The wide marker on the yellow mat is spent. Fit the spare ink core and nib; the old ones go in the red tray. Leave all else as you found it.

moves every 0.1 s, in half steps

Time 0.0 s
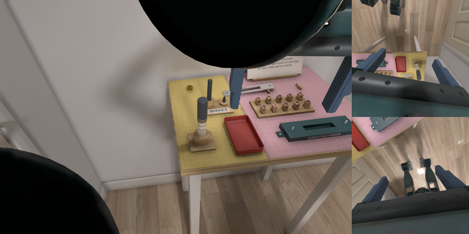C541 R609552323500600500599500487110e671510282 L528548307501600500401501513110e486510247

hold
B502502504
B508506513
B515512526
B523519540
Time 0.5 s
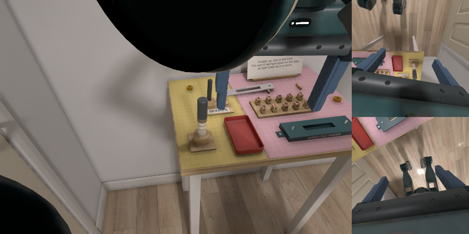C541 R604552326500600500600500490110e667510288 L523548307500600500400500510110e484510246

B530526552
B535531561
B539535569
B541537575
B543539579
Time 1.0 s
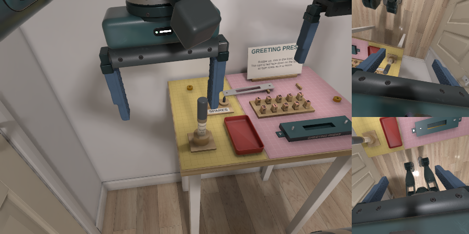C541 R565552344500600500599500513110e635510321 L491548308501600500401501487110e466510238

B543540579
B543539577
B540536573
B537532566
B532528557
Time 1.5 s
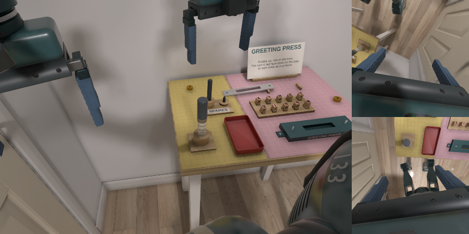C541 R514552353500600499592500539110e589510349 L453548298501600501408501461110e448510224

B526523547
B519517535
B512510521
B505504508
hold
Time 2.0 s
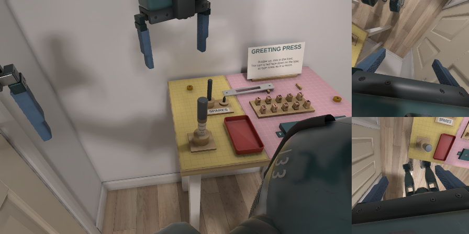C541 R493552353500600500587500549110e568510357 L438548291501600501413501451110e442510217

hold
hold
hold
hold
hold
L502510508505494492460
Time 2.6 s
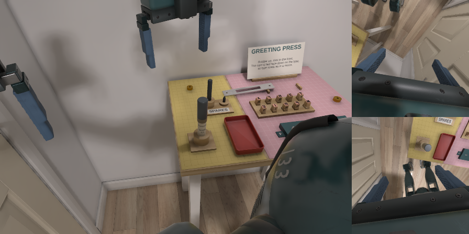C541 R494552353500600500587500549110e568510357 L439548291500600501413501451110e442510217

L504524517513488480460
L504538527522482466460
L505546532527476458460
L508548536528472454461
L510546540528472454500
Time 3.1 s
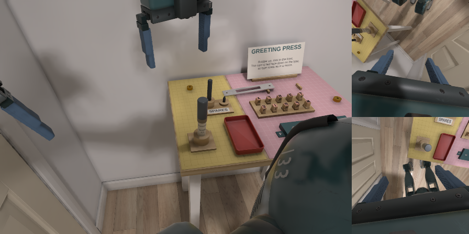C541 R494552353500600500587500549110e568510357 L440556297524595519425531441076e433524214

L513548546525472450500
L515548550523474450500
L514540545517478459500
L512528536513484468500
L511520531511486472500e487568501
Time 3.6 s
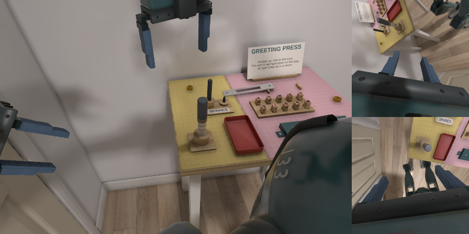C541 R494552353500600500587500549110e568510357 L443568309553571546462568438051e425548212

L513522535511484469500e495542497
L520530546508480458500
L527536558508478448500
L533540567508478443500
R502504501500500500460 L536540569506478442500
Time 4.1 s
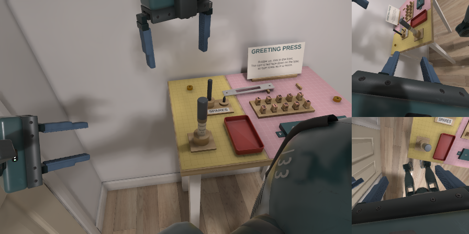C541 R494552353500600500587500549110e568510357 L449576322567542561503580441051e423560215

R511518509500500500460 L542540570498478441500
R520534520500500500460 L550542573492482442500
R533554531500500500460 L558542573489484443500
R538566537500500500460 L562542569487486446500
R544574538500500500465 L568544563481490452500
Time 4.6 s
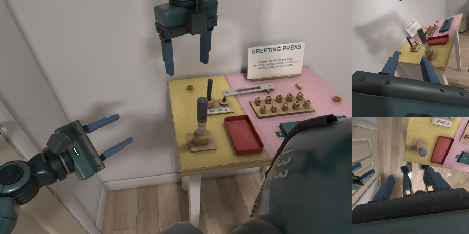C541 R500563358500600500587500549072e575514363 L463588341570510571551562440051e423587227

R542576539e544528531 L572544558477494459500
R538576534e539526525 L575546553475494462500
R529570526 L580546545473496464500
R516556515 L585548538469498470500
R507538507 L585550531468502477500
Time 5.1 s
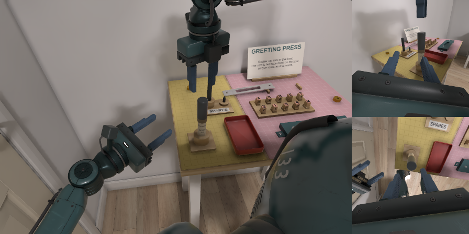C541 R508580365500600500587500549046e584521370 L481599353569502572568529433051e427600242

R502518501 L585550524469502482500
L578548520469502485500
L561536513477502488500
L538524508485502493500
L518510502
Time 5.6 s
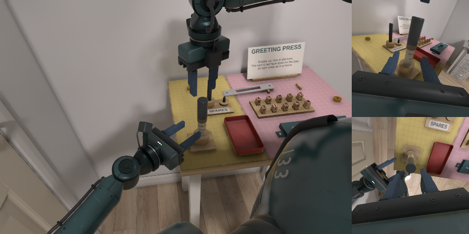C541 R508583366500600500587500549046e584522370 L500610359572509569569502428051e428601254

L504502500
L500500500500500500500
hold
R500506500 L504502505
R501524503 L514508516
R502546504 L526514529500500500490
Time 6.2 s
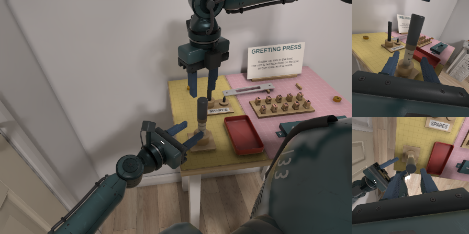C541 R508585366500600500587500549046e583523371 L503611361572510569569500428051e428601257

R501560503 L535518537
R501564503e493520510 L540514541
R499556502 L535510535
R500540500 L526506526
R500522500 L513502513
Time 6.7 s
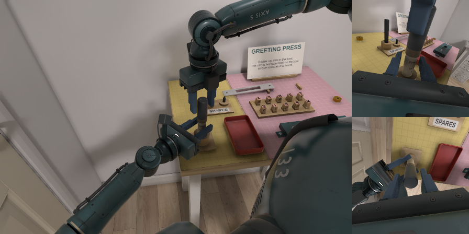C541 R509599366500600500587500549046e582528373 L512615370572510569569500428041e433604268

hold
hold
R500498500500500500460 L498500499500500500460
R500498500500500500460
R500500500500500500460
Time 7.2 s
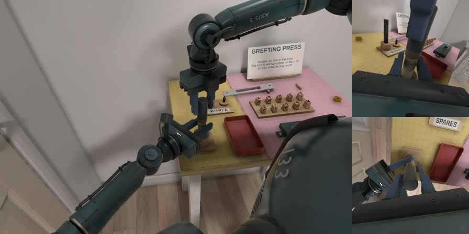C541 R509600366500600500587500549035e582529373 L512615370572510569569500428026e433604269

R500500500500500500465
hold
hold
R500498500 L500502500
R500490500 L500506500
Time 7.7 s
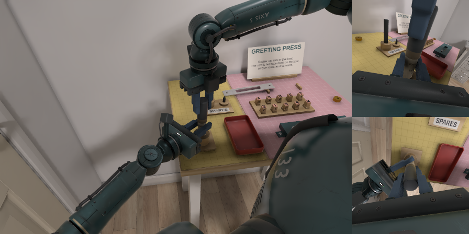C541 R509600366500600500587500549028e582529373 L512615370572510569569500428024e433604269

R500482500 L500510500
R498476499 L500514500
R498466499 L500520500497500501500
R498452499
R502454501 L500514500
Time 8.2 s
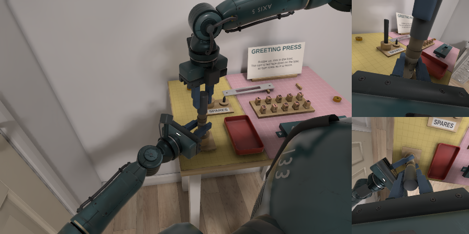C541 R508594366500600500587500549028e583526372 L512615370572510569569500428024e434605268

R501442503 L500510500
R503440507 L500506500
R507462519e510484492 L500502500
R513498532 L500500500
R518538545
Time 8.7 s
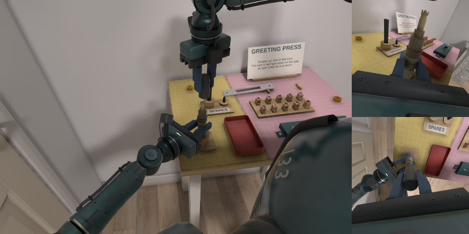C541 R510583369500600500587500549028e585523371 L512615370572510569569500428024e433604269

R521566552 L500498500
R523582556
R522586557
R520590554e511542517
R518594545e506538513
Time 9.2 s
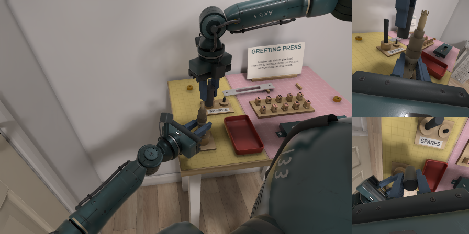C541 R516604384500600499587500549028e589534376 L512615370572511569569500428024e432603269

R514594533
R509588523
R504568512
R501546503
R500522500
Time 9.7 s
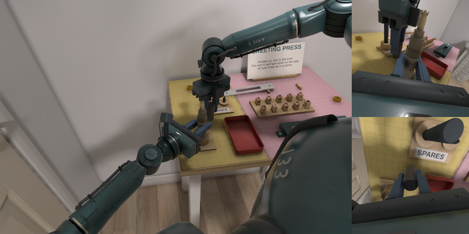C541 R518623389500600500587500549028e588543379 L512615370572511569569500428024e432603269

hold
hold
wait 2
R500506500
R500512500
R500516500
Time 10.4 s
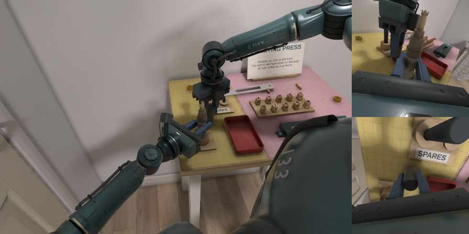C541 R518626389500600500587500549028e588545379 L512615370572511569569500428024e433603269

R500516500500500500510
hold
hold
hold
R500496500
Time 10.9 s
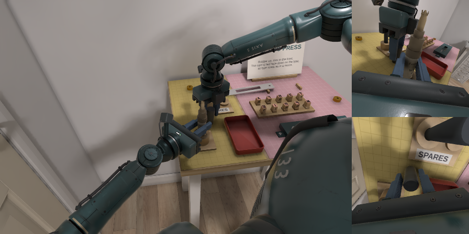C541 R518628389500600500587500549038e588546379 L512615370572511569569500428024e433603269

R500482500
R500460500
R498434499
R499414494
R497402491e509450487
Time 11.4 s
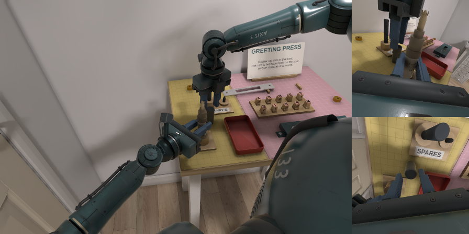C541 R518615389500600500587500549038e590540378 L512615370572511569569500428024e433603269

R494400484500500500488e505448484
R489404474e499452483
R484412459
R478430443
R472446429
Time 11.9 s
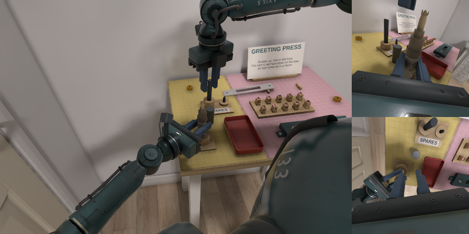C541 R515593382500600500587500549026e589528374 L512615370572511569569500428024e433603269

R471466427
R473482435
R482504458
R490518479
R497518493
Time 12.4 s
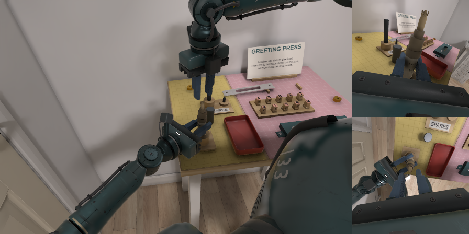C541 R509588367500600500587500549026e584525371 L512615370572511569569500428024e432603269

hold
hold
hold
R502518501e497500501
R502534501
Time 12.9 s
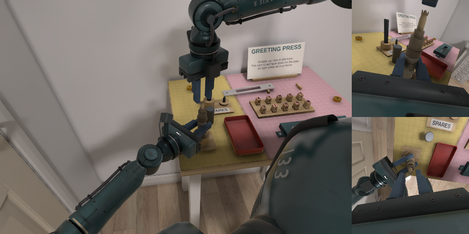C541 R509592366500600500587500549026e583525372 L512615370572511569569500428024e433603269

R502542501
R500538500500500500474
R500524500
R500508500
hold
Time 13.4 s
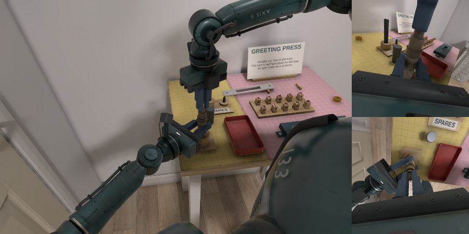C541 R509598366500600500587500549008e583528373 L512615370572511569569500428024e433603269

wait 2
R500498500
R500492500 L500502500
R500486500500502500500 L500504500
R500482500500508500500 L500508500
R500478500500516500500
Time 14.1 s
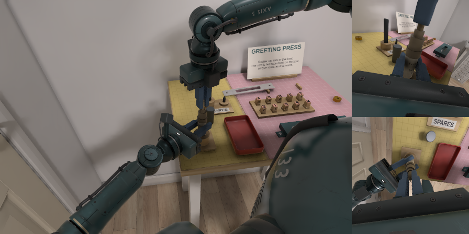C541 R509596366500600500588500547008e583527373 L512615370572510569569500428024e433604269

R504482500500532500500 L500502500
R510484499500550500500 L500500500
R522502495500560500500e518480490
R534520491500564500500 L500498500
R543536489500566500500
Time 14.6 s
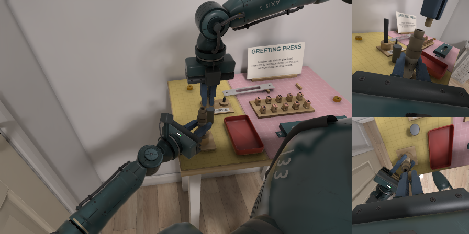C541 R513595365500600500600500505008e587523371 L512615370572511569569500428024e433604269

R545544489500566500500
R547548490500566500500
R548546488500566500500e529496500
R548546488500568500500e527494499
R545546489500566500500e525496497
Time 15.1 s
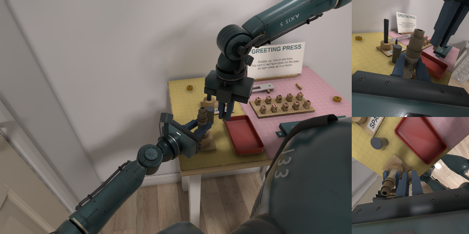C541 R525607363500600500585500448008e595522371 L512615370572511569569500428024e433603269

R545548489500566500500e530514505
R547548490500566500500e535530513
R545548489500566500500e536544518
R541546488500562500500e536550518
R527538491500550500500e526546515
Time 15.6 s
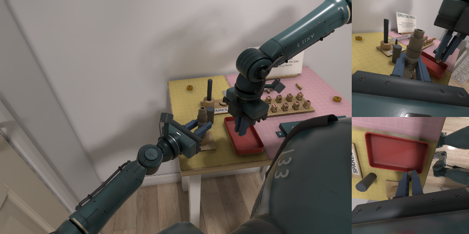C541 R537619360500600500543500410008e603531374 L512615370572511569569500428024e433603269

R514528497500534500500e512530510
R504514500500516500500
R500504500
hold
R500500500500500500500
R500502500
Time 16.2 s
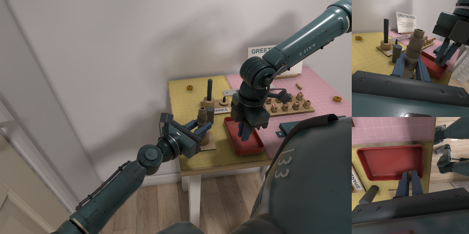C541 R539623359500600500528500404008e605535376 L512615370572511569569500428023e433603269

R499514502
R499530502
R500536500
R501532498500500500512
R500520500e497520505
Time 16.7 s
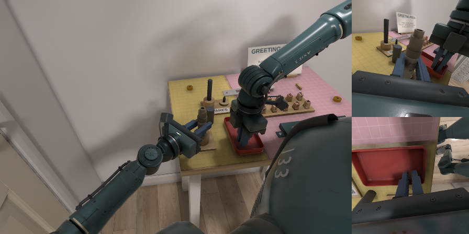C541 R539629359500600500528500404013e603538377 L512615370572511569569500428023e433603269

hold
hold
R501496498500502500500
R501486498500514500500
R500474500500528500500
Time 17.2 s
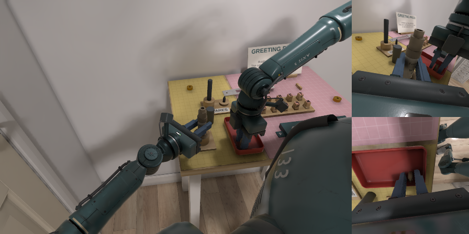C541 R539629359500600500524500403020e603539377 L512615370572511569569500428023e433603269

R497458501500544500500
R494446501500556500516
R487442501500562500500
R480444506500564500500
R468448508500566500500e480464490
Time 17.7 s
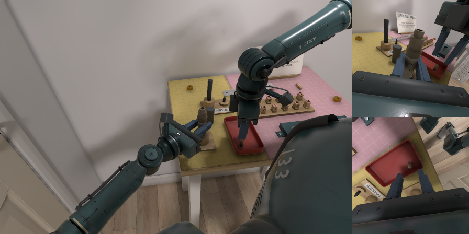C541 R536616360500600500476500403036e605533375 L512615370572511569569500428023e433603269

R461452508500566500500
R456456509500566500500
R455456511500564500500
R452456512500564500500
R453456510500566500500
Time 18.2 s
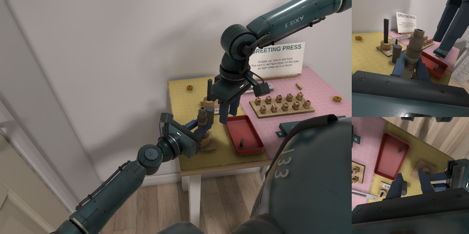C541 R525604363500600500426500433036e596525372 L512615370572511569569500428023e433603269

R453458510500566500500e460468484
R455460511502564501500
R457464511502564501500
R460472510500564500500
R466486509500564500500
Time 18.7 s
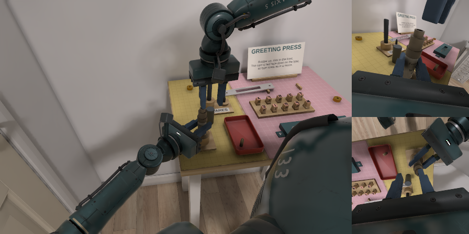C541 R514594365500600500401500486036e586518368 L512615370572511569569500428023e433603269

R474502507500564500500
R482520505500564500500
R486532503500564500500
R492540502502556501500
R496540502502546501500
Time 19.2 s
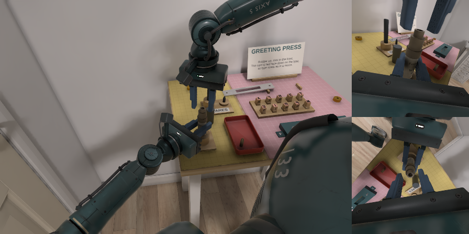C541 R509599366501600500407501537036e579517366 L512615370572511569569500428023e433603269

R502534501499534502500e488500497
R502526501499526502464e491500496
R500514500500516500500
hold
R500502500
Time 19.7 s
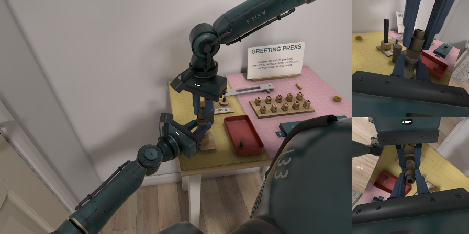C541 R509605366500600500419500559022e577517366 L512615371572511569569500428023e433604269

hold
hold
R500500500500472500500
R500500500500442500500
R500500500500414500500
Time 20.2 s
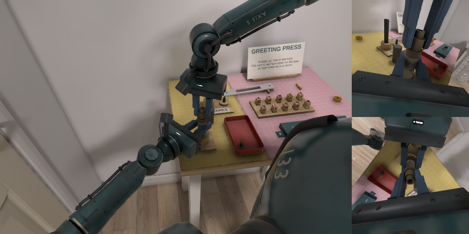C541 R509605366500600500406500535022e578519367 L512615370572511569569500428023e432603269

R500502500500398500500
R500502500500390500500
R500502500500390500500 L500500500
R500500500501390498500e504520512
R500500500501392498500
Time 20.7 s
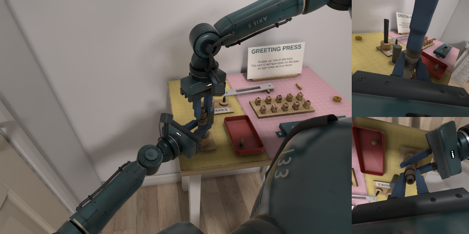C541 R509605366500600500419500442022e580526372 L512615370572510569569500428023e433604269

R500502500501392498500
R500502500501390498500
R500502500501390498500e502520508
R500500500501390498500
R500502500501390498500
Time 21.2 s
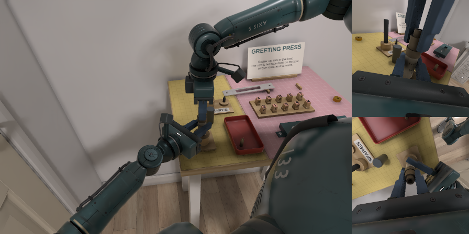C541 R509605366500600500503500400022e582532374 L512615370572510569569500428023e433604269

R500502500500390500500e501516506
R502502501500390500500
R500500500501390498500
R500500500501390498500
R500502500500390500500e500514504
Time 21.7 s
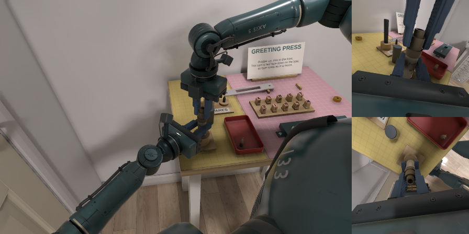C541 R509605366500600500585500447022e582536376 L512615370572510569569500428023e433604269

R500502500500390500500
R500502500500390500500
R500502500501390498500
R500502500501390498500e498512503
R500502500501390498500
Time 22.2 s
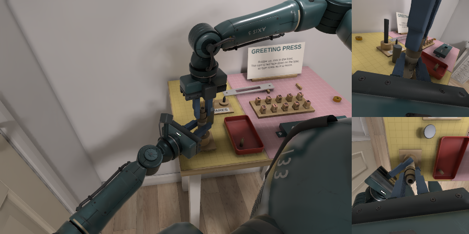C541 R509605366500600500591500542022e583540377 L512615370572510569569500428023e433604269

R500500500500390500500
R500502500500390500500e501510503
R500502500500396500500
R500502500501422498500
R500502500501450498511
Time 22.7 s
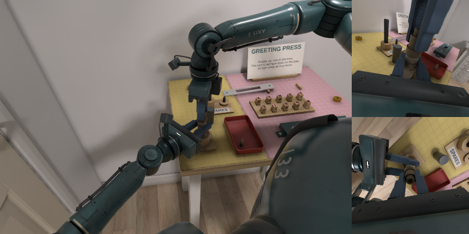C541 R509605366500600500529500596022e583543378 L512615370572510569569500428023e433604269

R500502500501476498500
hold
hold
R500498500500508500500
R500498500500540500500
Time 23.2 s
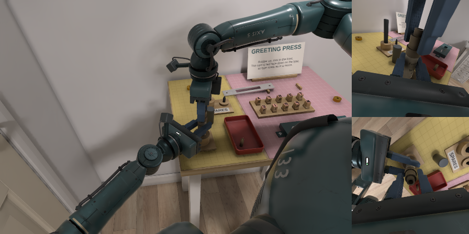C541 R509605366500600500524500597033e583543378 L512615370572511569569500428023e433603269

R499500502502576501500
R500502500502596501500
R500500500500600500500e500482496
R500500500499600502500
R500500500499600502500
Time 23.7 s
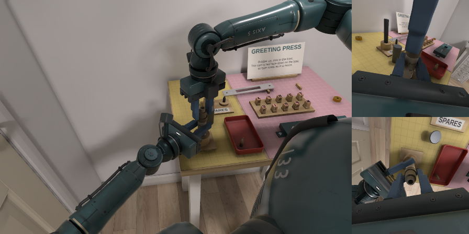C541 R509605366500600500590500543033e583540377 L512615370572511569569500428023e433603269

R500500500500600500500
R500500500500602500500
R500500500500602500500
R500500500500600500500e499482494
R500500500500600500500
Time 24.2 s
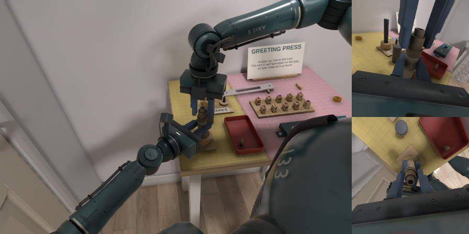C541 R509605366500600500589500455033e582538377 L512615370572511569569500428023e433603269

R500500500500596500500
R500500500500576500500
R500500500502552501500
R500500500502528501500
R500500500500510500500
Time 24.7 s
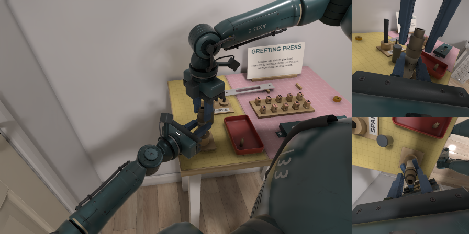C541 R509605366500600500556500417033e582535376 L512615370572511569569500428023e433603269

hold
R500500500500498500467
hold
R500500500500500500500
hold
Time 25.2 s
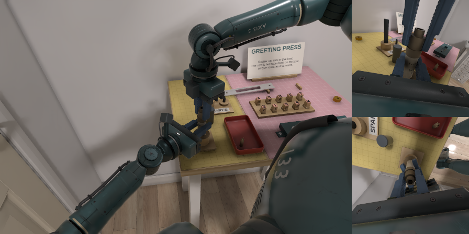C541 R509605366500600500556500417022e582535376 L512615370572511569569500428023e433603269

R500500500500496500500
R500500500500472500500
R500500500500444500500e502502501
R500498500500418500500
R500498500500402500500
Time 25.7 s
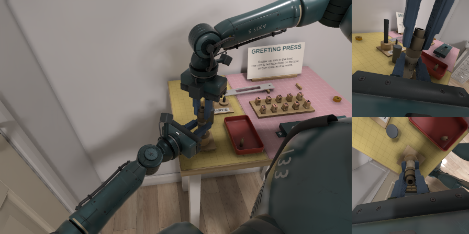C541 R509605366500600500586500450022e582536376 L512614370572510569569500428023e433603269

R500498500500394500500
R500500500498392499500
R500498500499392497500e496510502
R500498500501392498500
R500498500500390500500
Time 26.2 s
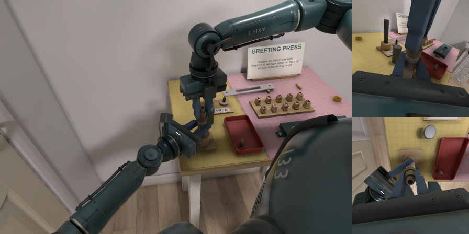C541 R509605366500600500590500543022e583540377 L512614370572510569569500428023e433604269

R500500500500392500500
R500500500500392500500e499508502
R500500500501396498500
R500498500501422498500
R500498500501452498511
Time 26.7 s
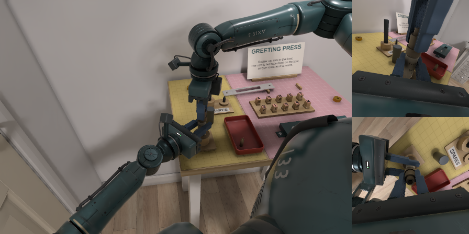C541 R509605366500600500529500596022e583543378 L512615370572510569569500428023e433604269

R500500500501476498500
R500500500
R500500500
hold
hold
R500500500500544500500
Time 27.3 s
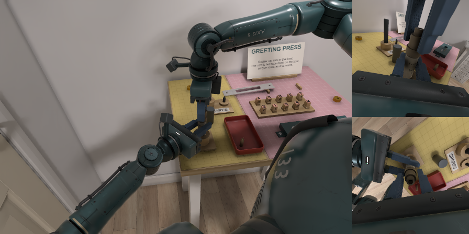C541 R509605366500600500525500597033e583544378 L512615370572511569569500428023e433603269

R500500500500588500500
R500500500500610500500e502484497
R500500500500610500500
R500500500500610500500
R500500500502610501500
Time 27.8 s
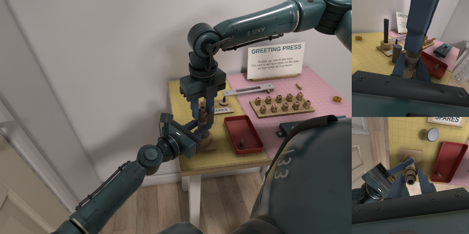C541 R509605366500600500594500534033e582541377 L512615370572511569569500428023e433603269

R500500500502610501500e500482496
R501500498499610502500
R500500500499612502500
R500500500500612500500
R500500500500610500500e495480492
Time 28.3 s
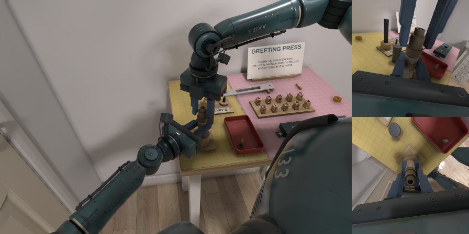C541 R509605366500600500585500448033e582537376 L512615370572511569569500428023e433603269

R500500500500610500500
R500500500500610500500
R500500500500610500500
R500500500502610501500e497476491
R500500500502610501500
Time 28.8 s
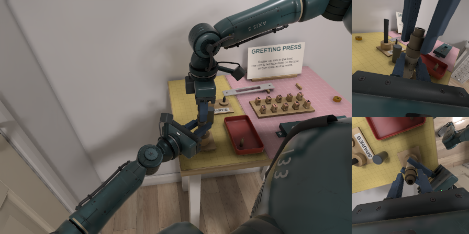C541 R509605366500600500494500400033e582532374 L512615370572511569569500428023e433603269

R500500500500610500500
R500500500500610500500
R500500500500610500500
R500500500500610500500e494474487
R500500500500610500500
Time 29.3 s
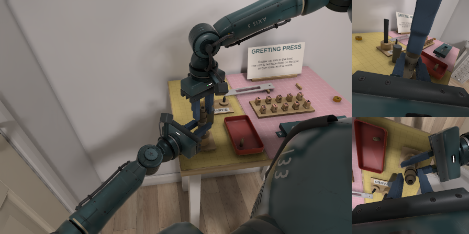C541 R509605366500600500413500451033e580527372 L512615370572511569569500428023e433603269

R499498502502610501500
R500500500500610500500
R500500500499610502500
R500500500500610500500
R500500500500610500500e486468477
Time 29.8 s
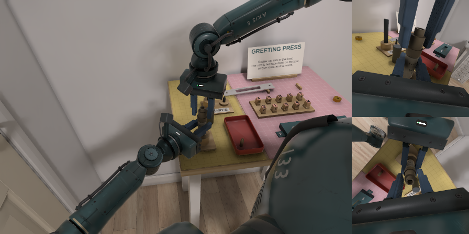C541 R509605366500600500407500536033e578520368 L512615370572511569569500428023e433603269

R500500500500612500500
R500500500500606500500
R500500500500582500500
R500498500500554500500
R500498500500528500500
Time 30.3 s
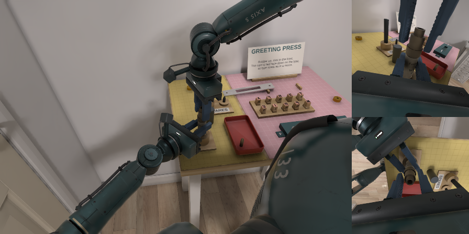C541 R509605366500600500464500593033e575514363 L512615370572511569569500428023e433603269

hold
hold
R500500500500500500467
hold
hold
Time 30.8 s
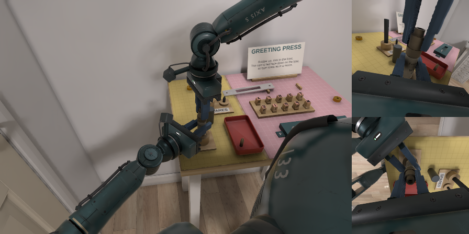C541 R509605366500600500466500594022e575514362 L512615371572511569569500428023e433603269

hold
R500500500500494500500
R500500500500472500500
R500500500500444500500
R500500500500416500500
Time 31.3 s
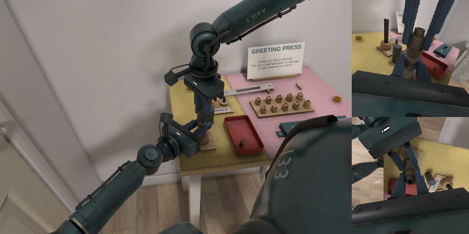C541 R509605366500600500442500581022e576515364 L512615370572511569569500428023e433603269

R500500500500398500500
R500500500500390500500
R502500501500390500500
R500500500500390500500
R499500502501390498500e507522514
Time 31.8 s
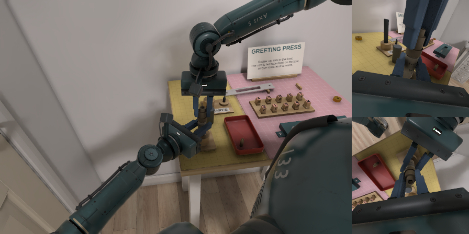C541 R509605366500600500400500497022e579523370 L512615370572510569569500428023e433604269

R500500500501388498500
R500500500501388498500
R502500501500388500500
R500500500500390500500e503518509
R500500500501388498500
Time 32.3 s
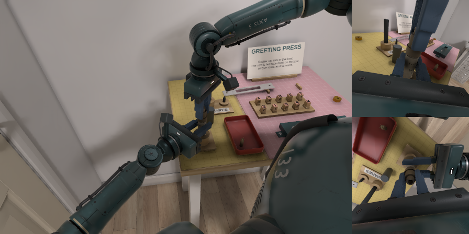C541 R509605366500600499440499420022e581529373 L512615370572510569569500428023e433604269

R500500500501388498500
R500500500501388498500
R499500502500390500500
R500500500500390500500e501514506
R500500500500388500500
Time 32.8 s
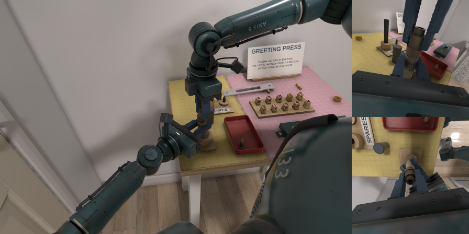C541 R509604366500600499545500410022e582534375 L512615370572510569569500428023e433604269

R500500500503388499500
R500500500503390499500
R500500500500390500500e501512503
R500500500500388500500
R499500502500388500500
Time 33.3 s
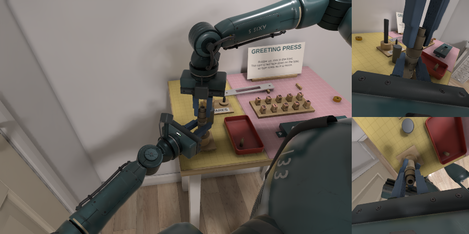C541 R509604366500600500599500489022e583538377 L512615370572510569569500428023e433604269

R500500500500388500500
R500500500500388500500e498512503
R500500500500388500500
R500500500500388500500
R500500500500392500500
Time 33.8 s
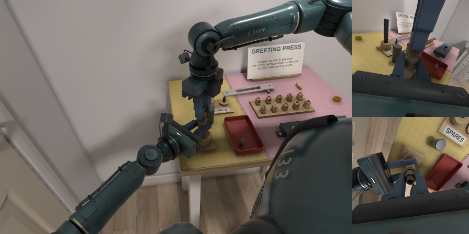C541 R509604366500600499570500571022e583542378 L512615370572510569569500428023e433604269

R500500500502412501500e497504501
R500500500500436500500
R500496500500464500500
R500494500
R500494500
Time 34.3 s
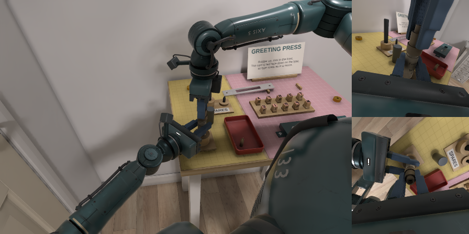C541 R509604366500600500528500596022e583543378 L512615370572511569569500428023e433603269

R500496500
hold
hold
R500480500
R500462500500502500500
R498452503500506500500
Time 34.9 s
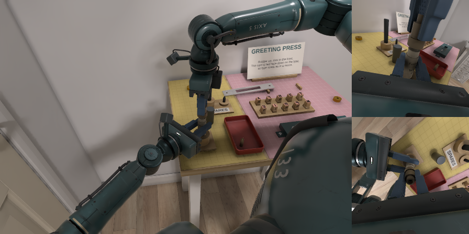C541 R509599366500600500528500596022e583541378 L512615370572511569569500428023e433603269

R493460510500506500500
R487488520500506500500
R481524529500506500500
R477556540500508500500
R472574546500508500500
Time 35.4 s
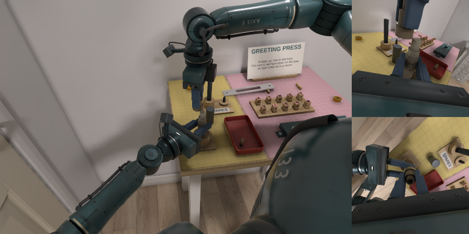C541 R506598371500600499533501594022e580542378 L512615370572511569569500428023e433603269

R472582551502508501500
R470582550502506501500
R472580546502506501500e466536497
R477576540500506500500
R485560526502506501500
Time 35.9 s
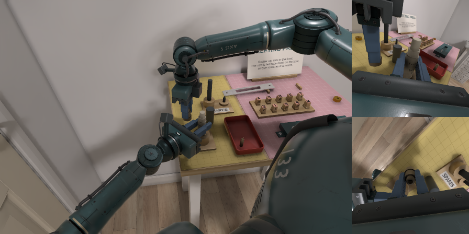C541 R498621384500600499540501592022e572553377 L512615370572511569569500428023e433603269

R494544513502504501500
R498522503
hold
hold
hold
hold
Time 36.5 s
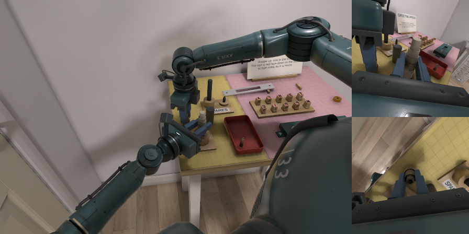C541 R497627386500600500542500591022e570557377 L512615370572511569569500428023e433603269

hold
R500506500
R500512500
R500516500
R500514500500500500512
R500510500
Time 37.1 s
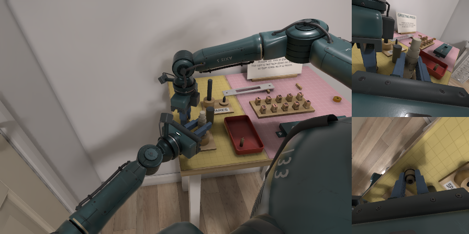C541 R497630386500600500542500591022e570558377 L512615370572511569569500428023e433603269

hold
hold
R501498498
R501480498
R500458500
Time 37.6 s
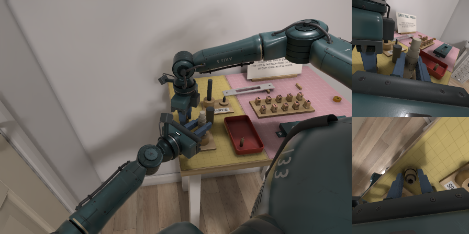C541 R497629386500600500542500591034e570558377 L512615370572511569569500428023e433603269

R498430499503498509500
R499410497504496519500
R508402491508492529500
R516406482509490537497
R521426478511488545500
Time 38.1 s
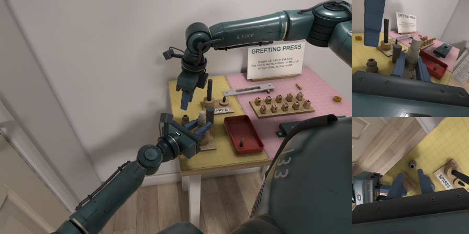C541 R498607384480598505537503593034e585548379 L512615370572511569569500428023e433604269

R525448476513486554500
R530468472513486556500
R537478465513486556500
R543486459513484556500
R547492457514484559500
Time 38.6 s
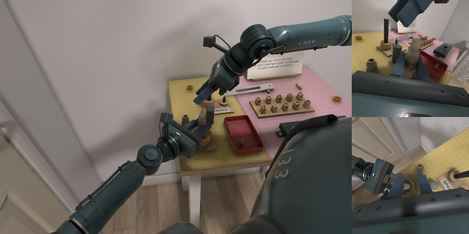C541 R506598377439578511524505597031e618555376 L512615370572511569569500428023e433603269

R547494457514484559500
R544494457513486556500
R532500466512488548500
R516510475510490540500
R498520484506492528500
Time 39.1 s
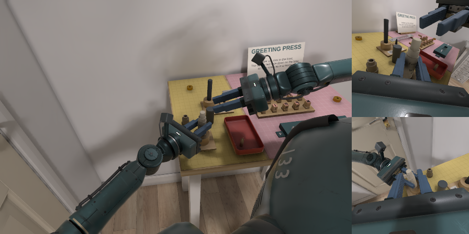C541 R517597367407537508510501600031e642567363 L512615370572511569569500428023e433603269

R488526492504494517500
R488518497
R496508500501500503500
R500500500502500501500
hold
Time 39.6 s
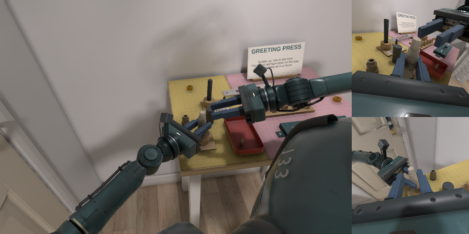C541 R515601366405529506507500600031e642573362 L512615370572511569569500428023e433603269

R496500502
R483504504
R468508505
R463510505
R466508504500500500469
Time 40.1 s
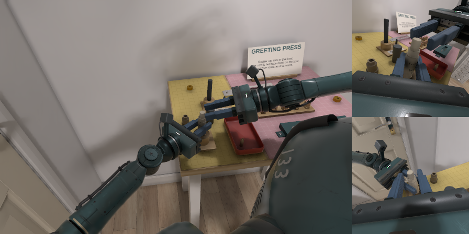C541 R510602367405529506507500600031e637576365 L512615370572511569569500428023e433603269

R480506501
hold
hold
R500496500
R500482500
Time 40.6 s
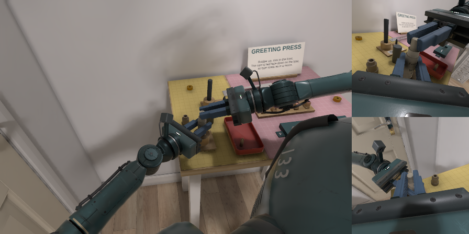C541 R507603367405529506507500600014e635578366 L512615370572511569569500428023e433603269

R500462500
R501434498
R502412501
R502398501499502497500
R502396501494506494500
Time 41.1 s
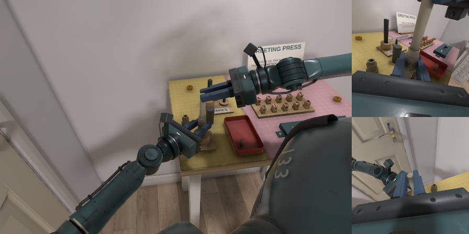C541 R508588367405529507507500600014e635566368 L512615370572511569569500428023e433603269

R510406507486514484500
R520426513479520474500
R526466515472526465500
R529504514468530460500
R534532517465534458500
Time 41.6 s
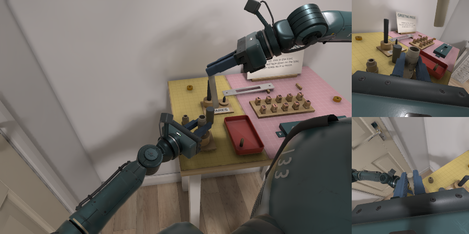C541 R513571370417554516528515595014e632553370 L512615370572511569569500428023e433603269

R537546519465534458500e475474510
R544560521466534457500e477478509
R547572523464536456500e476488511
R550578523464536456500e474494511
R551578521464536456500
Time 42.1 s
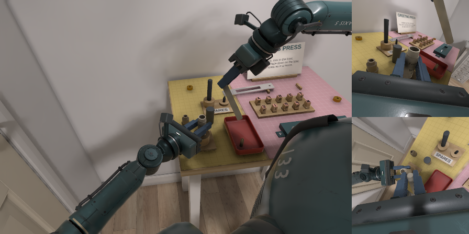C541 R524587376450586514563524573014e626549372 L512615370572511569569500428023e433603269

R552576519464534456500
R550576518464534456500
R548576517466534457500
R543574514466534457500
R537578510470530462500
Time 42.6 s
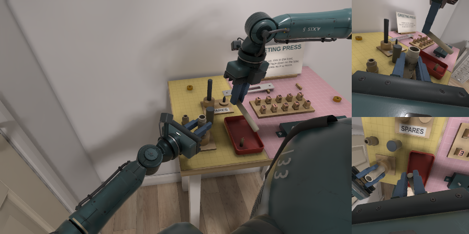C541 R537607380490599494590512543014e617551376 L512615370572511569569500428023e432603269

R529580507476526468500
R518570505484518477500e473518509
R509550501490510489500
R503526499496504495500
hold
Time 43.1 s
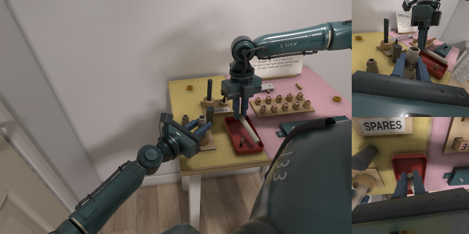C541 R541622381506598480596500528014e611556378 L512615370572511569569500428023e432603269

hold
hold
R499516502
R499530502
R500538500
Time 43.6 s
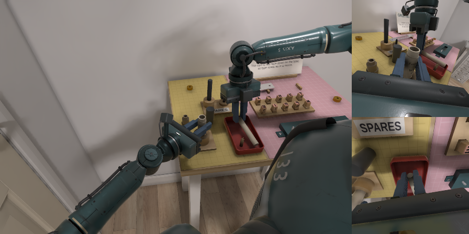C541 R541626381506598480596500529014e611557379 L512615370572511569569500428023e432603269

R500532500500500500512
R500520500
hold
hold
R500496500
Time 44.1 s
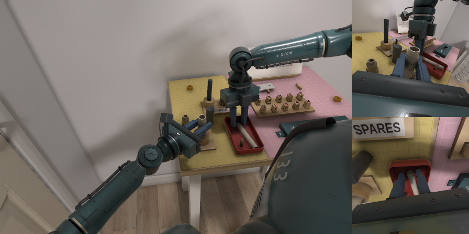C541 R541630381506598480596500529026e610559379 L512615370572511569569500428023e432603269

R500478500
R496456502502500501506
R487432516505500503500
R477422532508500503500
R460426555512500503500
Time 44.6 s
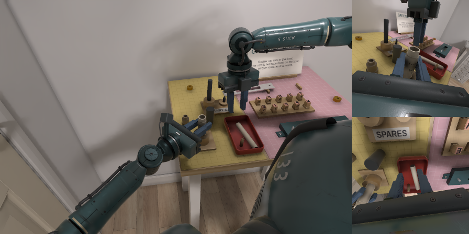C541 R539617384505598483596500528032e610555379 L512615370572511569569500428023e432603269

R447438571514500504500e448468507
R441446581514500504500e439472506
R441448581515500503500e434472502
R445454574515500503500
R451458564514500504500
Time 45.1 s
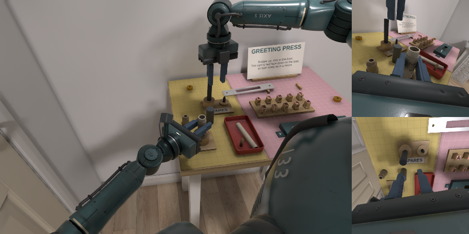C541 R523602405501600496596500528032e594547380 L512615370572511569569500428023e433603269

R468480546509500504500
R481500529506500502500
R492508512
R496504502502500501500
hold
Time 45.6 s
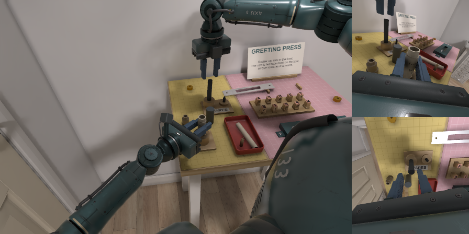C541 R519601410500600500596500529032e588547379 L512615370572511569569500428023e433603269

hold
R502516501
R504530500
R504536500
R502528501
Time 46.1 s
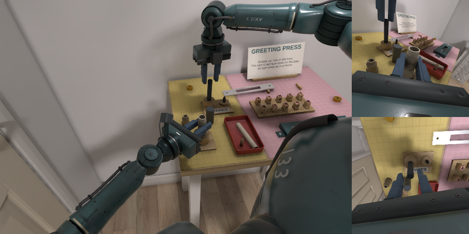C541 R520606410500600500596500528032e589549380 L512615370572511569569500428023e433603269

R500518500
hold
hold
R500498500500500500479
hold
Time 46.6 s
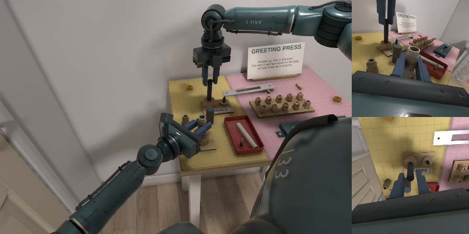C541 R520608410500600500596500529021e589550380 L512615370572511569569500428023e433603269

R500500500
hold
R500496500
R500480500
R499456497500498500495
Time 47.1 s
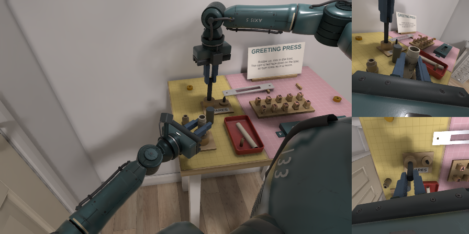C541 R520605410500600500596500529015e589549380 L512615370572511569569500428023e433603269

R498426492
R496406483500496500500
R491404463
R484414440500496500500
R478438417500496500500e498460489
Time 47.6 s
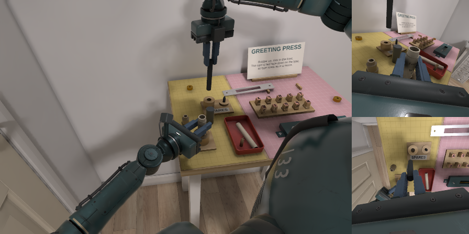C541 R517583401499600500595500532014e589540378 L512615370572511569569500428023e433603269

R475460403498496499500
R473480394498496499500
R473490394
R474494397500496500500
R476496405
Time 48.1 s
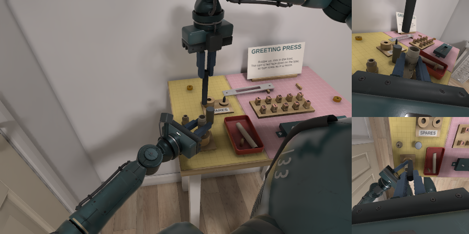C541 R511578374500600501594500535014e586534376 L512615370572511569569500428023e433603269

R482506431
R490516460498498499500
R496514483
hold
hold
hold
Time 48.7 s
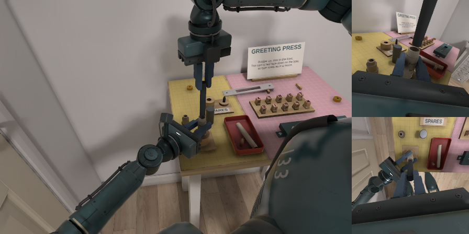C541 R509580366500600500593500536014e583534375 L512615370572511569569500428023e433603269

R499506502
R497514501
R497518501
R500522500
R502534501e502508504
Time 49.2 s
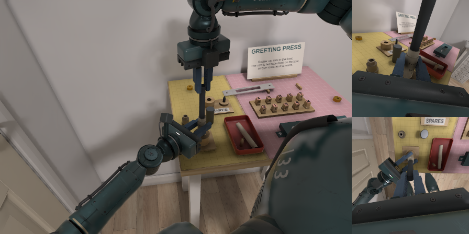C541 R508584366500600500593500536014e583535376 L512615370572511569569500428023e433603269

R502550501
R500562500
R500568500
R500566500
R500558500
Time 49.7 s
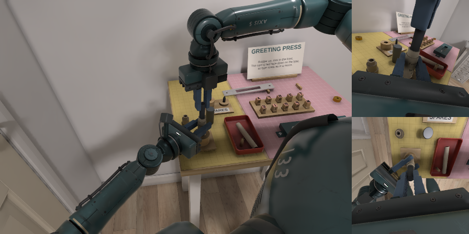C541 R509598366500600500593500536014e583542378 L512615370572511569569500428023e433603269

R499542502
R500526500500500500511
R500514500
hold
hold
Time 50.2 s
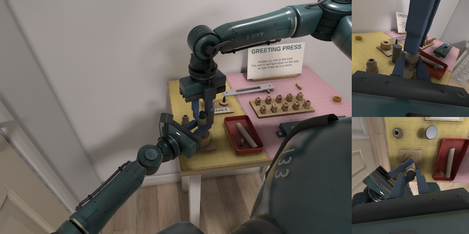C541 R508606366500600500593500536025e582545378 L512615370572511569569500428023e433603269

R500496500
R500482500500502500500
R499466502500504500514
R495462508500506500500
R491472518500508500500
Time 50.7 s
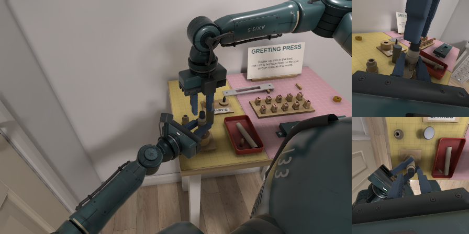C541 R508601367500600500594500533036e582543378 L512615370572511569569500428023e433603269

R482500531500508500500
R474528543500508500500
R469552551500508500500e469524499
R467562558502510501500e468526498
R469564556502508501500
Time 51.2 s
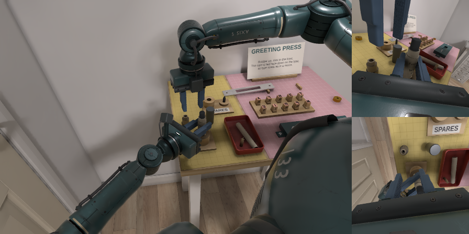C541 R501608378500600500597500526039e576547378 L512615370572511569569500428023e433603269

R472560551502508501500
R480550535500506500500
R489536517500504500500
R497518505
R499506502
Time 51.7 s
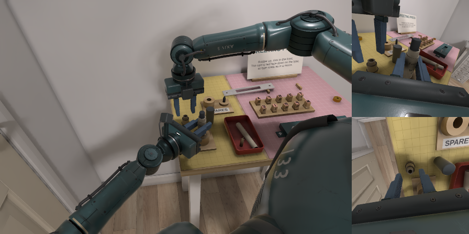C541 R497619386501600500598499521039e571553377 L512615370572511569569500428023e433603269

hold
hold
R500512500
R500524500
R500536500
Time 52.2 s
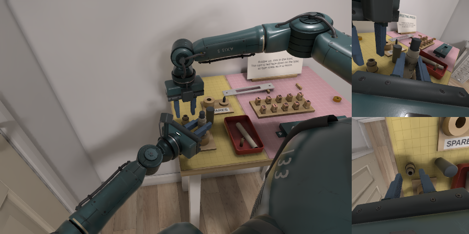C541 R497622386500600500598500521039e571555377 L512615370572511569569500428023e433603269

R500540500
R500536500
R501528503500500500460
hold
R500504500
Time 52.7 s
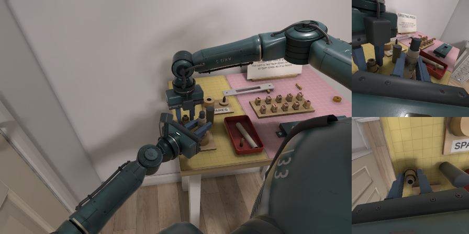C541 R497630386501600500598499521027e570559377 L512615370572511569569500428023e433603269

hold
hold
hold
R500498500
R502484497500492500500
R504464493500480500500
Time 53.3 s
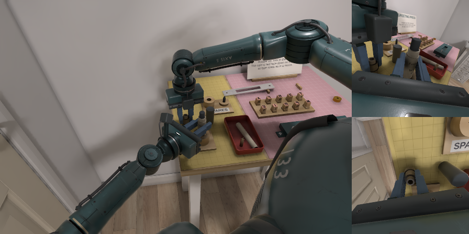C541 R497628386500600500597500525022e570558377 L512615370572511569569500428023e433603269

R511440479500464500500
R520422465500452500500
R526412457500446500500
R527408455498444499500
R525408454498442499500
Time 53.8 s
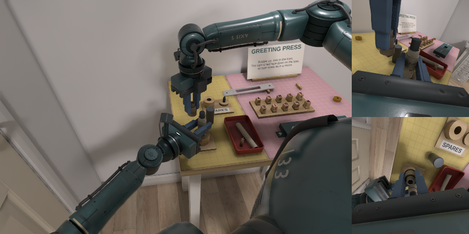C541 R503606376500600500576500565022e577548378 L512615370572511569569500428023e433604269

R525412454498442499500
R526424457500442500500e522460495
R522446462500440500500
R516488472498442499500
R509526482499446497500
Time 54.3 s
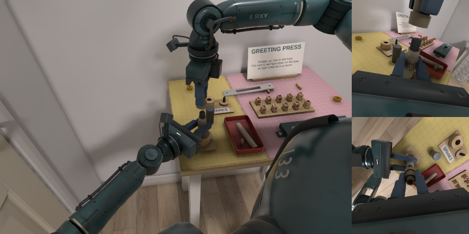C541 R508594367500600500533500594022e583541378 L512615370572511569569500428023e433603269

R505544492499458497500
R502542497500472500500
R500526500
R499510502500496500500
hold
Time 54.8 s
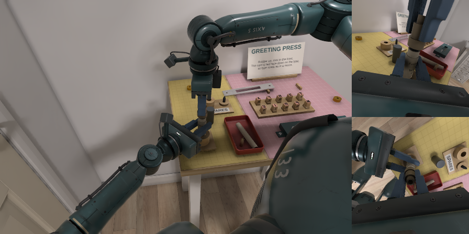C541 R508601366500600500515500599022e583545379 L512615370572511569569500428023e433603269

R500498500500500500500
R500500500
R500504500
R501508503
R501510503
R500510500
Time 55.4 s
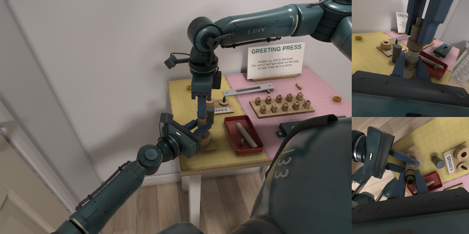C541 R509602367500600500516500599022e583546379 L512615370572511569569500428023e433603269

hold
R500502500
R501500503
R500500504
R497500501
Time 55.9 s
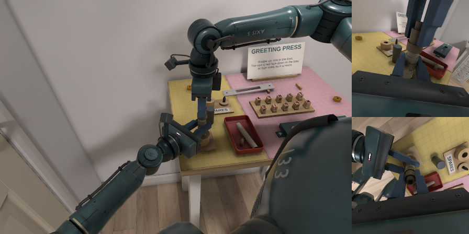C541 R509603367500600500516500599022e583547379 L512615371572511569569500428023e433603269

R497500498
R500500496
R505500496
R504502500
R499506502
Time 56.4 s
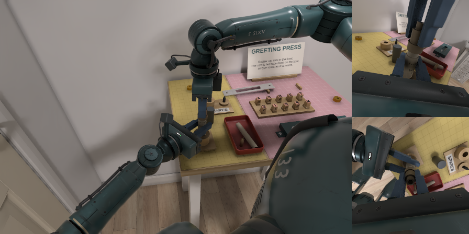C541 R509603366500600500516500599022e583547379 L512615370572511569569500428023e433603269

R496510502
R497510501500504500500
R500506500500528500500
R502502501500556500500
R500502500502584501500e499486497
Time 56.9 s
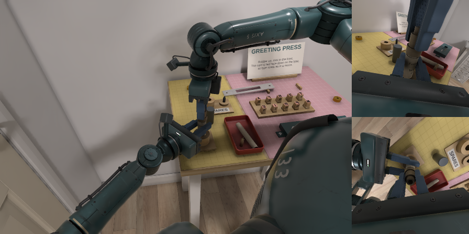C541 R508605366500600500535500594022e583547379 L512615370572511569569500428023e433604269

R500502500502602501500
R500502500500610500500
R500502500500612500500
R499502502502612501500
R500502500502612501500e499486497
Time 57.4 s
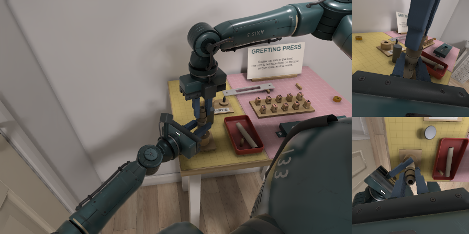C541 R509605367500600500597500525022e583544378 L512615370572511569569500428023e433604269

R500502500502612501500
R500502500502612501500
R499502502502612501500
R499502502502612501500e496484495
R499502502502612501500
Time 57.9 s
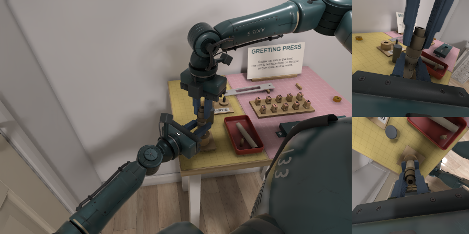C541 R509605366500600500573499432022e583541378 L512615370572510569569500428023e433604269

R497502501502612501500
R499502502502612501500
R499502502502612501500e499482494
R499502502502612501500
R499502502502612501500
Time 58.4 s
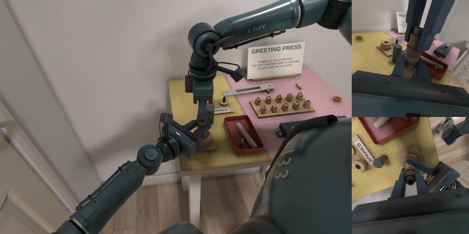C541 R509605366500600499482499402022e582537376 L512615371572511569569500428023e433604269

R499502502502612501500
R499502502502612501500
R499502502503614499500e494476491
R499502502503612499500
R499502502502612501500
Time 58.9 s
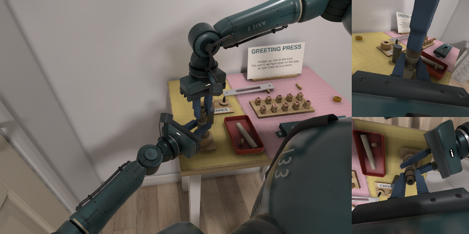C541 R509605366500600499407500463022e581532375 L512615371572510569569500428023e433604269

R499502502502612501500
R499502502502614501500
R499500502503612499500e492474487
R501502503501612498500
R500502504500606500500
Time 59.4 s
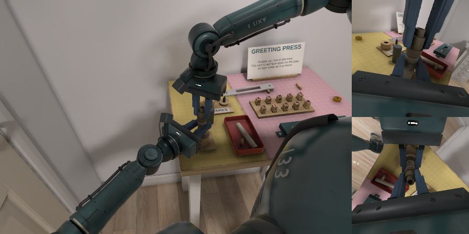C541 R509605366500600499419501559022e580527372 L512615370572511569569500428023e433604269

R500502504502582501500
R499500502502550501511
R499500502503524499500
hold
R500500500500500500500
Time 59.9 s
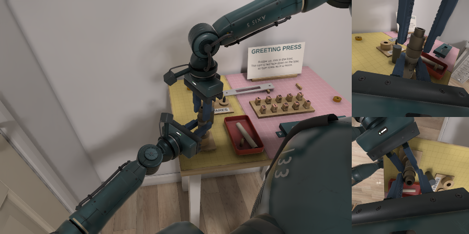C541 R508605367500600500451500587033e579524371 L512615370572511569569500428023e433603269

R500500500500492500500
R500500500500456500500
R500500500500418500500
R502500501500396500500e506518509
R501500498500392500500
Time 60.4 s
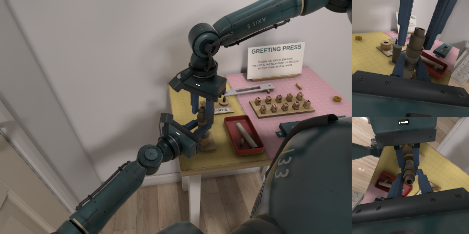C541 R509605367500600500416500554033e580527372 L512615370572511569569500428023e433603269

R499500497500392500500
R500500500500392500500
R499500502500392500500
R500500500500398500500
R500500500500420500500
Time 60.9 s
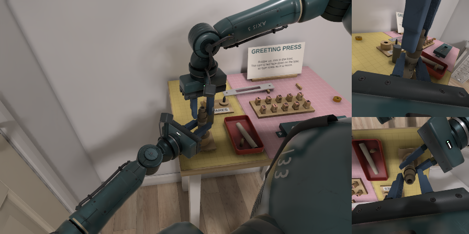C541 R508605367500600500408500462033e582533375 L512615370572511569569500428023e433603269

R500500500500446500500
R500500500501472498500e498498499
hold
hold
R500500500500500500467
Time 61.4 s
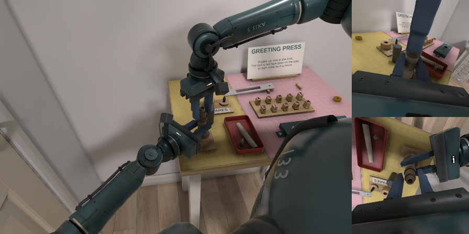C541 R508605367500600500420500440033e582534375 L512615370572511569569500428023e433603269

hold
hold
hold
R500500500500506500500
R500500500500528500500
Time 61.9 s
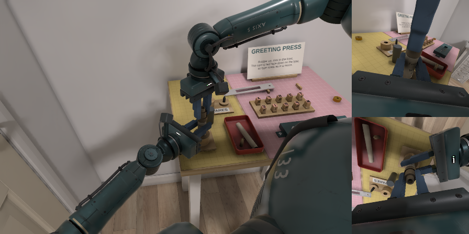C541 R508605367500600500420500441022e581534375 L512615370572511569569500428023e433603269

R500500500500554500500
R500502500499576502500
R500502500499588502500
R500500500500592500500
R498500499500592500500e495478490
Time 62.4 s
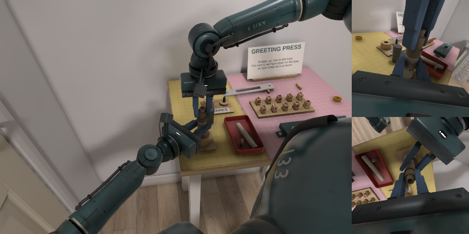C541 R509605367500600500400500502022e581531374 L512615370572511569569500428023e432603269

R498500499502592501500
R498500499502592501500
R500500500501592503500
R497502501501588503500
R497500501499568502500
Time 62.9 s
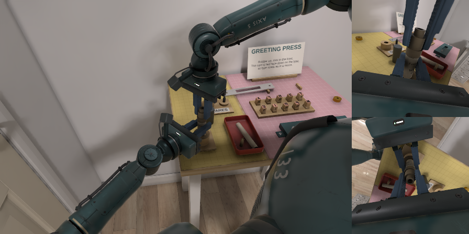C541 R509605366501600500433500575022e580526371 L512615370572511569569500428023e433604269

R497500501500546500511
R497500501502524501500
hold
hold
hold
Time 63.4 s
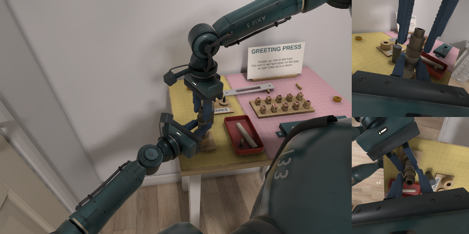C541 R508605366500600500451500587033e579524371 L512615370572511569569500428023e432603269

hold
R500500500500456500500
R500500500500412500500
R502502501500390500500e507520512
R500502500498388499500
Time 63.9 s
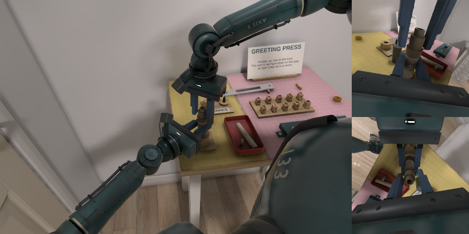C541 R509605367500600500410500544033e580528372 L512615370572511569569500428023e432603269

R500500500500388500500
R500500500500390500500
R500500500500390500500
R500500500500390500500
R500500500500390500500e501514506
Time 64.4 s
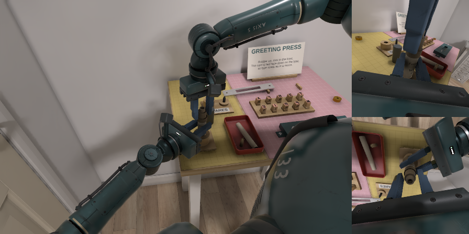C541 R508605367500600500414500449033e582534375 L512615370572511569569500428023e433603269

R500500500500390500500
R500500500501390498500
R500500500500390500500
R500500500500390500500
R501500498500390500500e502512504
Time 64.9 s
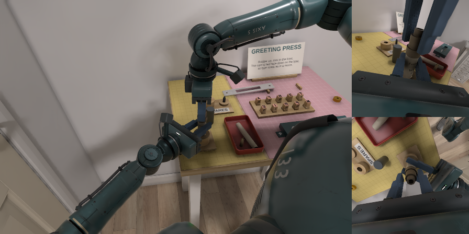C541 R509605367500600500495500400033e582538377 L512615370572511569569500428023e433603269

R500500500500390500500
R500500500500390500500
R500500500500390500500
R500500500500390500500e501510503
R500500500501390498500
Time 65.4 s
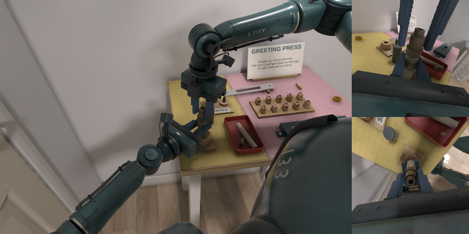C541 R509605367500600500581500442033e583541378 L512615370572511569569500428023e433603269

R500500500501390498500
R498500499498390499500
R500500500498390499500
R500500500500390500500e502506501
R500500500500390500500
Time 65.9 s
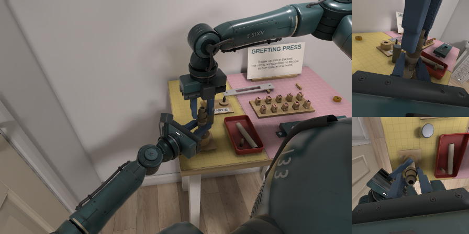C541 R508605367500600500593500536033e583545378 L512615370572511569569500428023e433603269

R500500500500390500500
R500500500500390500500
R501500498500388500500
R500500500500394500500e497504501
R500500500501418498500
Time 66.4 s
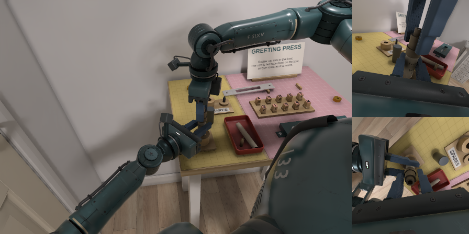C541 R509605367500600500524500597033e583547379 L512615370572511569569500428023e432603269

R500500500500444500500
R500500500500472500500
R500500500500490500500
hold
R500500500500500500467
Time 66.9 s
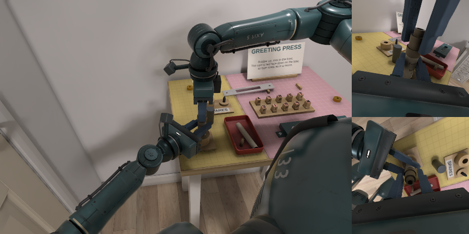C541 R508605366500600500506500600033e583548379 L512615370572511569569500428023e433603269

hold
hold
R500500500
R500500500500506500500
R500500500500528500500
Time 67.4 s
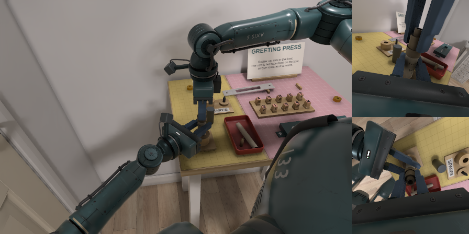C541 R508605366500600500510500600022e583548379 L512615370572511569569500428023e433603269

R500500500500556500500
R500502500500584500500
R500502500500604500500
R500502500500612500500e499486497
R500500500500614500500
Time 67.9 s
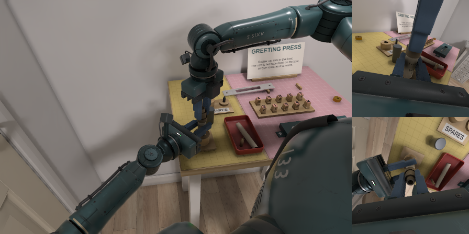C541 R509605366500600500574500568022e583546379 L512615370572511569569500428023e433603269

R500500500500614500500
R500502500502614501500
R500502500502612501500
R500502500500612500500e499486497
R499500502500614500500
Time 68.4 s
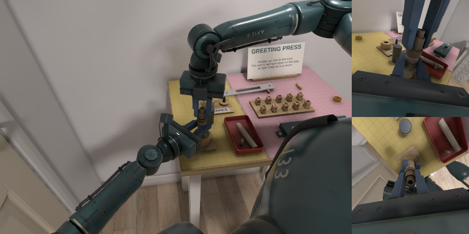C541 R509605366501600500593499463022e583543378 L512615370572511569569500428023e433604269

R497500501502614501500
R498502499502614501500
R500502500502614501500
R499500502502614501500e499482494
R499500502502614501500
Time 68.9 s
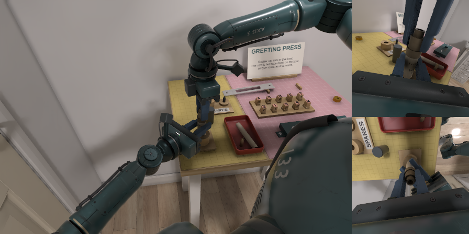C541 R509605366501600499517499401022e582540377 L512615371572510569569500428023e433604269

R497500501502614501500
R499502502502614501500
R499502502502614501500e497480493
R499500502502614501500
R499500502503614499500
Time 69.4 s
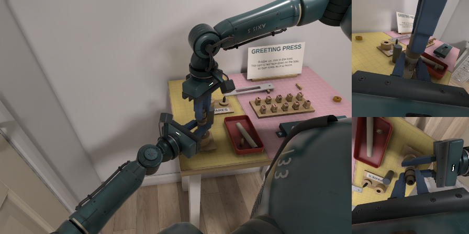C541 R509605366500600499425499434022e582535376 L512615371572511569569500428023e433604269

R498502503503614499500
R498502503503614499500
R500502504502614501500
R501500503502614501500e495474490
R501500503503610499500
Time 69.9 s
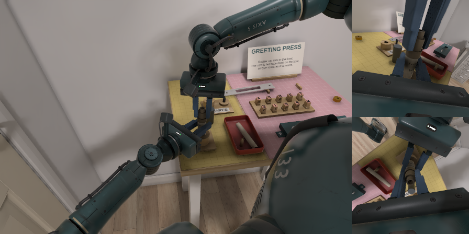C541 R509606366500600499402500520022e581531374 L512615371572511569569499428023e433603269

R499500502503596499500
R501502503503578499500
R501502503500560500500
R501500503500548500500
R498500503502540501500
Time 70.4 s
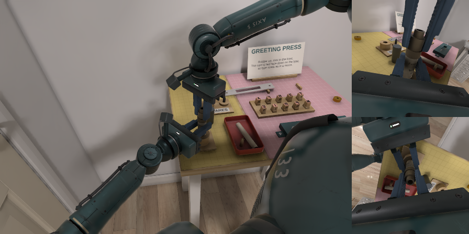C541 R509606366500600499436501577022e580527372 L512615370573511568568500427024e433604269

R498500503502532501500
R499500502500520500500
R499500502500510500500
hold
hold
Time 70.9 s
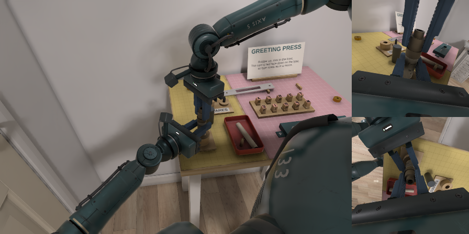C541 R509606366500600499445501584022e580526372 L512615370573511568568499427023e433604269

R499502502502502501512
hold
hold
hold
R500488500
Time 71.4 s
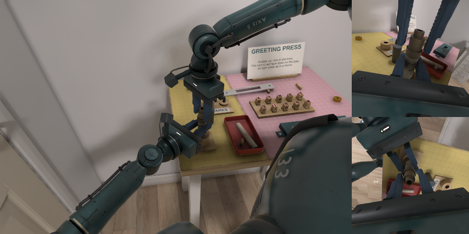C541 R508606366500600500446500584034e580526371 L512615370572511569569500428023e433603269

R500470500
R501446503500502500500
R504424505
R511422517500504500492
R520438535
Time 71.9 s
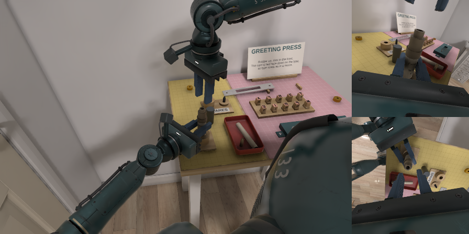C541 R510590369500600500448500585026e583520369 L512615370572511569569500428023e433603269

R530474553498504499500
R537512567
R542542575500502500500
R542554575500502500500
R541560572500504500500
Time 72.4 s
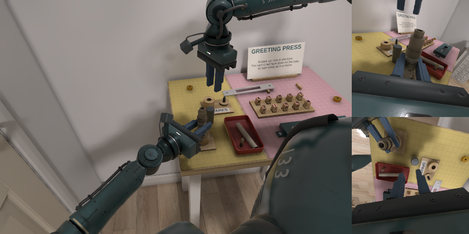C541 R520596387500600499450501587026e592525373 L512615370572511569569500428023e433603269

R540560571e520530513
R540562571
R540560571502502501500
R541560569
R539558568503502499500
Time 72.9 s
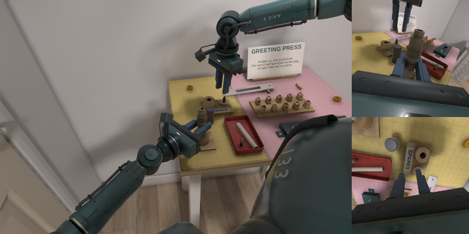C541 R530612405500600499452500587026e597535376 L512615370572511569569500428023e433603269

R530550553501502498500
R517542533500502500500
R507528514
hold
hold
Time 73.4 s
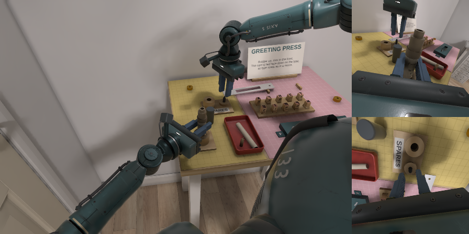C541 R534620411500600500452500588026e597541378 L512615370572511569569500428023e433603269

hold
hold
R500518500
R503536499
R503544499
R502538501500500500474
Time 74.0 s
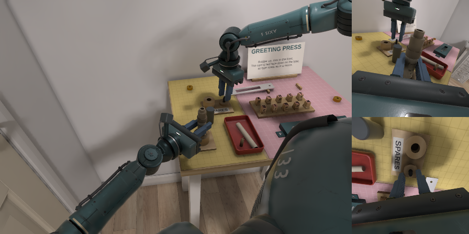C541 R534626411500600500452500588026e597543379 L512615370572511569569500428023e433603269

R500522500
R500508500
hold
hold
hold
R500496500
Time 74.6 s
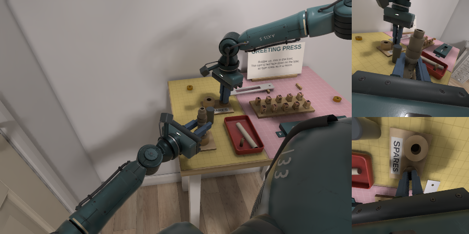C541 R534629411500600500452500588008e596545379 L512615370572511569569500428023e433603269

R500482500500492500500
R498466496500480500500
R491448485500462500500
R484438470500448500500
R472438451500440500500
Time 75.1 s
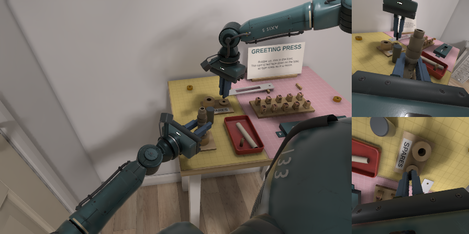C541 R533621409500600500436500577008e598541378 L512615370572511569569500428023e433603269

R463444433500438500500
R456450424501436498500e482466491
R454452420501438498500e478466490
R454454420498438499500e475472491
R454454420498438499500
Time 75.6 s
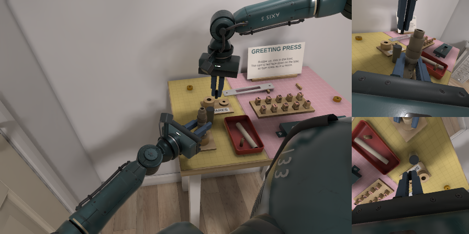C541 R522605389500600500403500526008e594533376 L512615370572511569569500428023e433603269

R454452420500438500500
R454454420500438500500
R458456425498440499500
R461462434498446499500
R473482454499458502500
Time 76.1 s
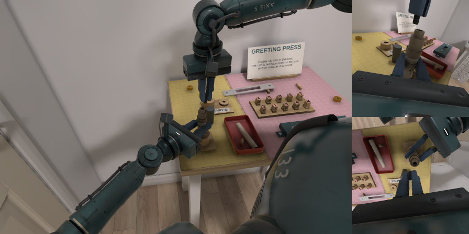C541 R510593370501600500404501472008e585527373 L512615370572511569569500428023e433603269

R486502477499472502500
R495510492500486500500
hold
R500500500500500500500
hold
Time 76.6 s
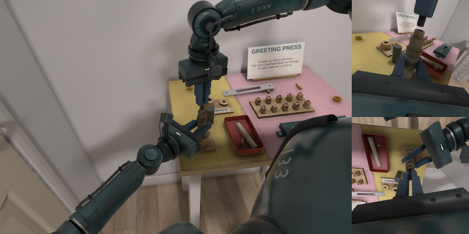C541 R508594366500600500409500459008e583528373 L512615370572511569569500428023e433603269

R500500500
R501504498
R500506496
R501508498
R500510500
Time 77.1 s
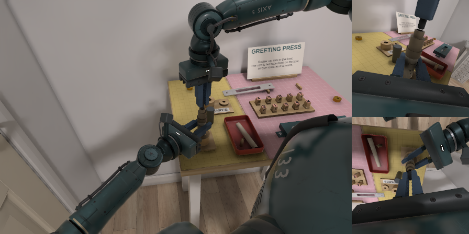C541 R509595366500600500409500459008e583528373 L512615370572511569569500428023e433603269

R500514500
R500514500
R500514500
R500514500
R500514500
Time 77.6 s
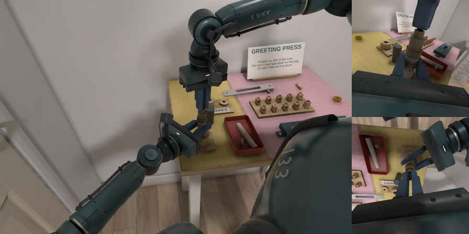C541 R509598366500600500409500459008e583530374 L512615370572511569569500428023e433604269

R500516500
hold
hold
R500508500
R500504500
R500498500
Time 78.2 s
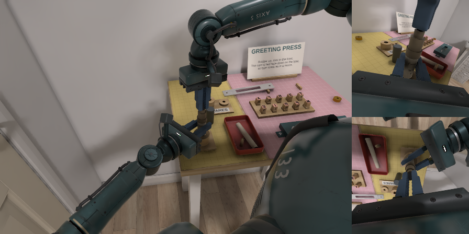C541 R509598366500600500409500459008e582530374 L512615370572510569569500428023e433604269

R500494500
R500494500
hold
hold
hold
R500500500500500500512
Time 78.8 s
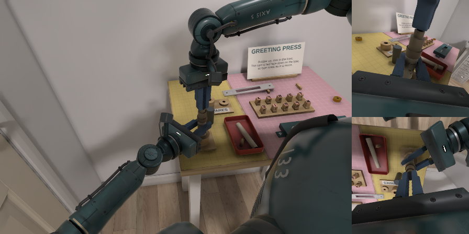C541 R509597366500600500409500459009e583530374 L512614370572510569569500428023e433603269

R500502500
hold
hold
R500496500500498500500
R500478500500486500500
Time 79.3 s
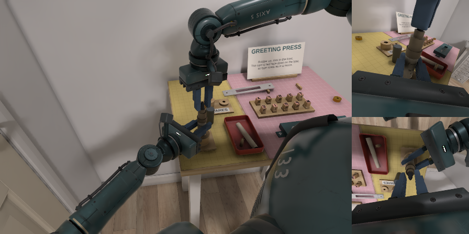C541 R509597366500600500409500458020e583530374 L512615370572511569569500428023e433603269

R499458502500474500500
R503444509500458500500e510482492
R510444518500444500526e515486495
R515466536500438500500e519502503
R521496552500436500500
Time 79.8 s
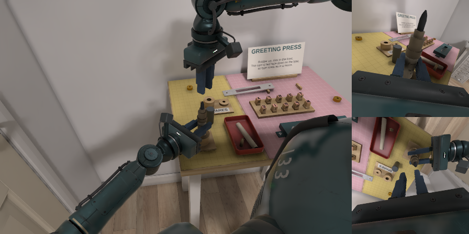C541 R511586372500600500436500423020e586527373 L512615370572511569569500428023e433603269

R527530568500436500500
R530552572500434500500
R525572564500434500500
R519580548500436500500
R513584532501438498500
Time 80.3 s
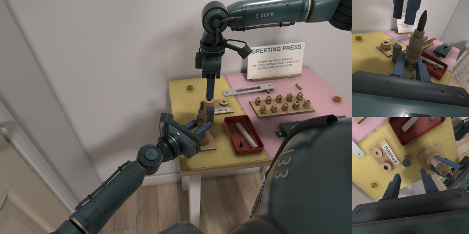C541 R517602387500600500489500401046e592539378 L512615370572511569569500428023e433603269

R509582520500440500500
R505568508500452500500
R501550503500468500500e498518503
R498526499502484501500
hold
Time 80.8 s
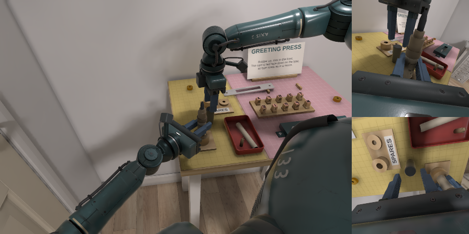C541 R518615389500600500520500402046e591546379 L512615370572511569569500428023e433603269

hold
hold
R502514501
R503530502
R503544502
R502548501
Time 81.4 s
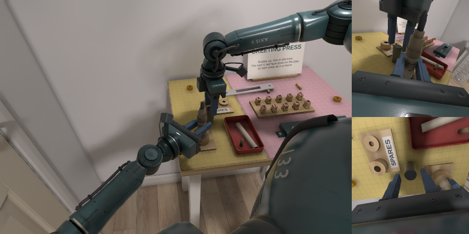C541 R518620389500600500520500402046e591549380 L512615370572511569569500428023e433603269

R500544500
R500532500
R500518500
hold
hold
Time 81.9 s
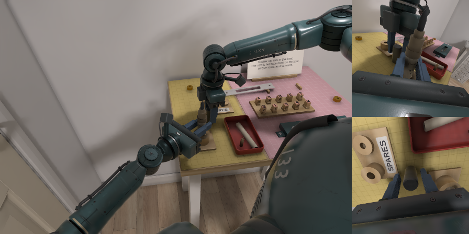C541 R518628389500600500520500402046e591553380 L512615370572511569569500428023e433603269

R498500499500500500460
R498500499500500500460
R500500500500500500460
R500498500500500500463
hold
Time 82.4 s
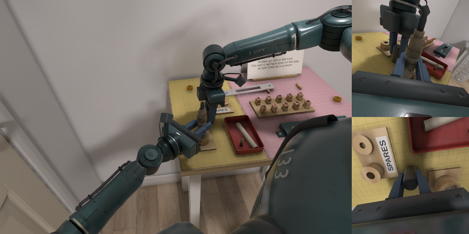C541 R518628389500600500520500402028e591553380 L512615370572511569569500428023e433603269

R500500500
R500498500
R500482500
R499462497501504498500
R494438487502512497500
R489420476504520498500
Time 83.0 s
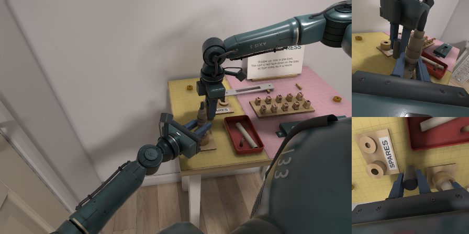C541 R518620388501600501516501401028e591549380 L512615370572511569569500428023e433603269

R484412466504524498500
R481412456505528496500e480444487
R478412453506530494500e473440483
R477412451507530497500
R478414453507528497500
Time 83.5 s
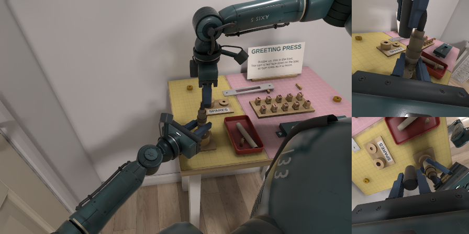C541 R513597377504600506491506401028e586535376 L512615370572511569569500428023e433604269

R480416454505528496500
R479424455505530496500
R481440459505530496500
R487474468505524496500
R493508481504518498500
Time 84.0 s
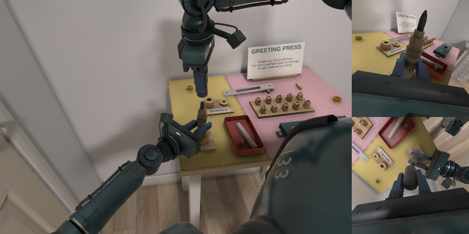C541 R508581366509599509467511406028e578525370 L512615370572511569569500428023e433603269

R498538492503510499500
R500554500500506500500
R502554501500504500500
R502542501
R500524500
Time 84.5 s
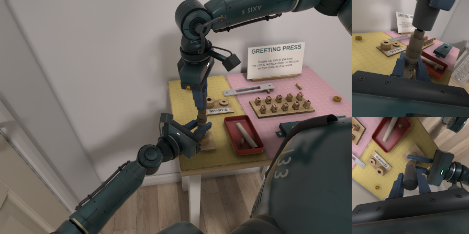C541 R508592365510599510461513409028e576529372 L512615370572511569569500428023e433603269

R500508500
hold
hold
hold
R500500500
R500504500
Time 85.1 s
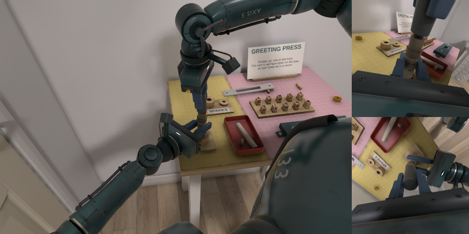C541 R508593365510599510462513409028e576529372 L512615370572511569569500428023e433603269

R499510502
R501512503
R502508504
R505504503
R503502502499500502500e506494499
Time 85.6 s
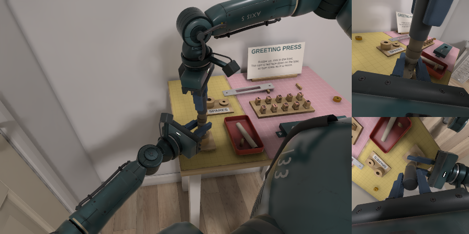C541 R508595366510599509462512409028e576530373 L512615370572511569569500428023e433603269

R503504502498500503500
R502504501494500506500
R501506503492500509500
R501508503491500511500
R502510501491500511500
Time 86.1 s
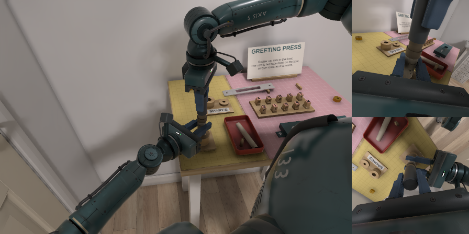C541 R509596366503600503461504408028e581532374 L512615370572511569569500428023e433603269

R502512501493500507500
R500512500
R500508500499500502500
hold
hold
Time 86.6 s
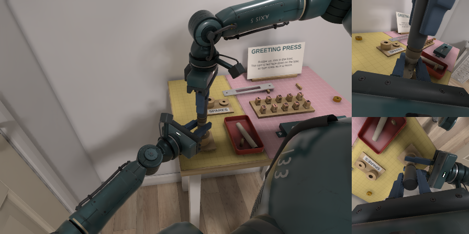C541 R509598366500600500461500408028e583534375 L512615370572511569569500428023e433603269

hold
R500510500
R500520500
R500522500
R500520500
R499524502
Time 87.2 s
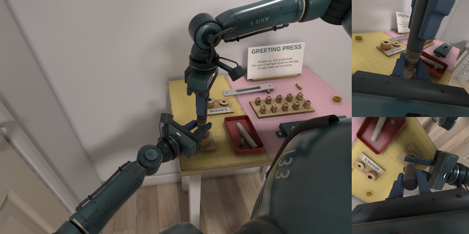C541 R509600366500600500461500408028e583535376 L512615370572511569569500428023e433604269

R499528502
hold
hold
R501514503
R501504503
R501498503
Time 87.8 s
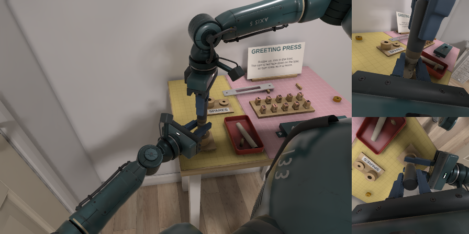C541 R509600366500600500461500408028e583535376 L512615370572511569569500428023e433603269

R500492500
R500492500
hold
hold
R500500500
R500502500500500500510 L500504500500500500512
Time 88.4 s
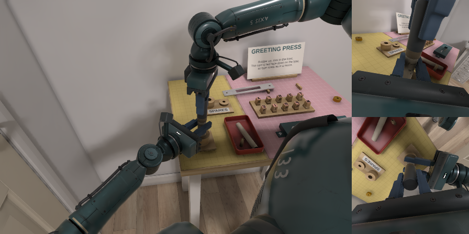C541 R509599366500600500461500408028e583535376 L512614371572510569569500428023e433603269

hold
R500502500 L500500500
hold
R500498500500498500522 L497498498500500500525
R500478500 L485496486
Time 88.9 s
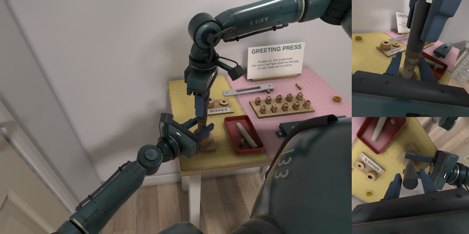C541 R509600366500600500461500408047e583535376 L512615370572510569569500428044e433604269

R500452500500500500500 L471492472
R500422500 L453486455e475486443
R499408497 L444484447
R499420497 L451486454
R500444500 L467490467
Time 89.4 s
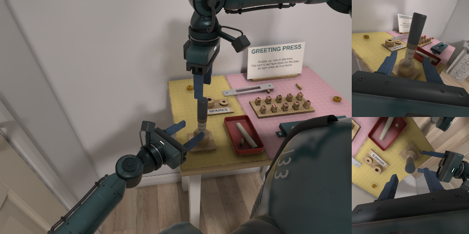C541 R509581366500600500461500408060e584527373 L501611360572510569569500428060e427601255

R501472503 L482494484
R500490500
hold
hold
hold
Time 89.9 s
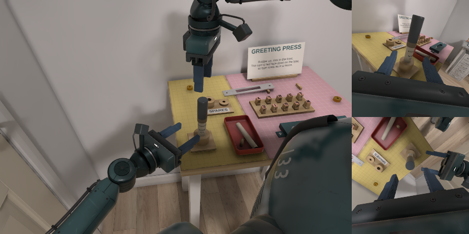C541 R509578366500600500461500408060e584526372 L499611357572510569569500428060e427600252

hold
hold
hold
hold
hold
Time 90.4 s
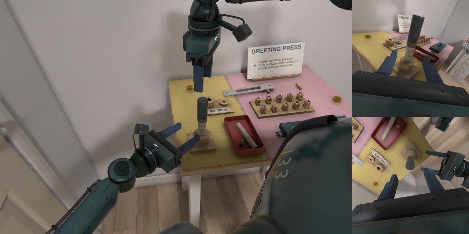C541 R509578366500600500461500408060e584526372 L499611357572510569569500428060e427600252

done
